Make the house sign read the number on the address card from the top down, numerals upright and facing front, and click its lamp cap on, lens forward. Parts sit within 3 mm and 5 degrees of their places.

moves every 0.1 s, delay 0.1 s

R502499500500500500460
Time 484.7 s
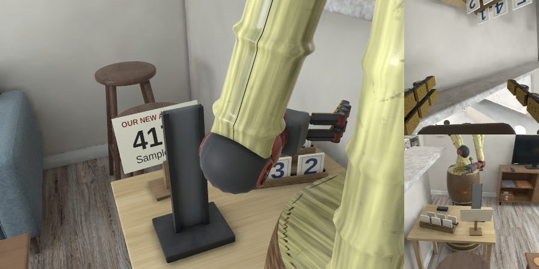C529 R544569399549515586414494551132e548462334

R503500502501502503460
R506502506501505507460
R510504511503510513500
R513506515504513518460
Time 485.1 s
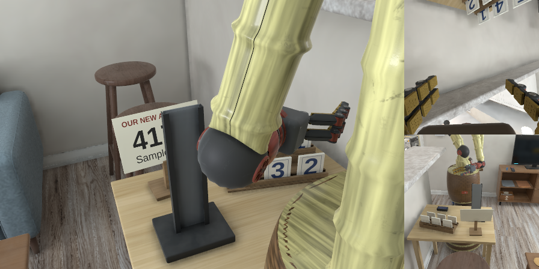C529 R546570401554518582419485556120e548462335

R514507517506516522460
R514507516507518523460
R513507515509519523460e503500507
R512507515509519522460e499498509
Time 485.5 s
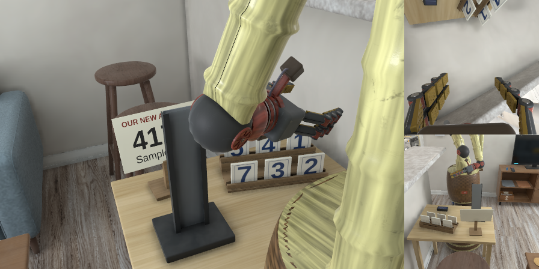C529 R551573408564528572439461569091e551462337

R512508517510519522460e497498510
R513509518511520521460
R514511518511520521460
R514512519512521520465e497502515
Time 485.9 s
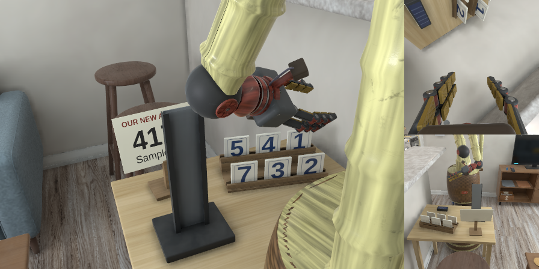C529 R556577416572541556479436574056e551463342

R513512519512521519500e494501518
R511513520513521518500
R509514521513521518500
R510514521514522517500
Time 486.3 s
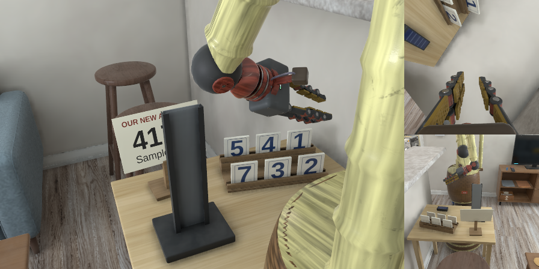C529 R560583424575551541518424563030e549464349

R509514522514522516500
R507515522514522516500
R505515522515523515500
R504515522515523515500
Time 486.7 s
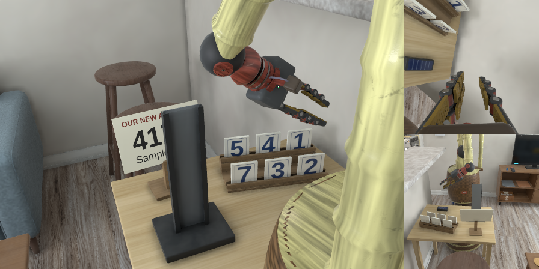C529 R562589433574561528551422536030e548468357

R504516522515523514500
R504515522515523513500
R504515521515523512500
R503515521515523512500
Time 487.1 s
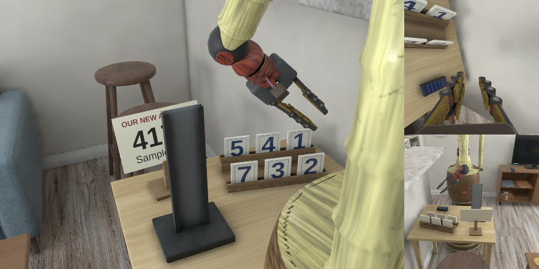C529 R563595443570570517571429501030e547473365

R503516520515524512500
R503516520515524511500
R503516519516524511500
R503516518516524510500
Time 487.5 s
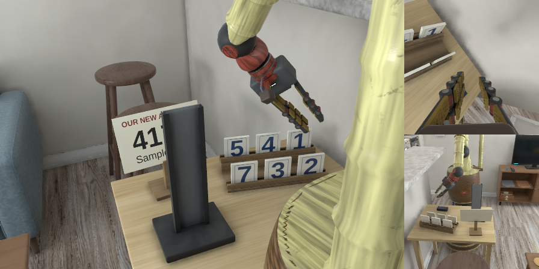C529 R564602451563577510574445463030e548478373

R503516516515525510500
R503516515515525509500
R503515514515525509500
R504515513515525509500
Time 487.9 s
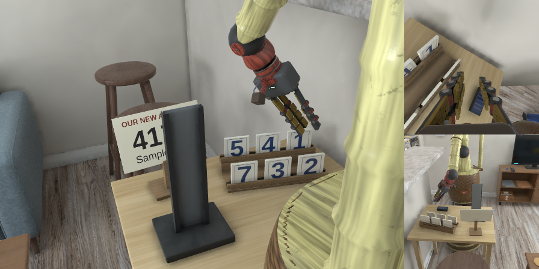C529 R565609458555584505561465429030e549483379

R505515512515525509500
R504515511515525508500
R504516510514525507500
R504517510514525507500
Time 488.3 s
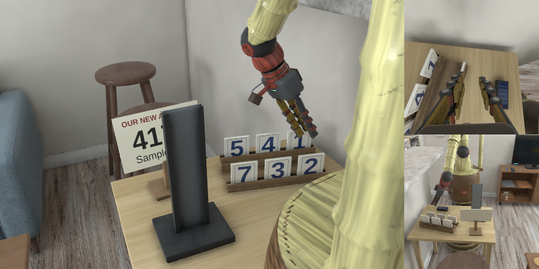C529 R566616463546589504534486407030e552488383

R506518508512520506500
R506517505509514504500
R505511502505508502500
R502504501
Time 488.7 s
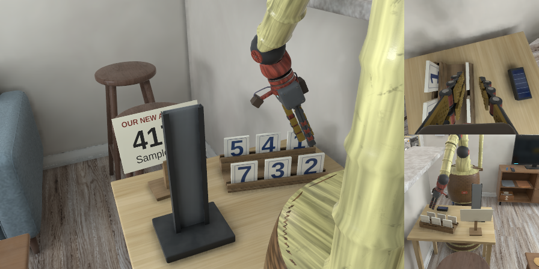C529 R569623466542591505513499401030e554492385

R500499500
hold
hold
hold
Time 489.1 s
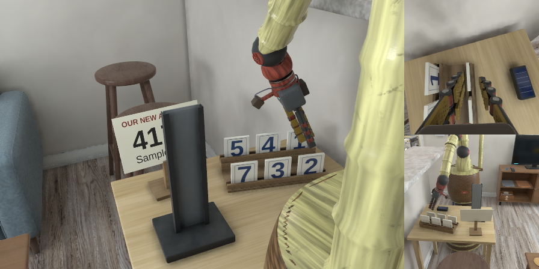C529 R569623466541591505512500401030e554492385

hold
R500497498
Re498481518
R500497498
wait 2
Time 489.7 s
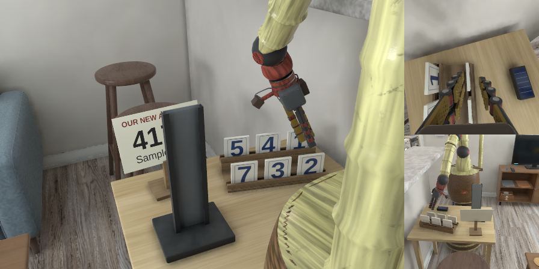C529 R569623466541591505513500401030e554492385

R502505501
R503514503500499501500
R505524504
R507529505501498501500
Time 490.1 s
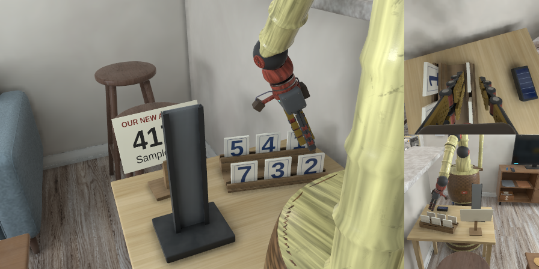C529 R569628467541591505513500401030e554495388

R509529504
R510525501501499500470
R508518500
R506513499
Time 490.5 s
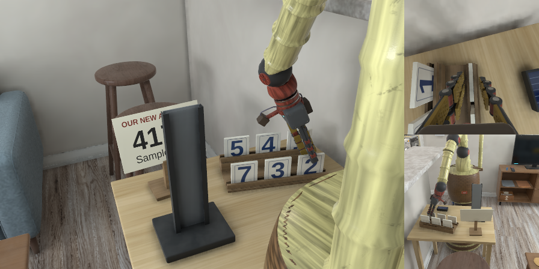C529 R573639469541591506515500401030e555502392

R503506500
Re499487520
hold
hold
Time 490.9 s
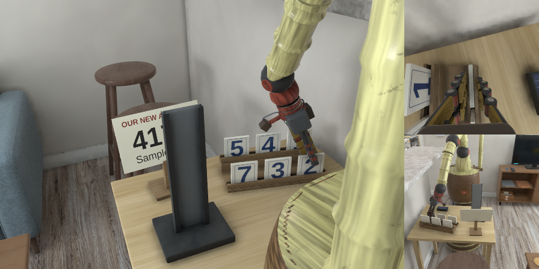C529 R574641469540591507515501401013e555503393

hold
hold
hold
R500488499
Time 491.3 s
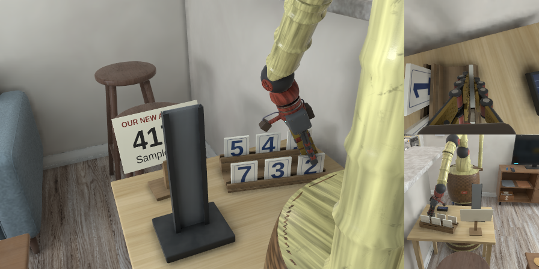C529 R574641469540591507515501401007e555503393

R500477498
R499466495
R498463488
R492457481
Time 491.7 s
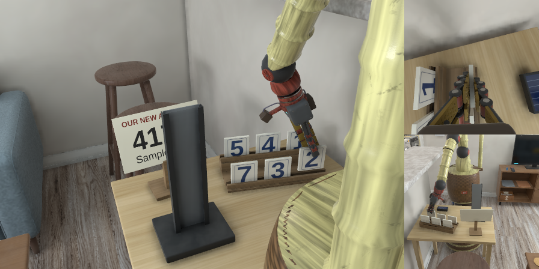C529 R574630467540591507515501401007e556495388

R486453475499499500500
R479451473499498500500
R475451472499498500500
R473452473499498500500
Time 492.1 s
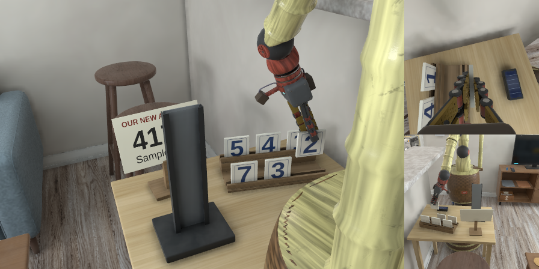C529 R568615458540591509517502402007e555485377

R472453474499497500500
R470454474
R469455473498498500500
R467455474498498500500
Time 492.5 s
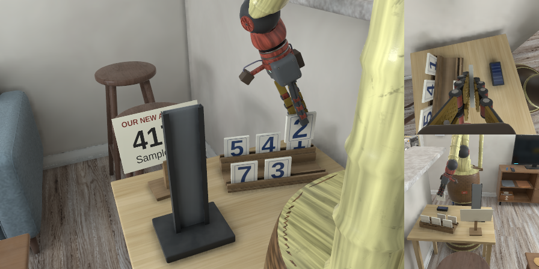C529 R555595446540591511521502402007e554471359

R466456475498497500500
R465457476
R464458476499498500500
R463458477499498500500
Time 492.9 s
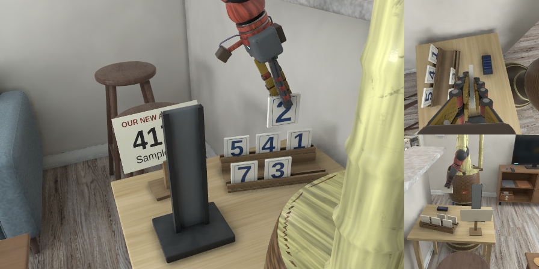C529 R542578436540591512525501403007e555464348

R461459477499497500500
R459461478499497500500
R458463479499497500500
R456465480499498500500
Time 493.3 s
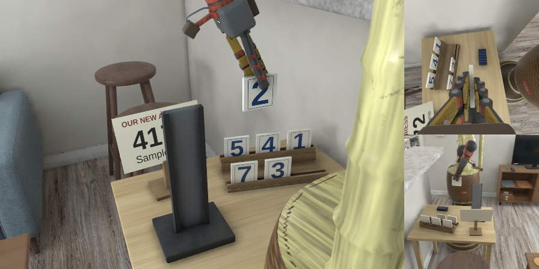C529 R526563427539591514530501404007e556459342

R454467481498498500500
R451470483499498500500
R449473486499498501500
R448479490499498501500
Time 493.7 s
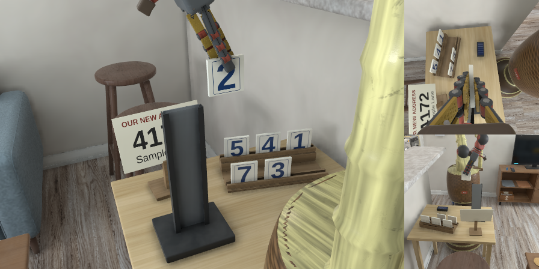C529 R507551420539591514532501405007e552456343

R450485493499498501500
R459493497
R471498500
R486499500
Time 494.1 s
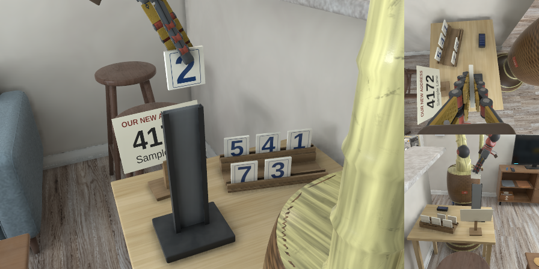C529 R490548418539591514534500406007e542456348

R496498500
hold
hold
hold
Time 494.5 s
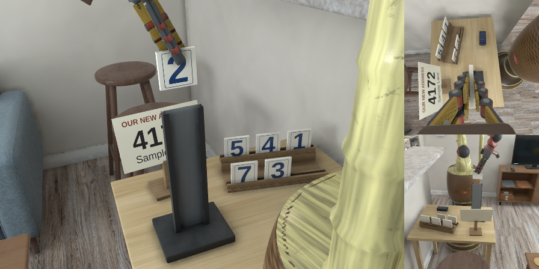C529 R489548418538591514534500406007e542456348

hold
Re491482507
R502499500
hold
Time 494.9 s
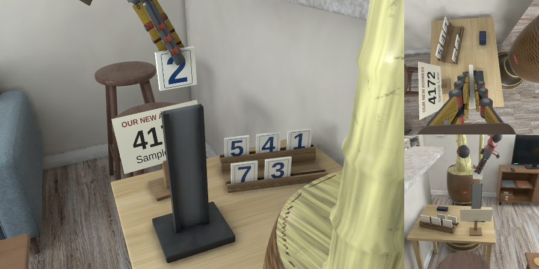C529 R488548418539591514534500406007e541455349

hold
R502498500
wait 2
R502506498500499500500
R504514496
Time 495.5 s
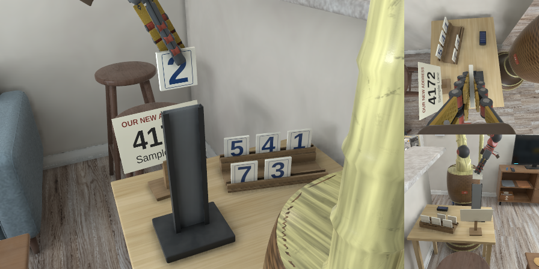C529 R489548418538591514534500406007e541455349

R505519495500499500500
R504518495500499500500
R503516497
R502515498500499500500
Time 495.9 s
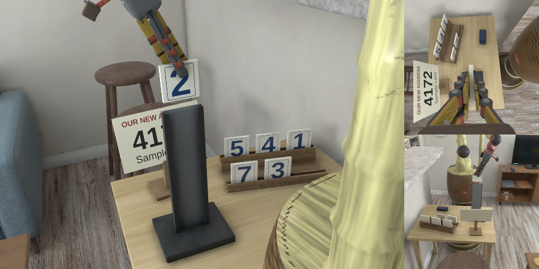C529 R490556416539591514536500407007e541457349

R501514499
R502516499
R502518499
R502519500
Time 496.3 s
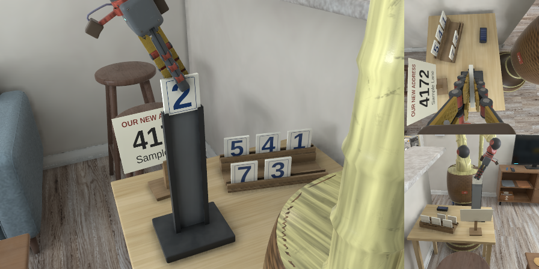C529 R490563416539591514536499407007e539459350

R501514503
R500508506501500500510
R500502505501500500508
hold
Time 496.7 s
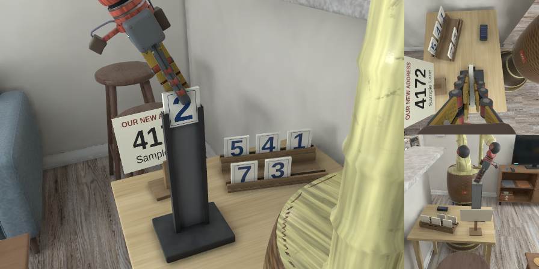C529 R489568417539591514536499407007e537460352

Re494488504
hold
R501499501
R501500501
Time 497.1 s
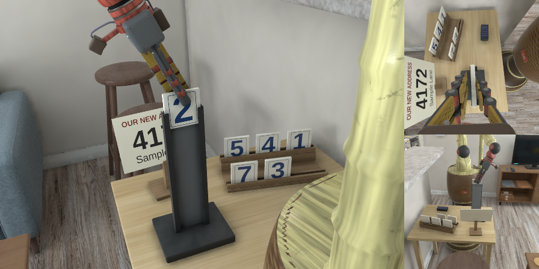C529 R489568418539591514536499407016e536459352

R501505501502497499500
R500511501503495497500
R499517501503493495500
R499521502504491493505
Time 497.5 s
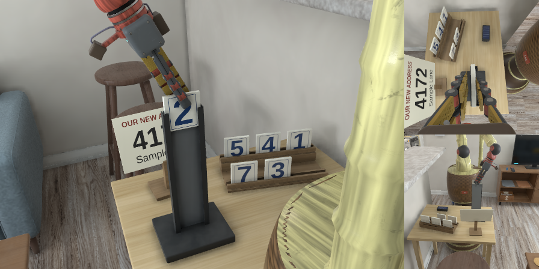C529 R489571418541590518540500408016e534461353

R499523503504490493500
R499524502505491493508
R499526502505494492500
R500530501506496491500
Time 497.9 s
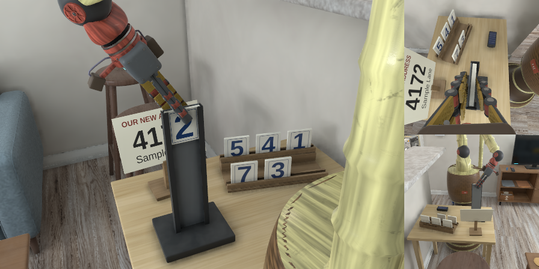C529 R488581418548584527549500413018e527466354

R500534502506497491500
R500533503506498492500
R500533503506498493500e472524509
R501532502505498494500e473524507
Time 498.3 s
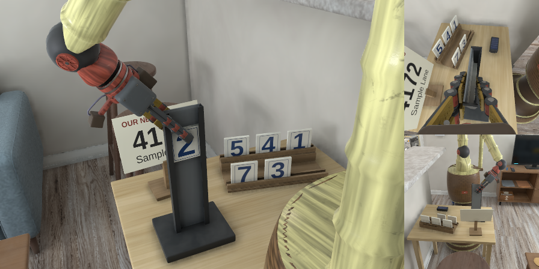C529 R488593418557575533550500413023e516475358

R501530500503498496500e479520508
R502529500e483519506
R502529500
R502530500
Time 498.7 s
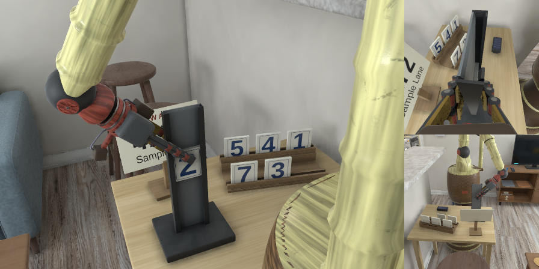C529 R487604418561571536551500414025e510481360

R502531501
R501530500
R502530500
R502530500
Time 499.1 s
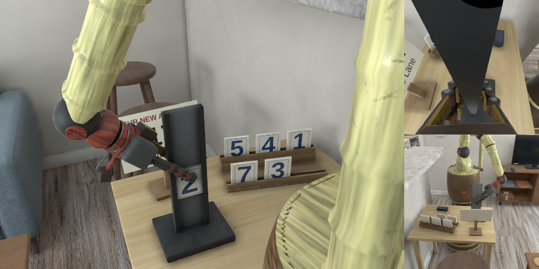C529 R487617418561571536551500414025e505489362

R502530500
R501530500
R501529500
R501527500
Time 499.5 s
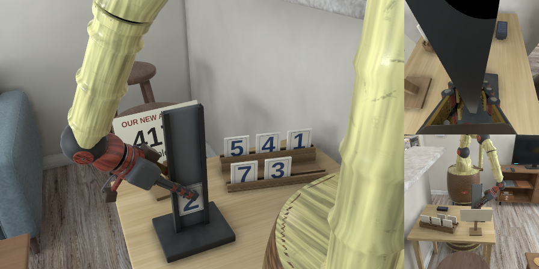C529 R487631418561571536551500414025e500500365

R501523500
R501518500
R501510500
hold
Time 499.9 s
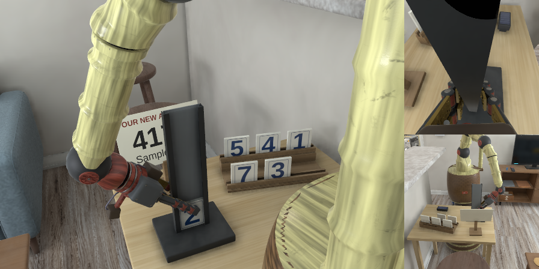C529 R487640418561571536551500414025e497505366

hold
hold
R499494497500500501505
R494489493
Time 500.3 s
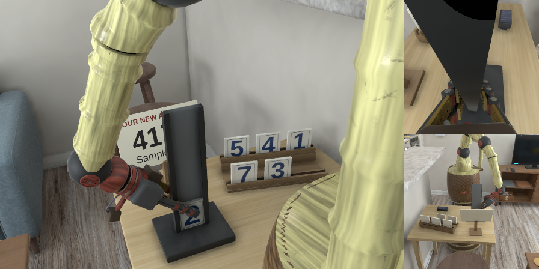C529 R487640418560571536551500414025e497505366

R486479488
R478471485
R471463483
R469461482
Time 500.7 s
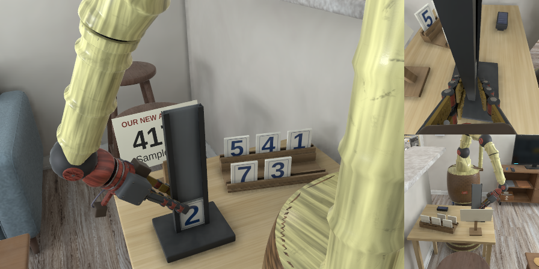C529 R479631413559572537552501414025e496499361

R472466488
R477473498500501500500
R485479516499503501500
R492482531498504504500
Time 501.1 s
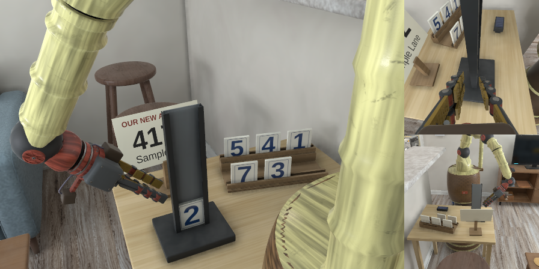C529 R469619411559572536551501414030e495495360

R505485544497507507500
R517487549497508508500
R528490549497509509500
R535494545497508510500
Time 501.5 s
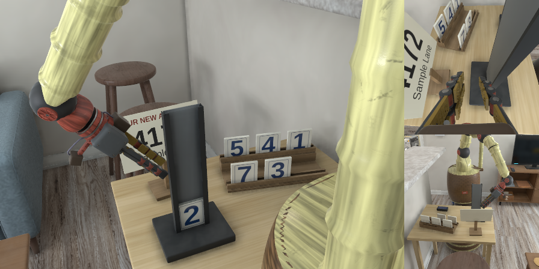C529 R473615430555579526541501409030e501491371

R540499541498508510500
R544503538498508509500
R547507534497509509500
R548509531497509509500
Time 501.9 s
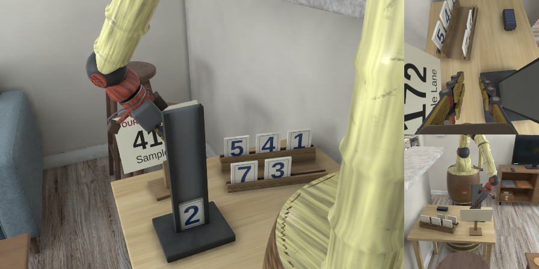C529 R487616444548586518531502405030e510488378

R550512527497509510500
R551513524498508509500
R550514520498507508500
R547514517498506507500
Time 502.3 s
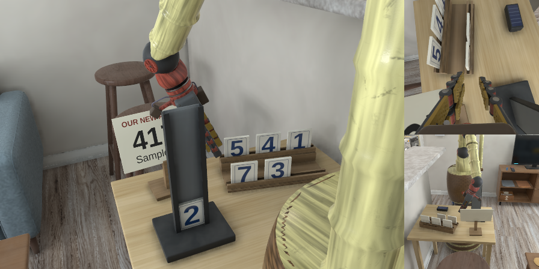C529 R507621456538592508519501402030e523486387

R537512513499504505500
R527508509
R514503503
R505500500
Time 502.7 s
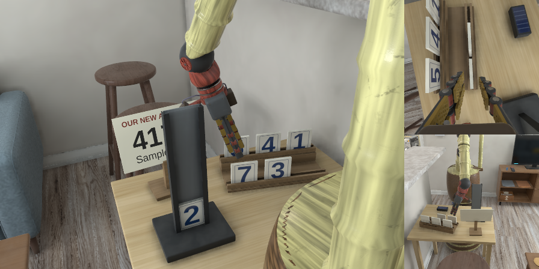C529 R521626461533594505515500401030e532487393

hold
hold
hold
R504508500
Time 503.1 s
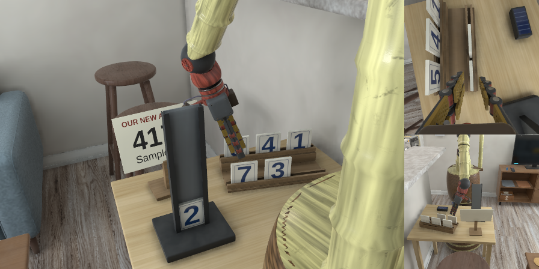C529 R521626461533594505515500401030e532487393

R507517500
R510527500
R510528501501500500470
R510525500
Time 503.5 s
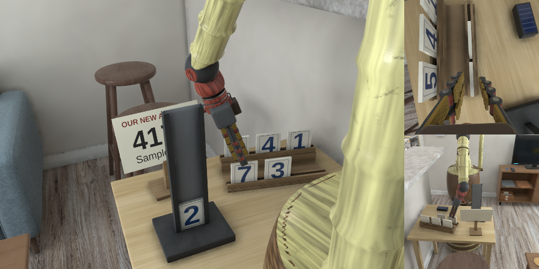C529 R524636462533594505515500401030e531493397

R508517499
R504508500501500501500
hold
hold
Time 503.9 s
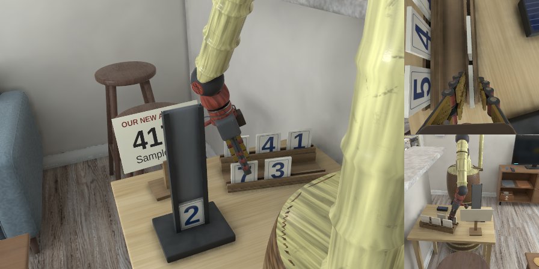C529 R525641462533594506515501401017e532496398

R501498499
Re501510497
Re501510497
hold
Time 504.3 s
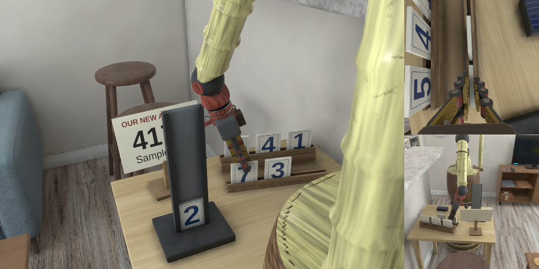C529 R525641462533594506515501401007e532497397

hold
hold
R501489499
R501479499
R500471499
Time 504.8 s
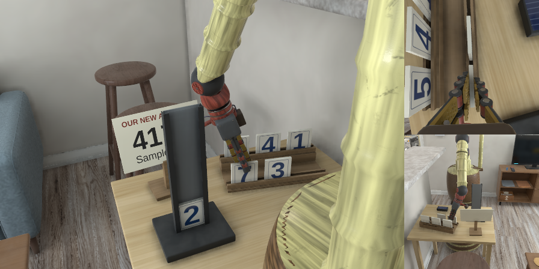C529 R525639462533594506515501401007e533495395

R499470497
R495465493
R490459489499499500500
R487452485499497499500e501474478
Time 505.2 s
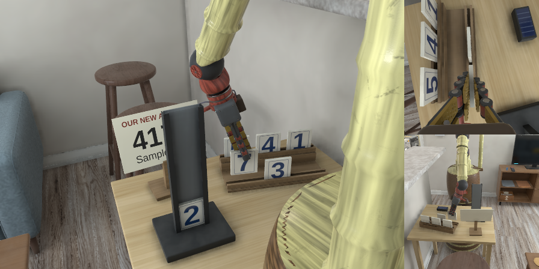C529 R525629461532594506515501401007e534488392

R486448482499496499500e502474473
R485447480499496500500
R484448480499497500500
R484449480499497500500
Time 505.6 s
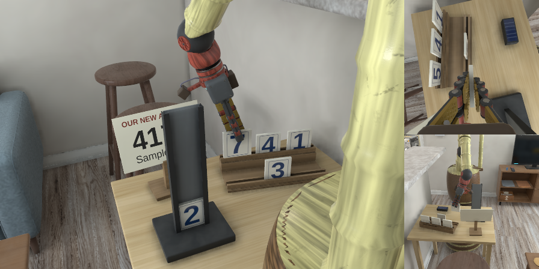C529 R518607453532594508520502402007e537473377

R484449480499497499500
R483448479499496499500
R483449478499496499500
R482449477499496500500
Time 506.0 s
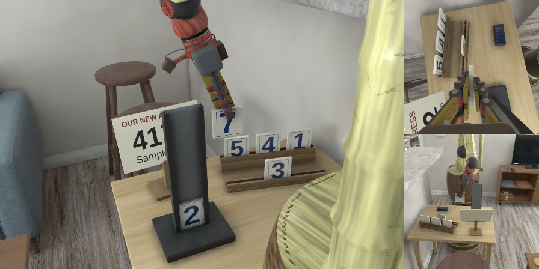C529 R512587444532594510525501403007e539463366

R482450476498497500500
R481451476498497500500
R480452475499496500500
R479453473499496500500
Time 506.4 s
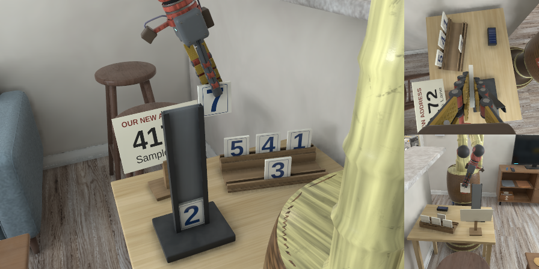C529 R505571436532594511530501404007e542457358

R478455471499496500500
R477461470499497499500
R476468470499498499500
R480480474499499500500
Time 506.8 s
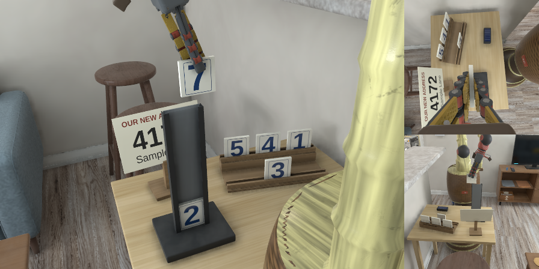C529 R497554425531594513535501406007e545451349

R485490481
R493498489
hold
hold
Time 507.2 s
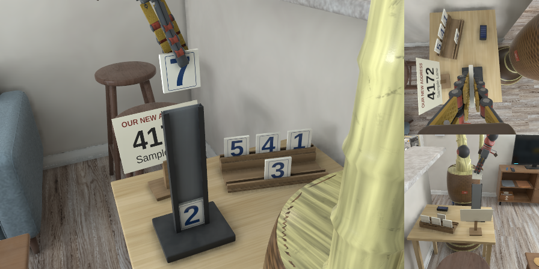C529 R490549416531594512536500407007e545450347

hold
hold
hold
R502498499
hold
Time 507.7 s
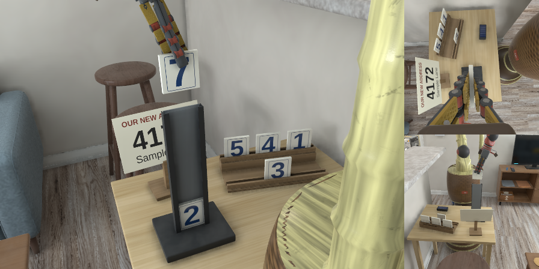C529 R490549416531594512536500407007e545450347

R502498499
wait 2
R501506499500499500500
R501514500
R501519500
R501518500501499500500
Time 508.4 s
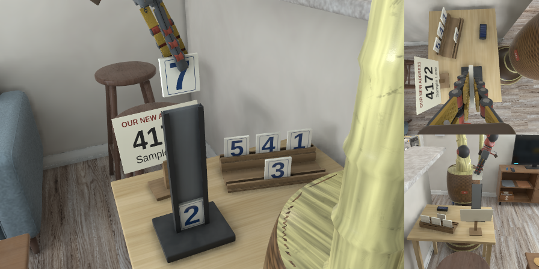C529 R490552416531594512537500407007e544450347

R501516499
R502514499
R502513499
R502516499
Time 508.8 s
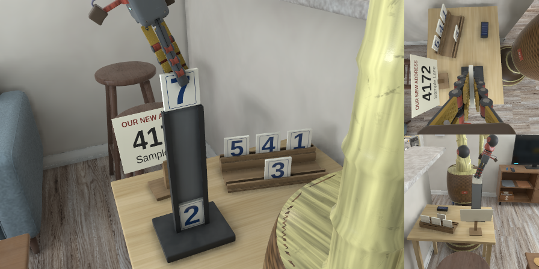C529 R490560416531594513537501407007e542452349

R502519499
R501519500
R500513503
R499507506500500500510
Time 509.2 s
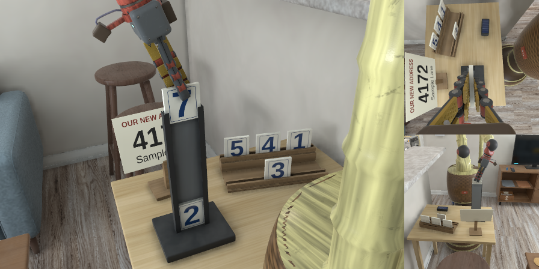C529 R490567417531594513537500407007e540455351

R500502505500500500508
hold
R500498504501500501500
hold
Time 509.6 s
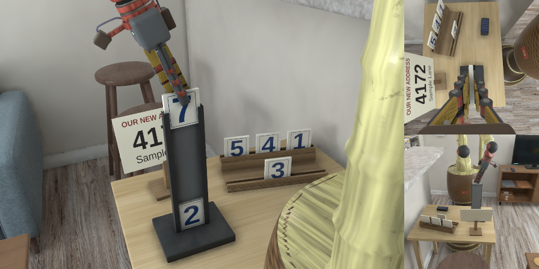C529 R489569417532594512537499407008e538455352

hold
R502499501
R501504501502498498500
R500509502503496496500
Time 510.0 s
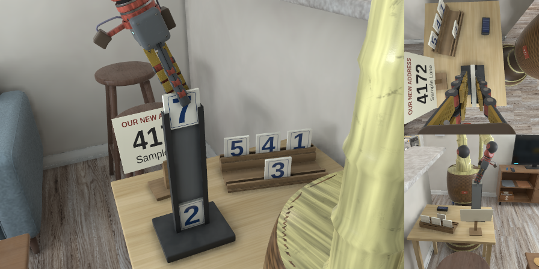C529 R489569418532594512537500407016e538455352

R499516502504493494500
R498520502504491493505
R498523502505490492500
R498524502506490491508
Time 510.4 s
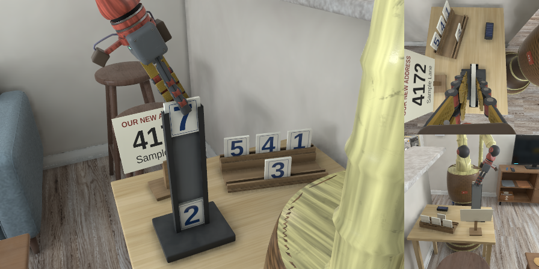C529 R488576418539590519546499411017e532459354

R499526502507493490500
R499528502507496490500
R500531501507498489500
R500531501507499490500
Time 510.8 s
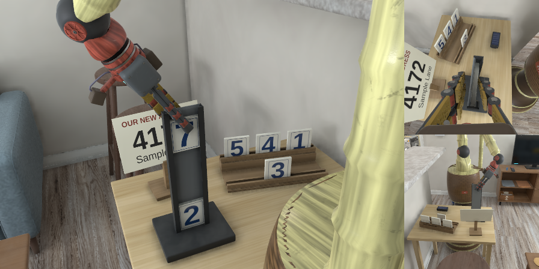C529 R488585418548583529552500414026e524465356

R500531502507499491500
R501530502506499493500
R501530502504499496500
R501531502
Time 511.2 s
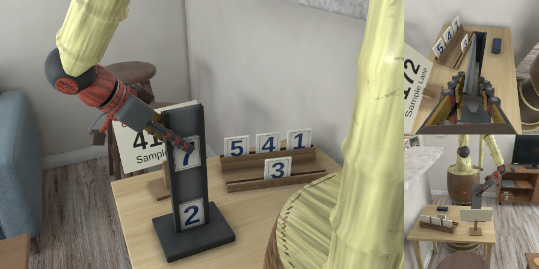C529 R487599418560572536552500414026e510478360

R501532502
R501531502
R501530502
R502528502
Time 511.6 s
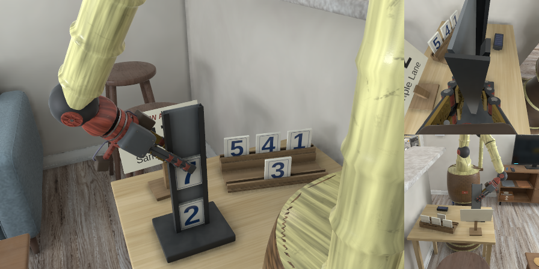C529 R487612418560571536551500414026e505486362

R502524502
R502519502
R501510502
R501504502
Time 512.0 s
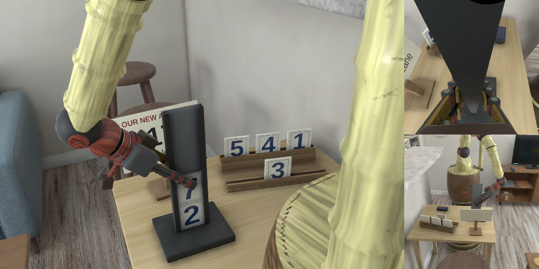C529 R487621418560571536552500414026e503491364

Re503509497
Re503508497
R500499502
hold
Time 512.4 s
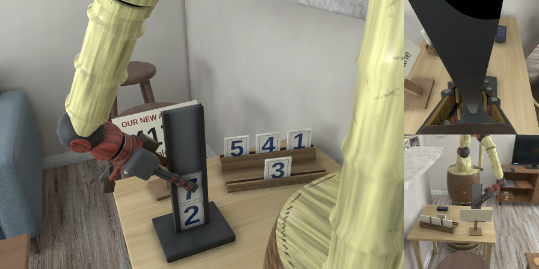C529 R487622418560571536552500414026e503492363

hold
R497495499501499500504
R493490495
R485480490
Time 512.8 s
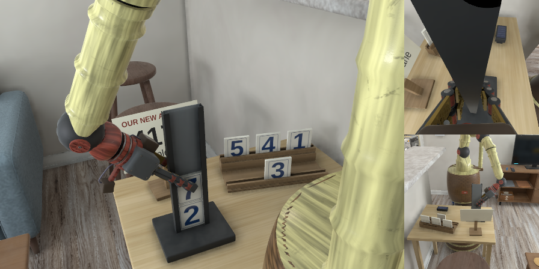C529 R487622418560571537552500415026e503492363

R478471486
R473464483
R470462483
R468466491
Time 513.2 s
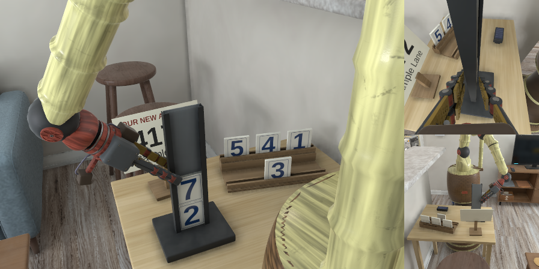C529 R476609411559571538553501415030e502486357

R470474502499501500500
R479484516499501501500
R491492526499502501500
R507498534499503502500
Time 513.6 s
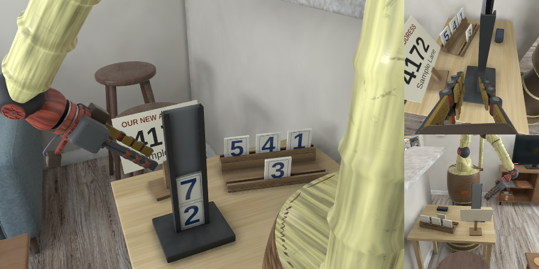C529 R466601416559572536552500414030e499485359

R520501539499504504500
R531503541499505505500
R538504539499505505500
R542506537499505504500
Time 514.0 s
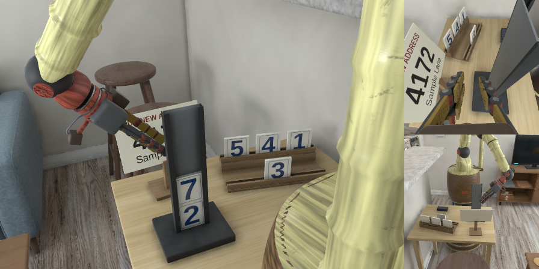C529 R476603432558576530545501411030e505485368

R544506535499505505500
R545506534499505505500
R545506533499505505500
R546507532499505504500
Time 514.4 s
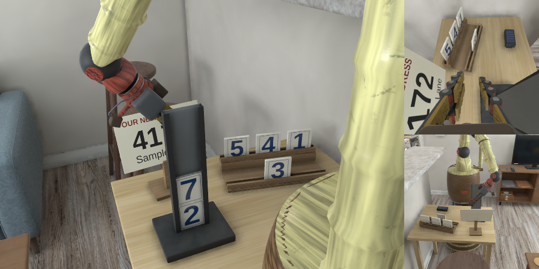C529 R493606446555580524539502408030e514483377

R546507531499505504500
R547507530499505505500
R548506529499505505500
R548507528499505504500
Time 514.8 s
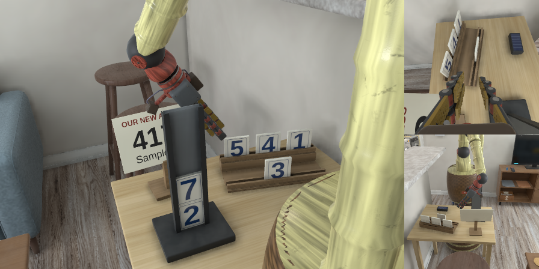C529 R509609458552583519532502405030e521483383

R548507528499505504500
R548508528499505504500
R548507529499505505500
R548507528499505505500
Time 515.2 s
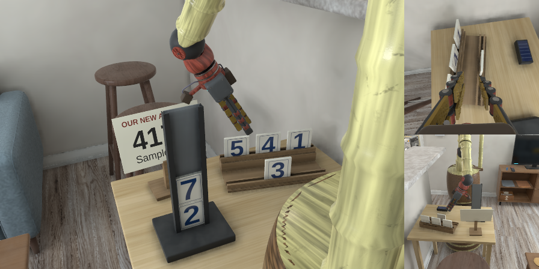C529 R530613471547587513524501403030e533484393

R548506528499505505500
R549507526499505504500
R548507527499505504500
R546507525500504503500
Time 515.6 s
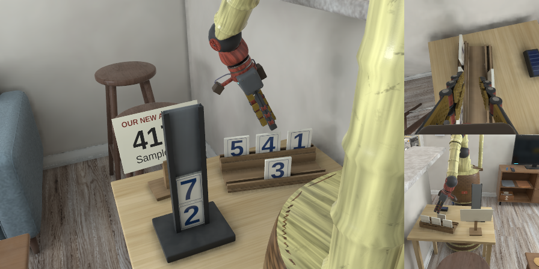C529 R549617483542590507517500401030e543487402

R542506523500503502500
R533504517
R524502512
R512500505
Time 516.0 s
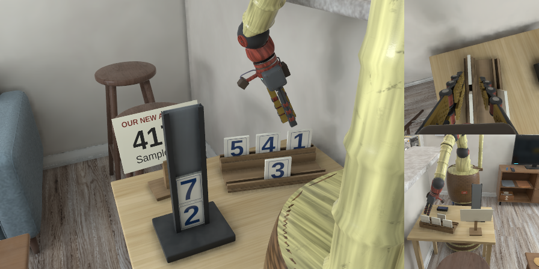C529 R562619491540591505514499401030e549490407

hold
hold
hold
hold
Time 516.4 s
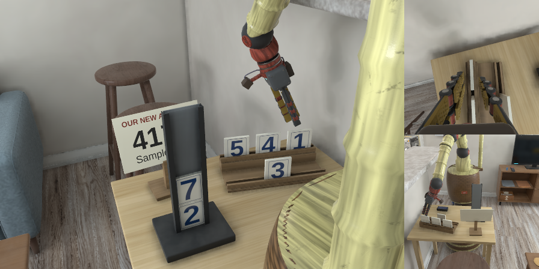C529 R564619492541591506515500401030e550491408

hold
hold
R498498498
hold
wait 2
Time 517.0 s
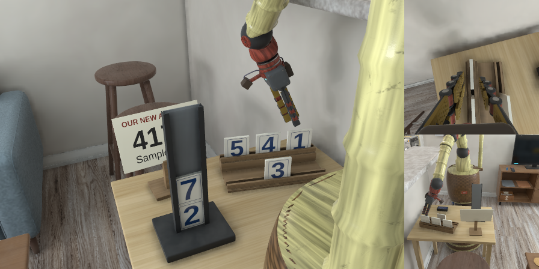C529 R564619492541591506515500401030e550491408

R505506499
R510515499501500500500
R514525499
R514527500501500500470
R512523500
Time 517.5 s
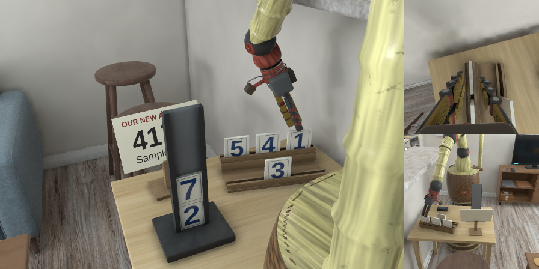C529 R568627492541591506514500401030e552496411

R508516500
R503507500
R501501499
hold
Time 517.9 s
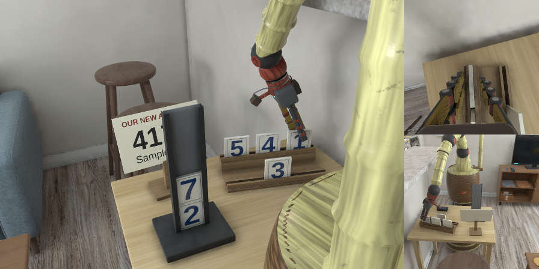C529 R571633493541591506514500401027e553499412

hold
hold
hold
hold
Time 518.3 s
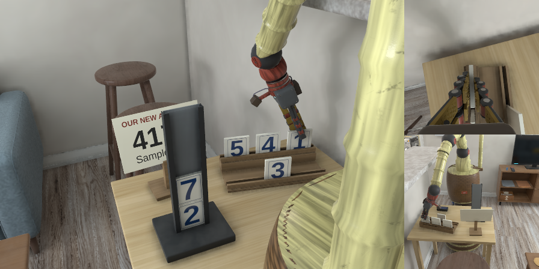C529 R571633493541591506514501401008e553499412

R500487499
R499476497
R496466488
R492466474
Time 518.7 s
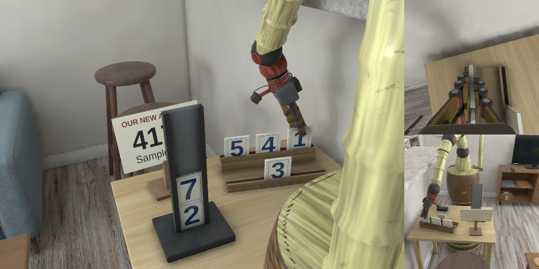C529 R570628492541591507515501401007e553494409

R488464463500499500500
R484463456499498500500
R482461455499497499500
R480460457499497499500
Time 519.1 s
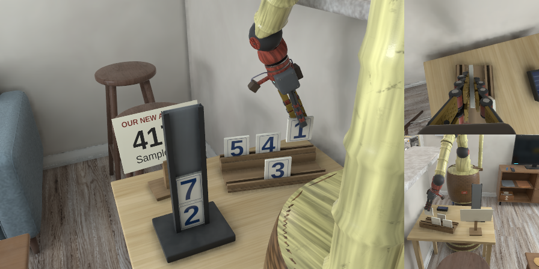C529 R566614478540591509517502401007e551479394

R478460459
R476459460498498500500
R476459461498497500500
R474458463498497500500
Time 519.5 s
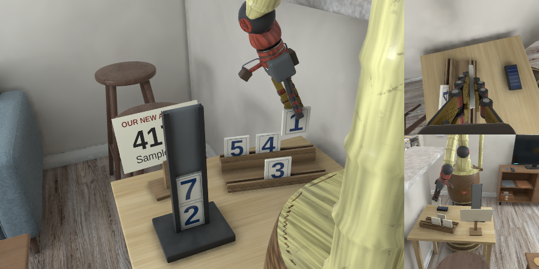C529 R559601463541591510521502402007e550469381

R472458464498498500500
R470457466499498500500
R469458467499497500500
R468458468499497500500
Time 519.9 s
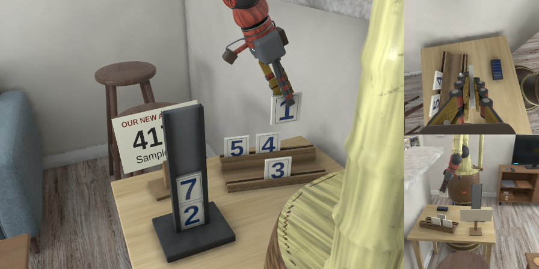C529 R546583447540591512526502403007e551456361

R466459469498497500500
R464460471
R462462472498498500500
R459464473499497500500
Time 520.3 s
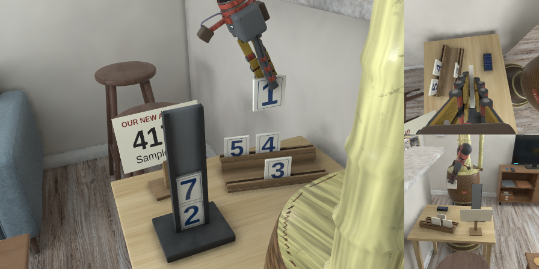C529 R533567435540591513529501404007e552450350

R457466474499497500500
R455469475499497501500
R451472478499497501500
R449477480
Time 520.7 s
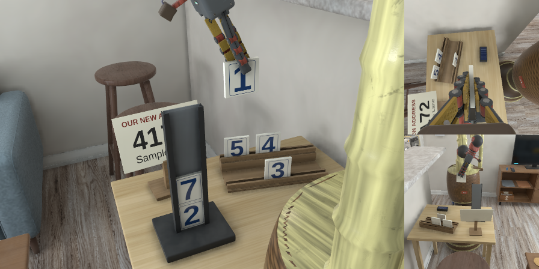C529 R516554424539591515534501406007e551447345

R447483483499498500500
R449490485
R459496489
R472499493499499501500
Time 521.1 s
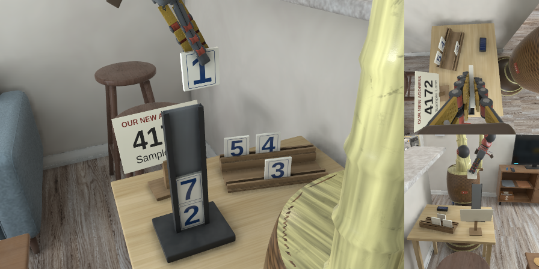C529 R497549418539591516536501407007e545447347

R486499497
hold
hold
Re500516500
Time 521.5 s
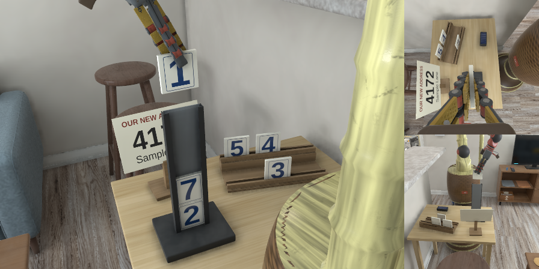C529 R490549416538591515537500407007e541447349

R501499499
Re499514500
Re499511501
hold
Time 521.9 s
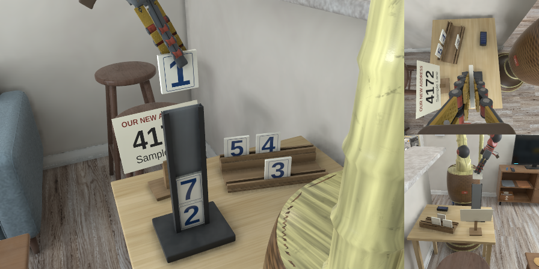C529 R489549416538591515537500407007e541449348

hold
hold
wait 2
R503499500
hold
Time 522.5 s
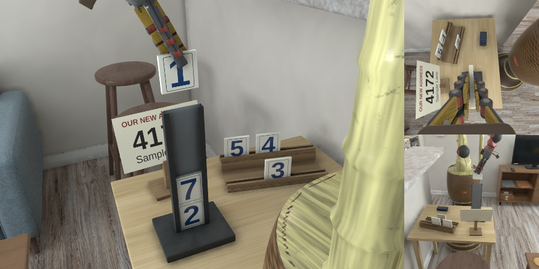C529 R489549416538591515537500407007e541450348

R503498500
R502498500
hold
hold
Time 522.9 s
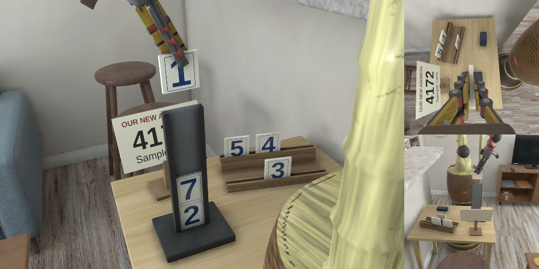C529 R490549417538591515537500407007e542450348

R501506500
R501514500500501500500
R502519500
R502517500
R502515499
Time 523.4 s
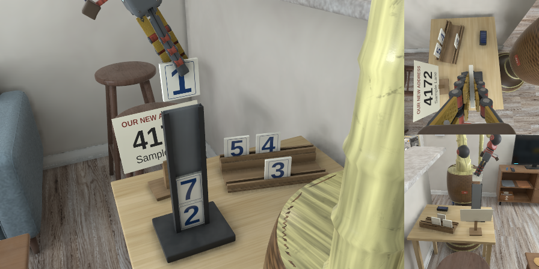C529 R490555417539591515536499407007e539452350

R502513499
R502514499
R501515499
R502519499
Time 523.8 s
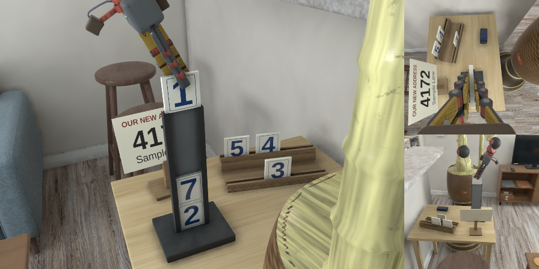C529 R490561417539591515536500407007e538453351

R501519501
R500514503
R499506506501500500510
R500501506502500501508
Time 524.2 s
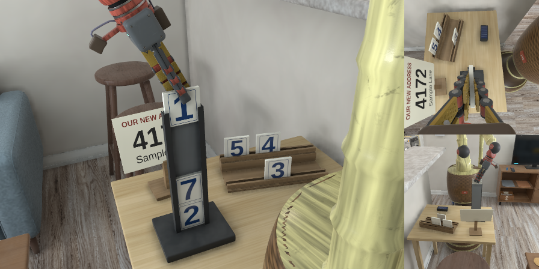C529 R490568417539591514537499407007e535456353

R500499505
Re500506500
hold
hold
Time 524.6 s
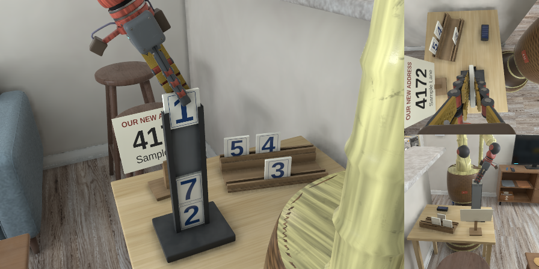C529 R489569418539591515537500407014e535456353

R501500501501500500500
R501505502502498498500
R500511502502495497500
R499517502503492495500
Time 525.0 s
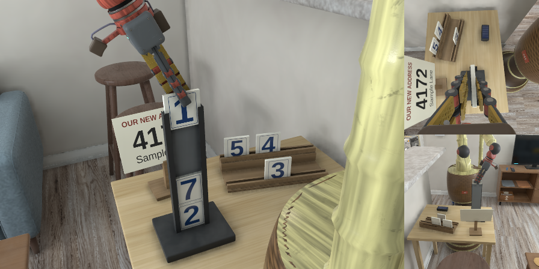C529 R489570418540590516538500407017e533457354

R499520503504491494504
R499522503505490493500
R499523503505491493508
R500526502505494493500
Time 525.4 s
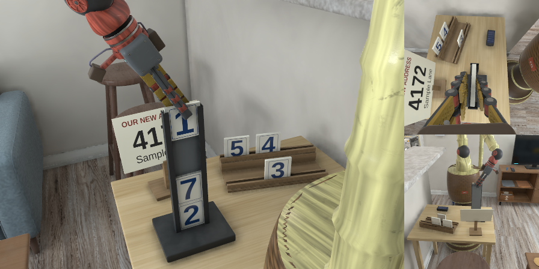C529 R488578418546585525548500412022e527462355

R500529502506497492500
R501531502507498491500
R501531502507498491500
R501529502506499493500
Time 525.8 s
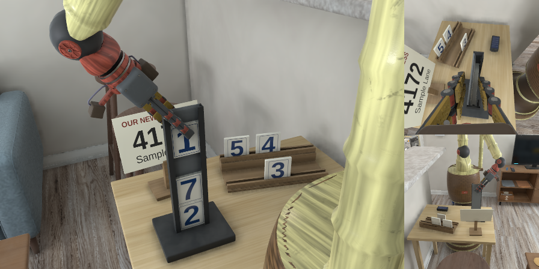C529 R488590418555577532551500414026e517471358

R501527503504499495500
R501523503503499497500
R501519503
R501511503
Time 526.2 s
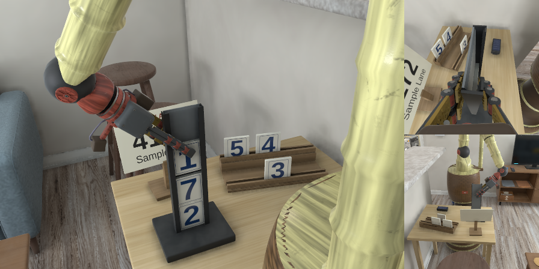C529 R487601418561571535550500414026e510479360

R501504503
hold
hold
R497496499500498501504
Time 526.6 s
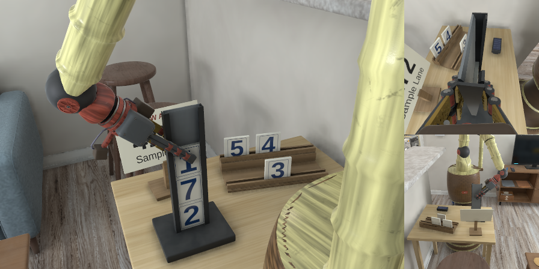C529 R488603418561571536550500414026e509479361

R493490495
R485480491
R478471487501500501500
R472463482e497492487
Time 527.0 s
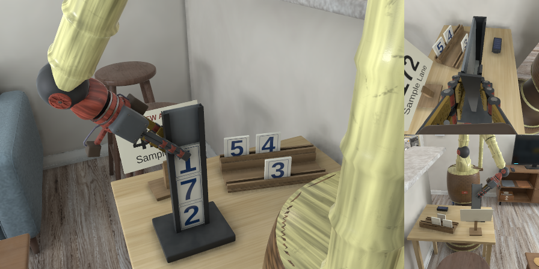C529 R482597415560571537552500414030e509476358

R469461481
R470464485
R474470494
R481481507500501500500
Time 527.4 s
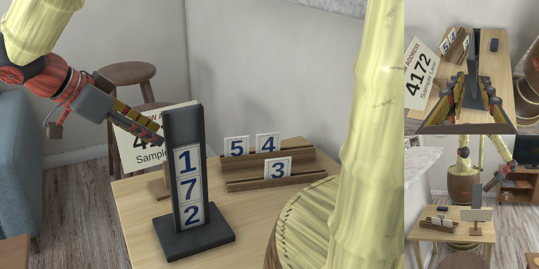C529 R470583409560571537552501414030e508473354

R488488520499501501500
R498497534499503503500
R508502543499504504500
R518508548498505506500
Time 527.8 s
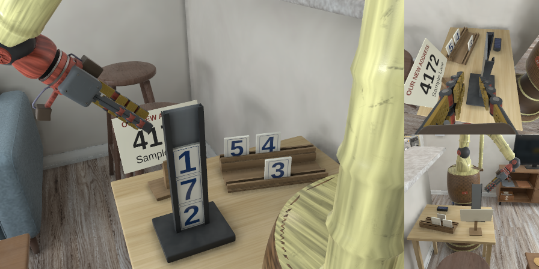C529 R467581419559573534549501413030e506474357

R525511548498505506500
R530514546498506506500
R533515543499505506500
R535516541499505507500
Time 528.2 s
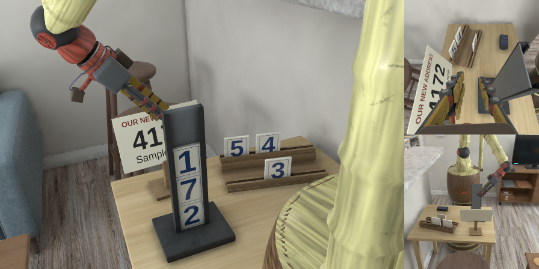C529 R478587440556579526541501409030e510476371

R538517538499505507500
R540518537499506506500
R541519536498505506500
R542520534498505506500
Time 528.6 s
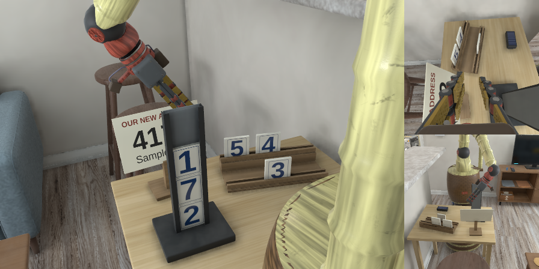C529 R490594454551583520534502406030e515478378

R543519532499505506500
R544519530499506506500
R544519529499506506500
R545520529499506506500
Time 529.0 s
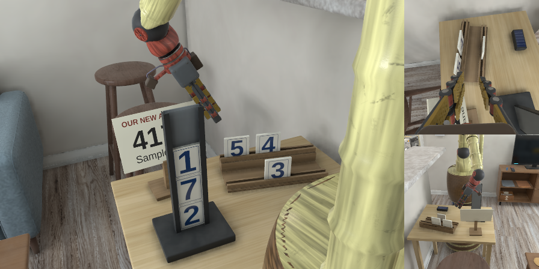C529 R509603469545588513525501403030e525481390

R545520528499505506500
R546520526498505506500
R546520524499505506500
R545519522499505505500
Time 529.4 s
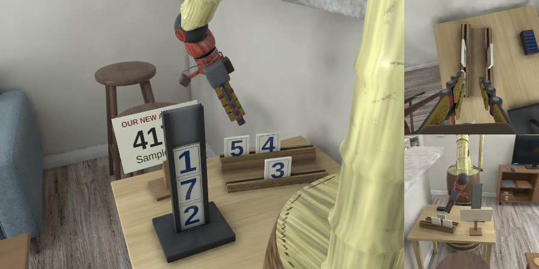C529 R526612481538592507518500402030e534486400

R542517520500503504500
R533513516
R524509510
R512503504
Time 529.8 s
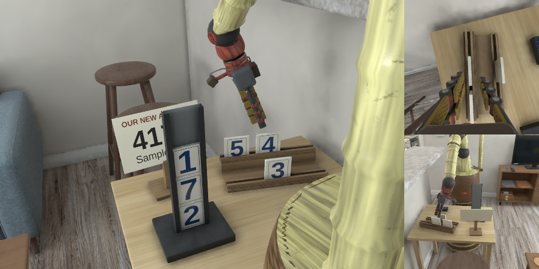C529 R540618488535594505515500401030e541490406

Re501511501
R500498499
hold
hold
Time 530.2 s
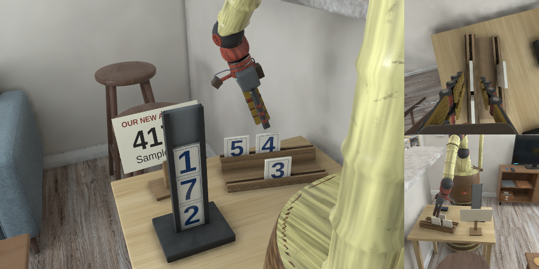C529 R541619488535593506515500401030e541491405

hold
hold
R498498498
hold
hold
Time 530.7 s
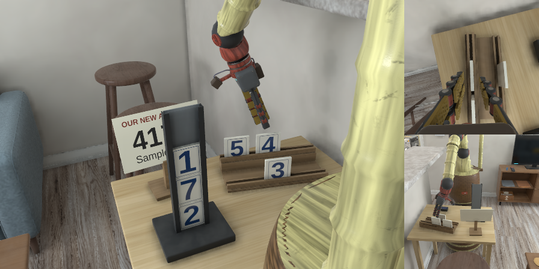C529 R541619488535593506515500401030e541491405

hold
R504507499500501500500
R508516499500501501500
R512526499
R513528500500500501470
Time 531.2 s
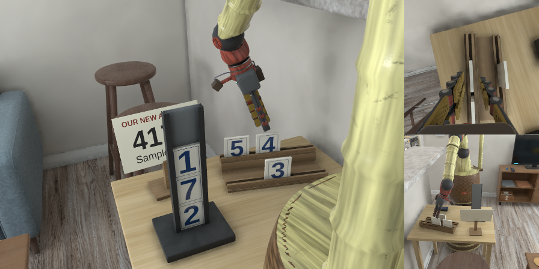C529 R542622488535593505514500401030e541493407

R511526499
R507518500
R503507500
hold
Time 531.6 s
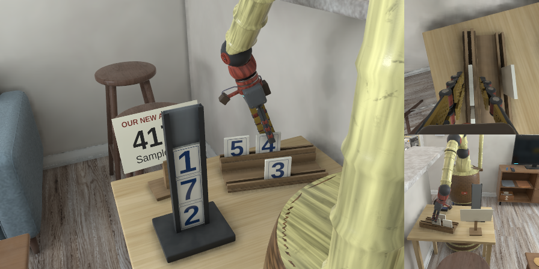C529 R546632489534594505514500401030e543499410

hold
hold
R500499499
hold
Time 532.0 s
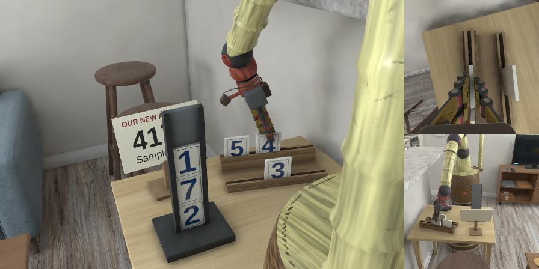C529 R546633489534594505514500401008e543499410

hold
R500488499
R500477499
R499462498
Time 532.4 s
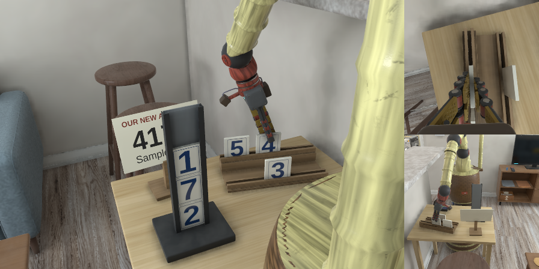C529 R546632489534594505514500401007e543498410

R498454496
R493446492500499500500
R489444487500498499500
R484444481500497499500
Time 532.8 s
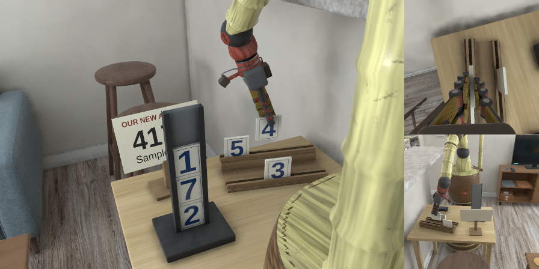C529 R545613487534594506515501401007e544483401

R481446477499497499500
R479449474499497500500
R477452472499497500500
R475454470499496500500
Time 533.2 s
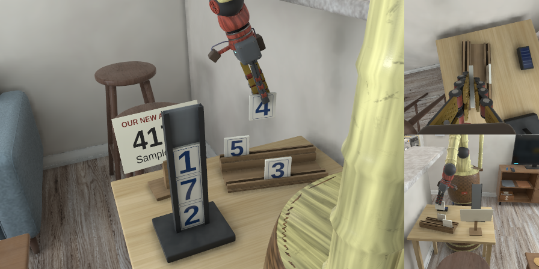C529 R538593478534594508520502402007e543470388

R474455468499496500500
R473457467498497500500
R472459466499497500500
R471461464499497499500
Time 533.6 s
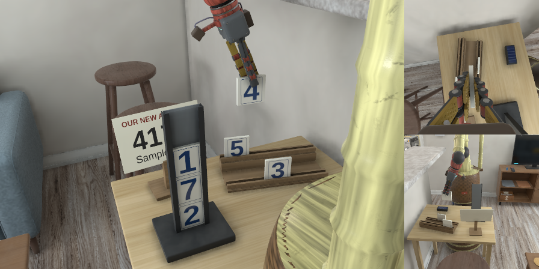C529 R528576465534594510525501403007e543460374

R470463463499497499500
R469465462499497500500
R468467461499497500500
R468469460499497500500
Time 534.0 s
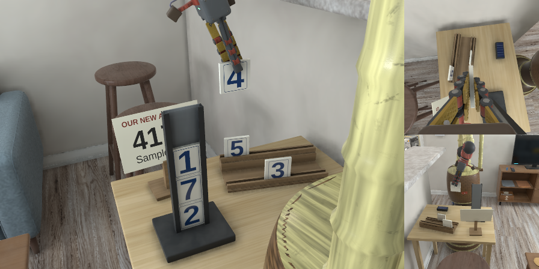C529 R516562450534593512530501405007e544453361

R467471459498497500500
R466475458498497500500
R465478457499497500500
R466484457499497500500
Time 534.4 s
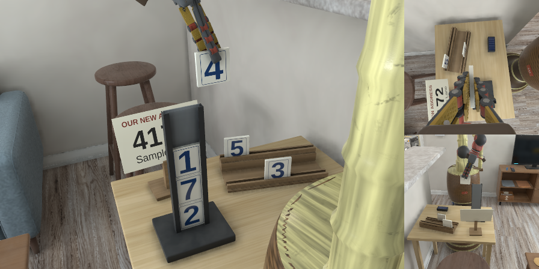C529 R503552433534593513534501406007e544449352

R468489459499498501500
R475494468499499501500
R482498477
R492500488
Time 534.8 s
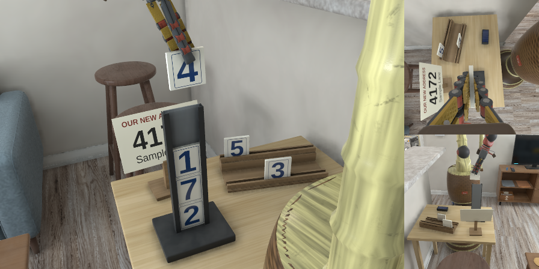C529 R492548420533593514537501407007e544448348

hold
R501498499
hold
R501498499
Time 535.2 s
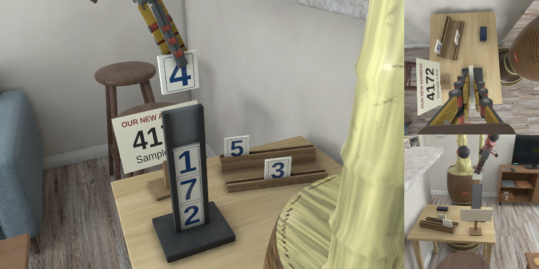C529 R490549417533593513537500407007e543448348

hold
hold
R503499500
hold
hold
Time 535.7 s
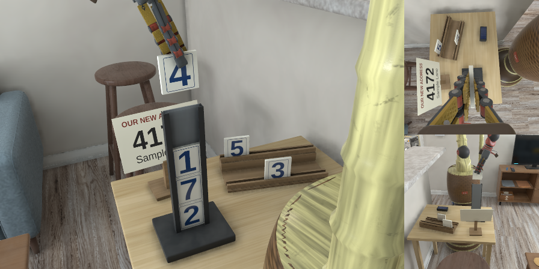C529 R490549417533593513537500407007e543448348

hold
R501506499
R501514499499499500500
R502519500
R502516500
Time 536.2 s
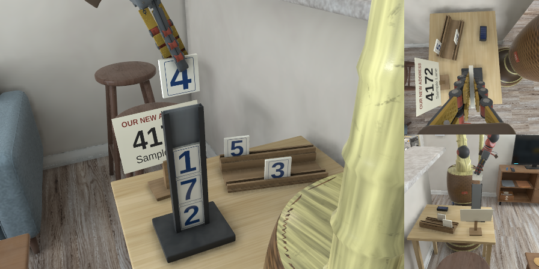C529 R490553417533593513537499407007e542449349

R502514499
R502513499
R502514499
R502516500
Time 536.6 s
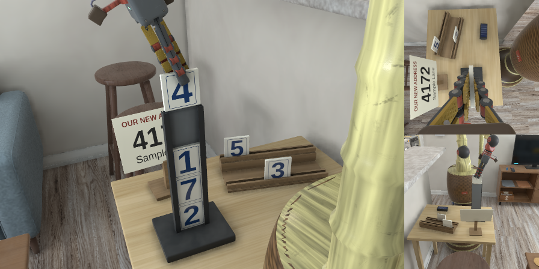C529 R490559417533593512537499407007e540450350

R502518499
R501519500
R500513503501500501500
R499507506501500501510
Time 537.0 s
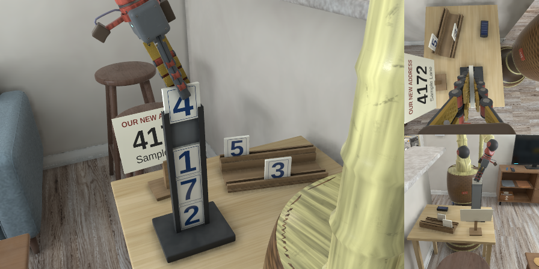C529 R490566417533594512537499407007e538452352

R500501505501500501508
hold
hold
hold
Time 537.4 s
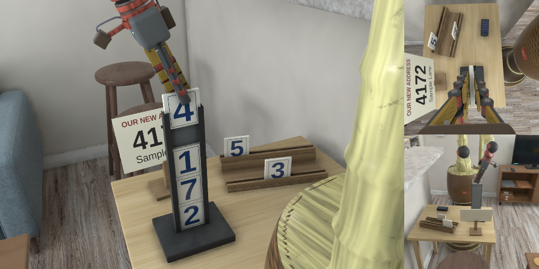C529 R489568418533594512537499407015e537453353

hold
R501498501
R500503502501498501500
R500509502501495501500
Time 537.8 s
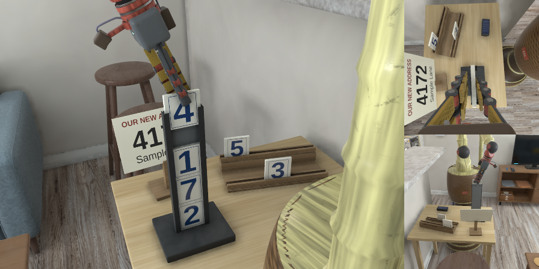C529 R489569418533594513537500407016e537453353

R500515502501493500500
R499518503501492500505
R499519503501491501500
R499518504501491501507
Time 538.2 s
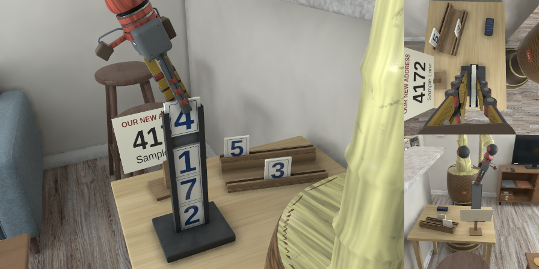C529 R489575418532593516545500411017e535455354

R500516502501493501500
R500513502
R500508502
hold
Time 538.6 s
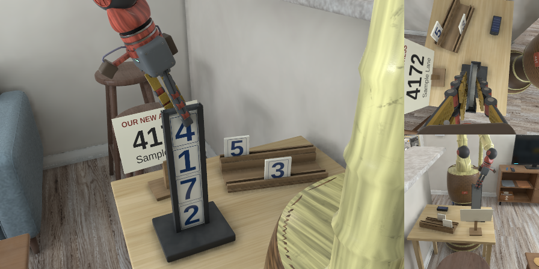C529 R489581418531594518551500414021e534457355

hold
hold
hold
hold
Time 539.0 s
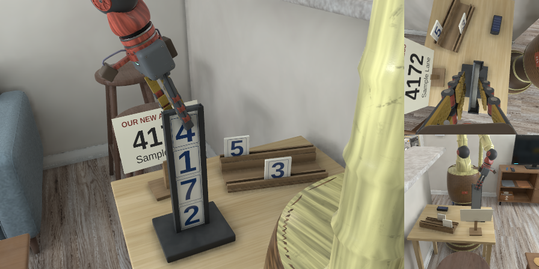C529 R489582418531593518551500414025e534457355

hold
R499494500501499501505
R498487498
R494475495
R492464494500500501540
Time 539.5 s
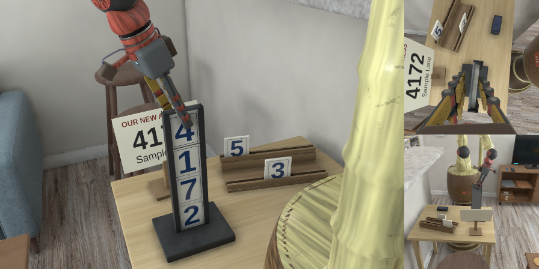C529 R488580418530593518552500414025e535456354

R500460493500500501540
R515463494500500500540
R535474497500501500533
R549486500500503500500
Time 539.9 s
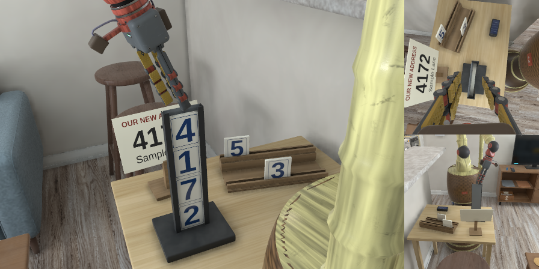C529 R490565416529594519552501415052e544450347

R557500501499504500500
R556508502499505499500
R553517502500505499500
R550524503500504499500
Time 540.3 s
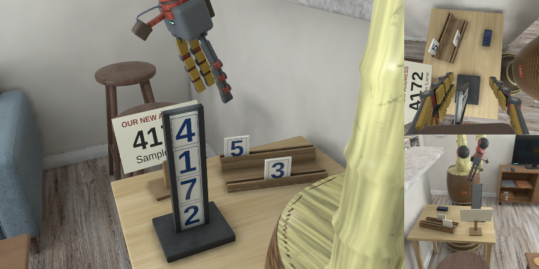C529 R511566417530594516547500412072e554448342

R549529502500504499500
R547532503500504499500
R544536502500504500500
R541539503500504500500
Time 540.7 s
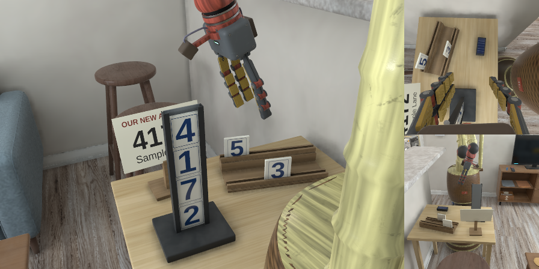C529 R529578419531594515542500409072e556451343

R539541503500504500500
R538543502501504499500
R536544502501504500500
R534545502501504500500
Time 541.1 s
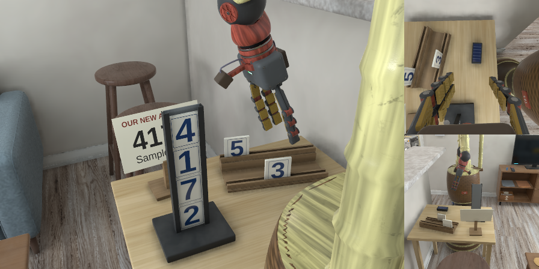C529 R542593420532594512537499407072e555454348

R532546503501504500500
R531547502501504500500
R529548503501504500500
R528548502501504500500
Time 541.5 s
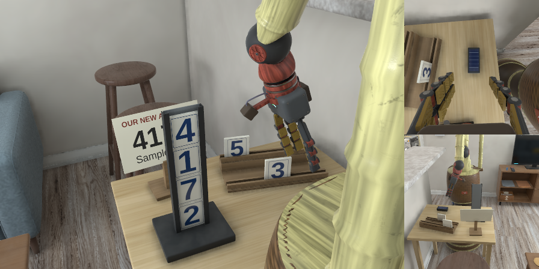C529 R557614422532594510531500405072e554465361

R526547502501503500500e499528537
R523543502501502500500e499525540
R516534501e500519533
R511525500
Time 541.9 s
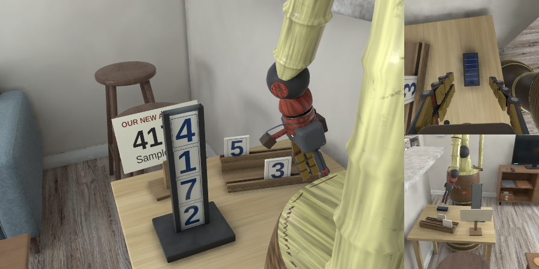C529 R566632424533594508527499404072e554475376

R506511500
R502503499501500500500
hold
hold
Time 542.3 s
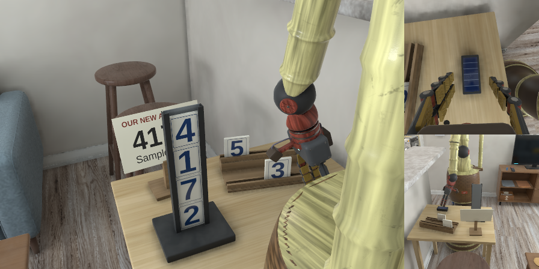C529 R568637424533594509526500404072e554477377

hold
hold
hold
R500499499
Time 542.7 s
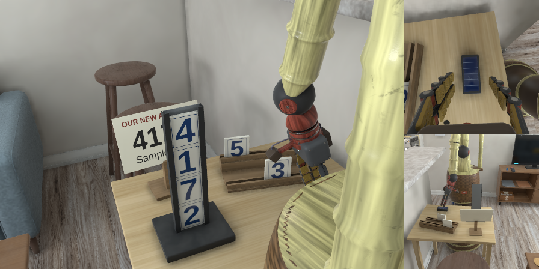C529 R568637424533594509527500404072e554477377

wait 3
R503509501
R507519502501499500500e500517515
R511530502e500522526
R512532502501499499462
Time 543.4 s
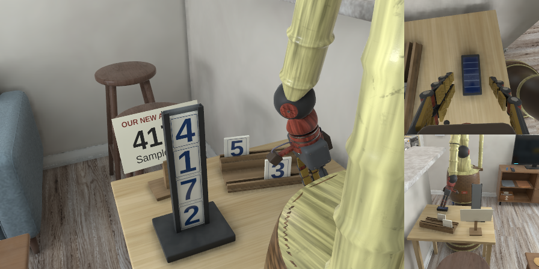C529 R570642425533594509527500404072e554482382

R510528501e502525519
R507519500e502517514
R504509500
hold
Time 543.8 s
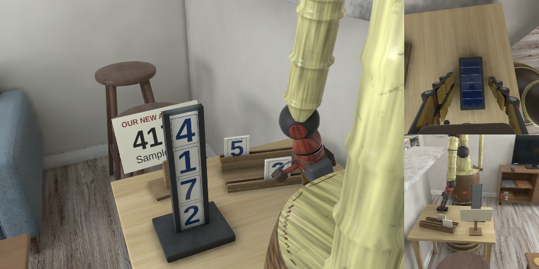C529 R573652426534594510528500404065e555489388

hold
hold
hold
hold
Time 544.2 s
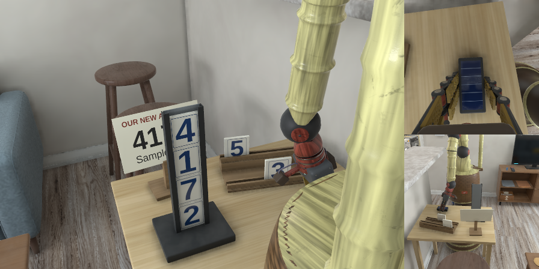C529 R573653426534594510528501404047e555490388

hold
R500491499
R499482499
R495473499
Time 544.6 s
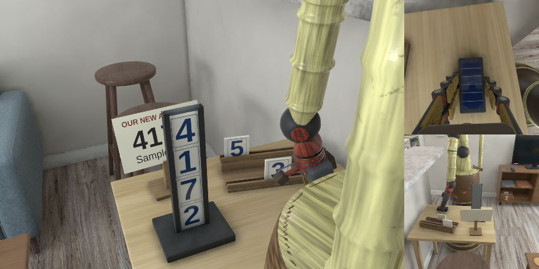C529 R573652426534594510528500404047e555489388

R490468498
R482460499
R477453498499499500500
R474449498
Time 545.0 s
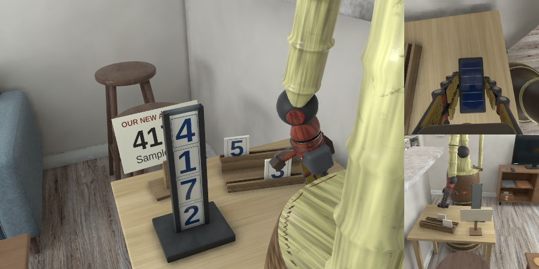C529 R568638425534593511528502404047e552474381

R473450498499499500500
R472450498499499500500
R471451498
R471450497499499501500
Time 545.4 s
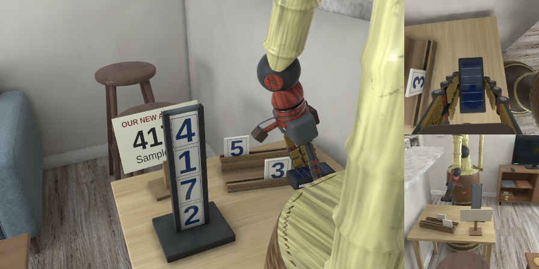C529 R557618424533594512530501405047e549459371

R471451497
R470451498499499500500
R468453498
R467453498499499500500
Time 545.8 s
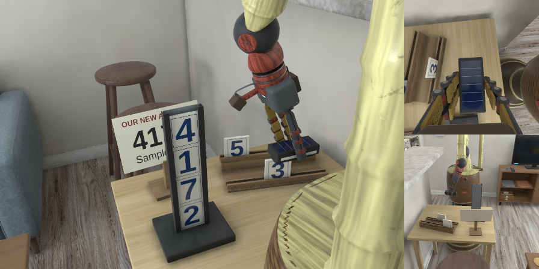C529 R545599423533594512532501405047e549448360

R467453497499499500500
R466453497499499500500
R465454497499499500500
R464456497499499501500
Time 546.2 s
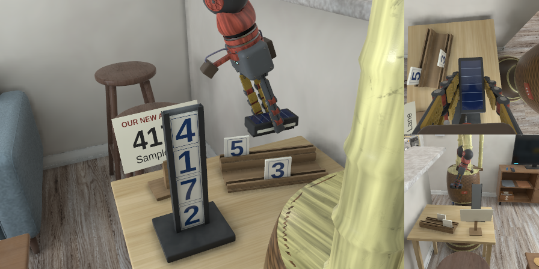C529 R532581421533594513533501406047e550442351

R462457497499499501500
R460459497499499500500
R458462497499499500500
R455467496499499500500
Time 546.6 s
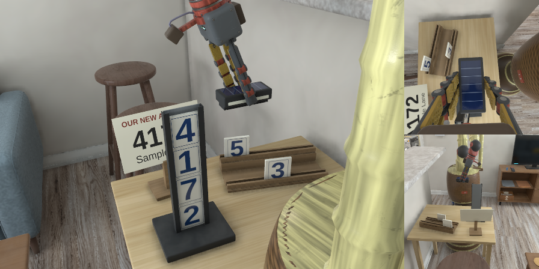C529 R516565419532594513535501406047e549439348

R453472496
R454482496499499501500
R458494496
R468504496
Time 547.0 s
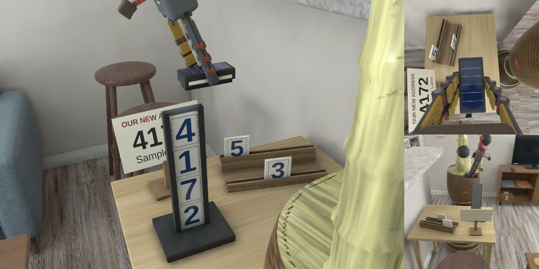C529 R498556417532594512536500407047e542439350

R478508497
R490505499
hold
hold
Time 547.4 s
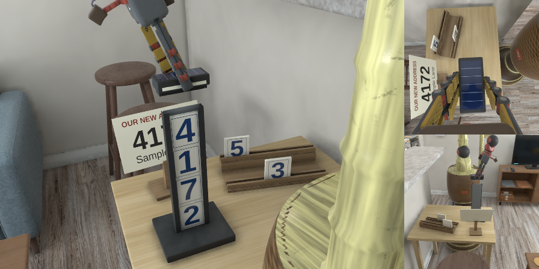C529 R489558416532594512536499407047e537441353

hold
hold
R500508500
R501516499501499500500
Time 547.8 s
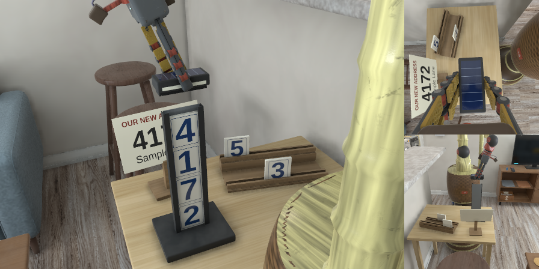C529 R489558416531594512536500407047e537441353

R502521499
R501517499
R502515499
R502513499
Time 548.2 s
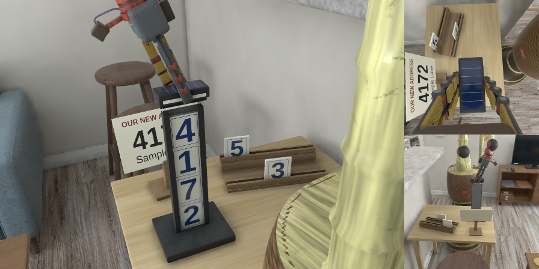C529 R489566417532594513537500407047e535443354

R502511499
R501509500e491502507
R502509499
R502509499
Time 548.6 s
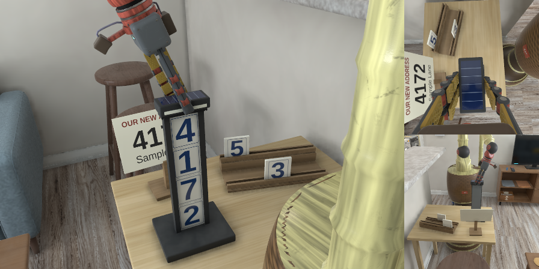C529 R489571417532594513537501407047e533444356

R502509499
hold
R502507499
R502504499
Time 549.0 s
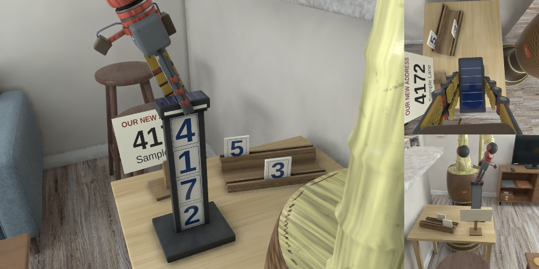C529 R489571417532594513537500407047e532444357

R502500499
R502497499
R502496499
hold
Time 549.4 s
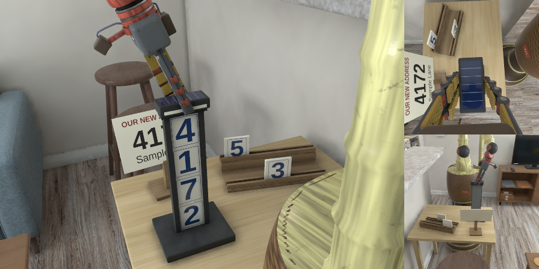C529 R489571417532594513537500407047e532444356

hold
R502497499
R502499499500500500517
hold
hold
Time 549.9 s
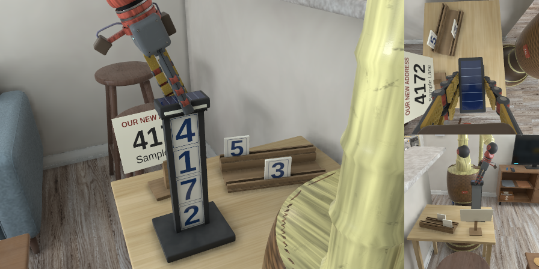C529 R489571417532594513537500407047e533443356

hold
hold
hold
R501498499500500500508
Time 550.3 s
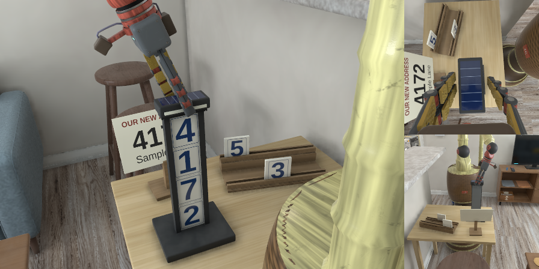C529 R489571417532594513537500407064e532444356

R499491498
R496483497
R494471495
R495464491
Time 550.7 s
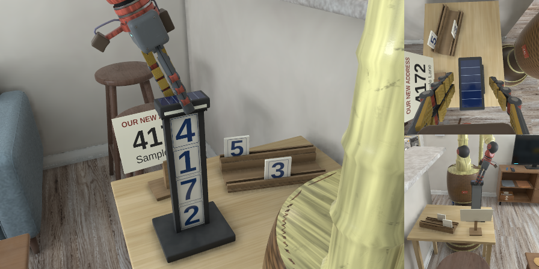C529 R488567416532594513537500407072e534442354

R502460484
R512461477
R520467474
R522473475
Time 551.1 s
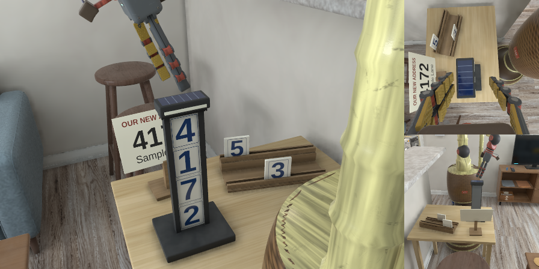C529 R489554410532594513537501407072e540438348

R518481480
R513487486
R507494493
hold
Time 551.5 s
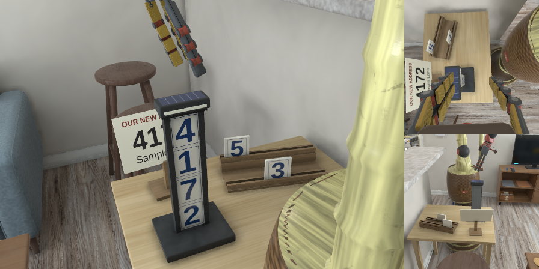C529 R496545402531594514537501407072e551434340

hold
hold
R502498499
hold
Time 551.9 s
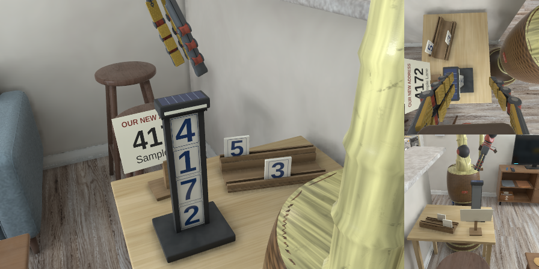C529 R496546402532594513537500407072e551434341

hold
R503498499
hold
hold
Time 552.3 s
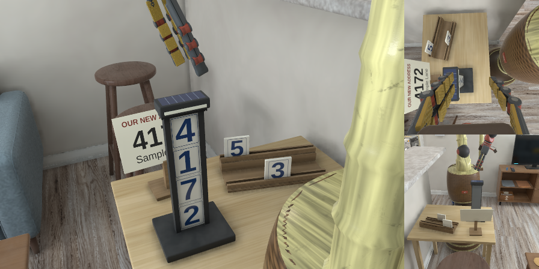C529 R496545401532594513537500407072e551434340

hold
hold
hold
hold
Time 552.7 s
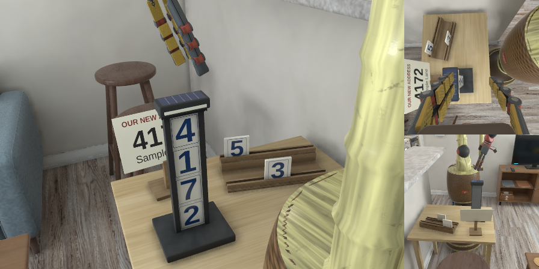C529 R497545401532594513537500407072e551434340

hold
hold
hold
hold
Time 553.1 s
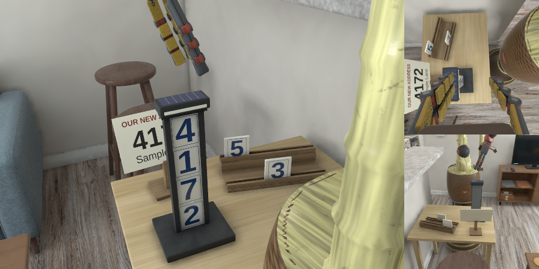C529 R497545401532594513537500407072e551434340

done
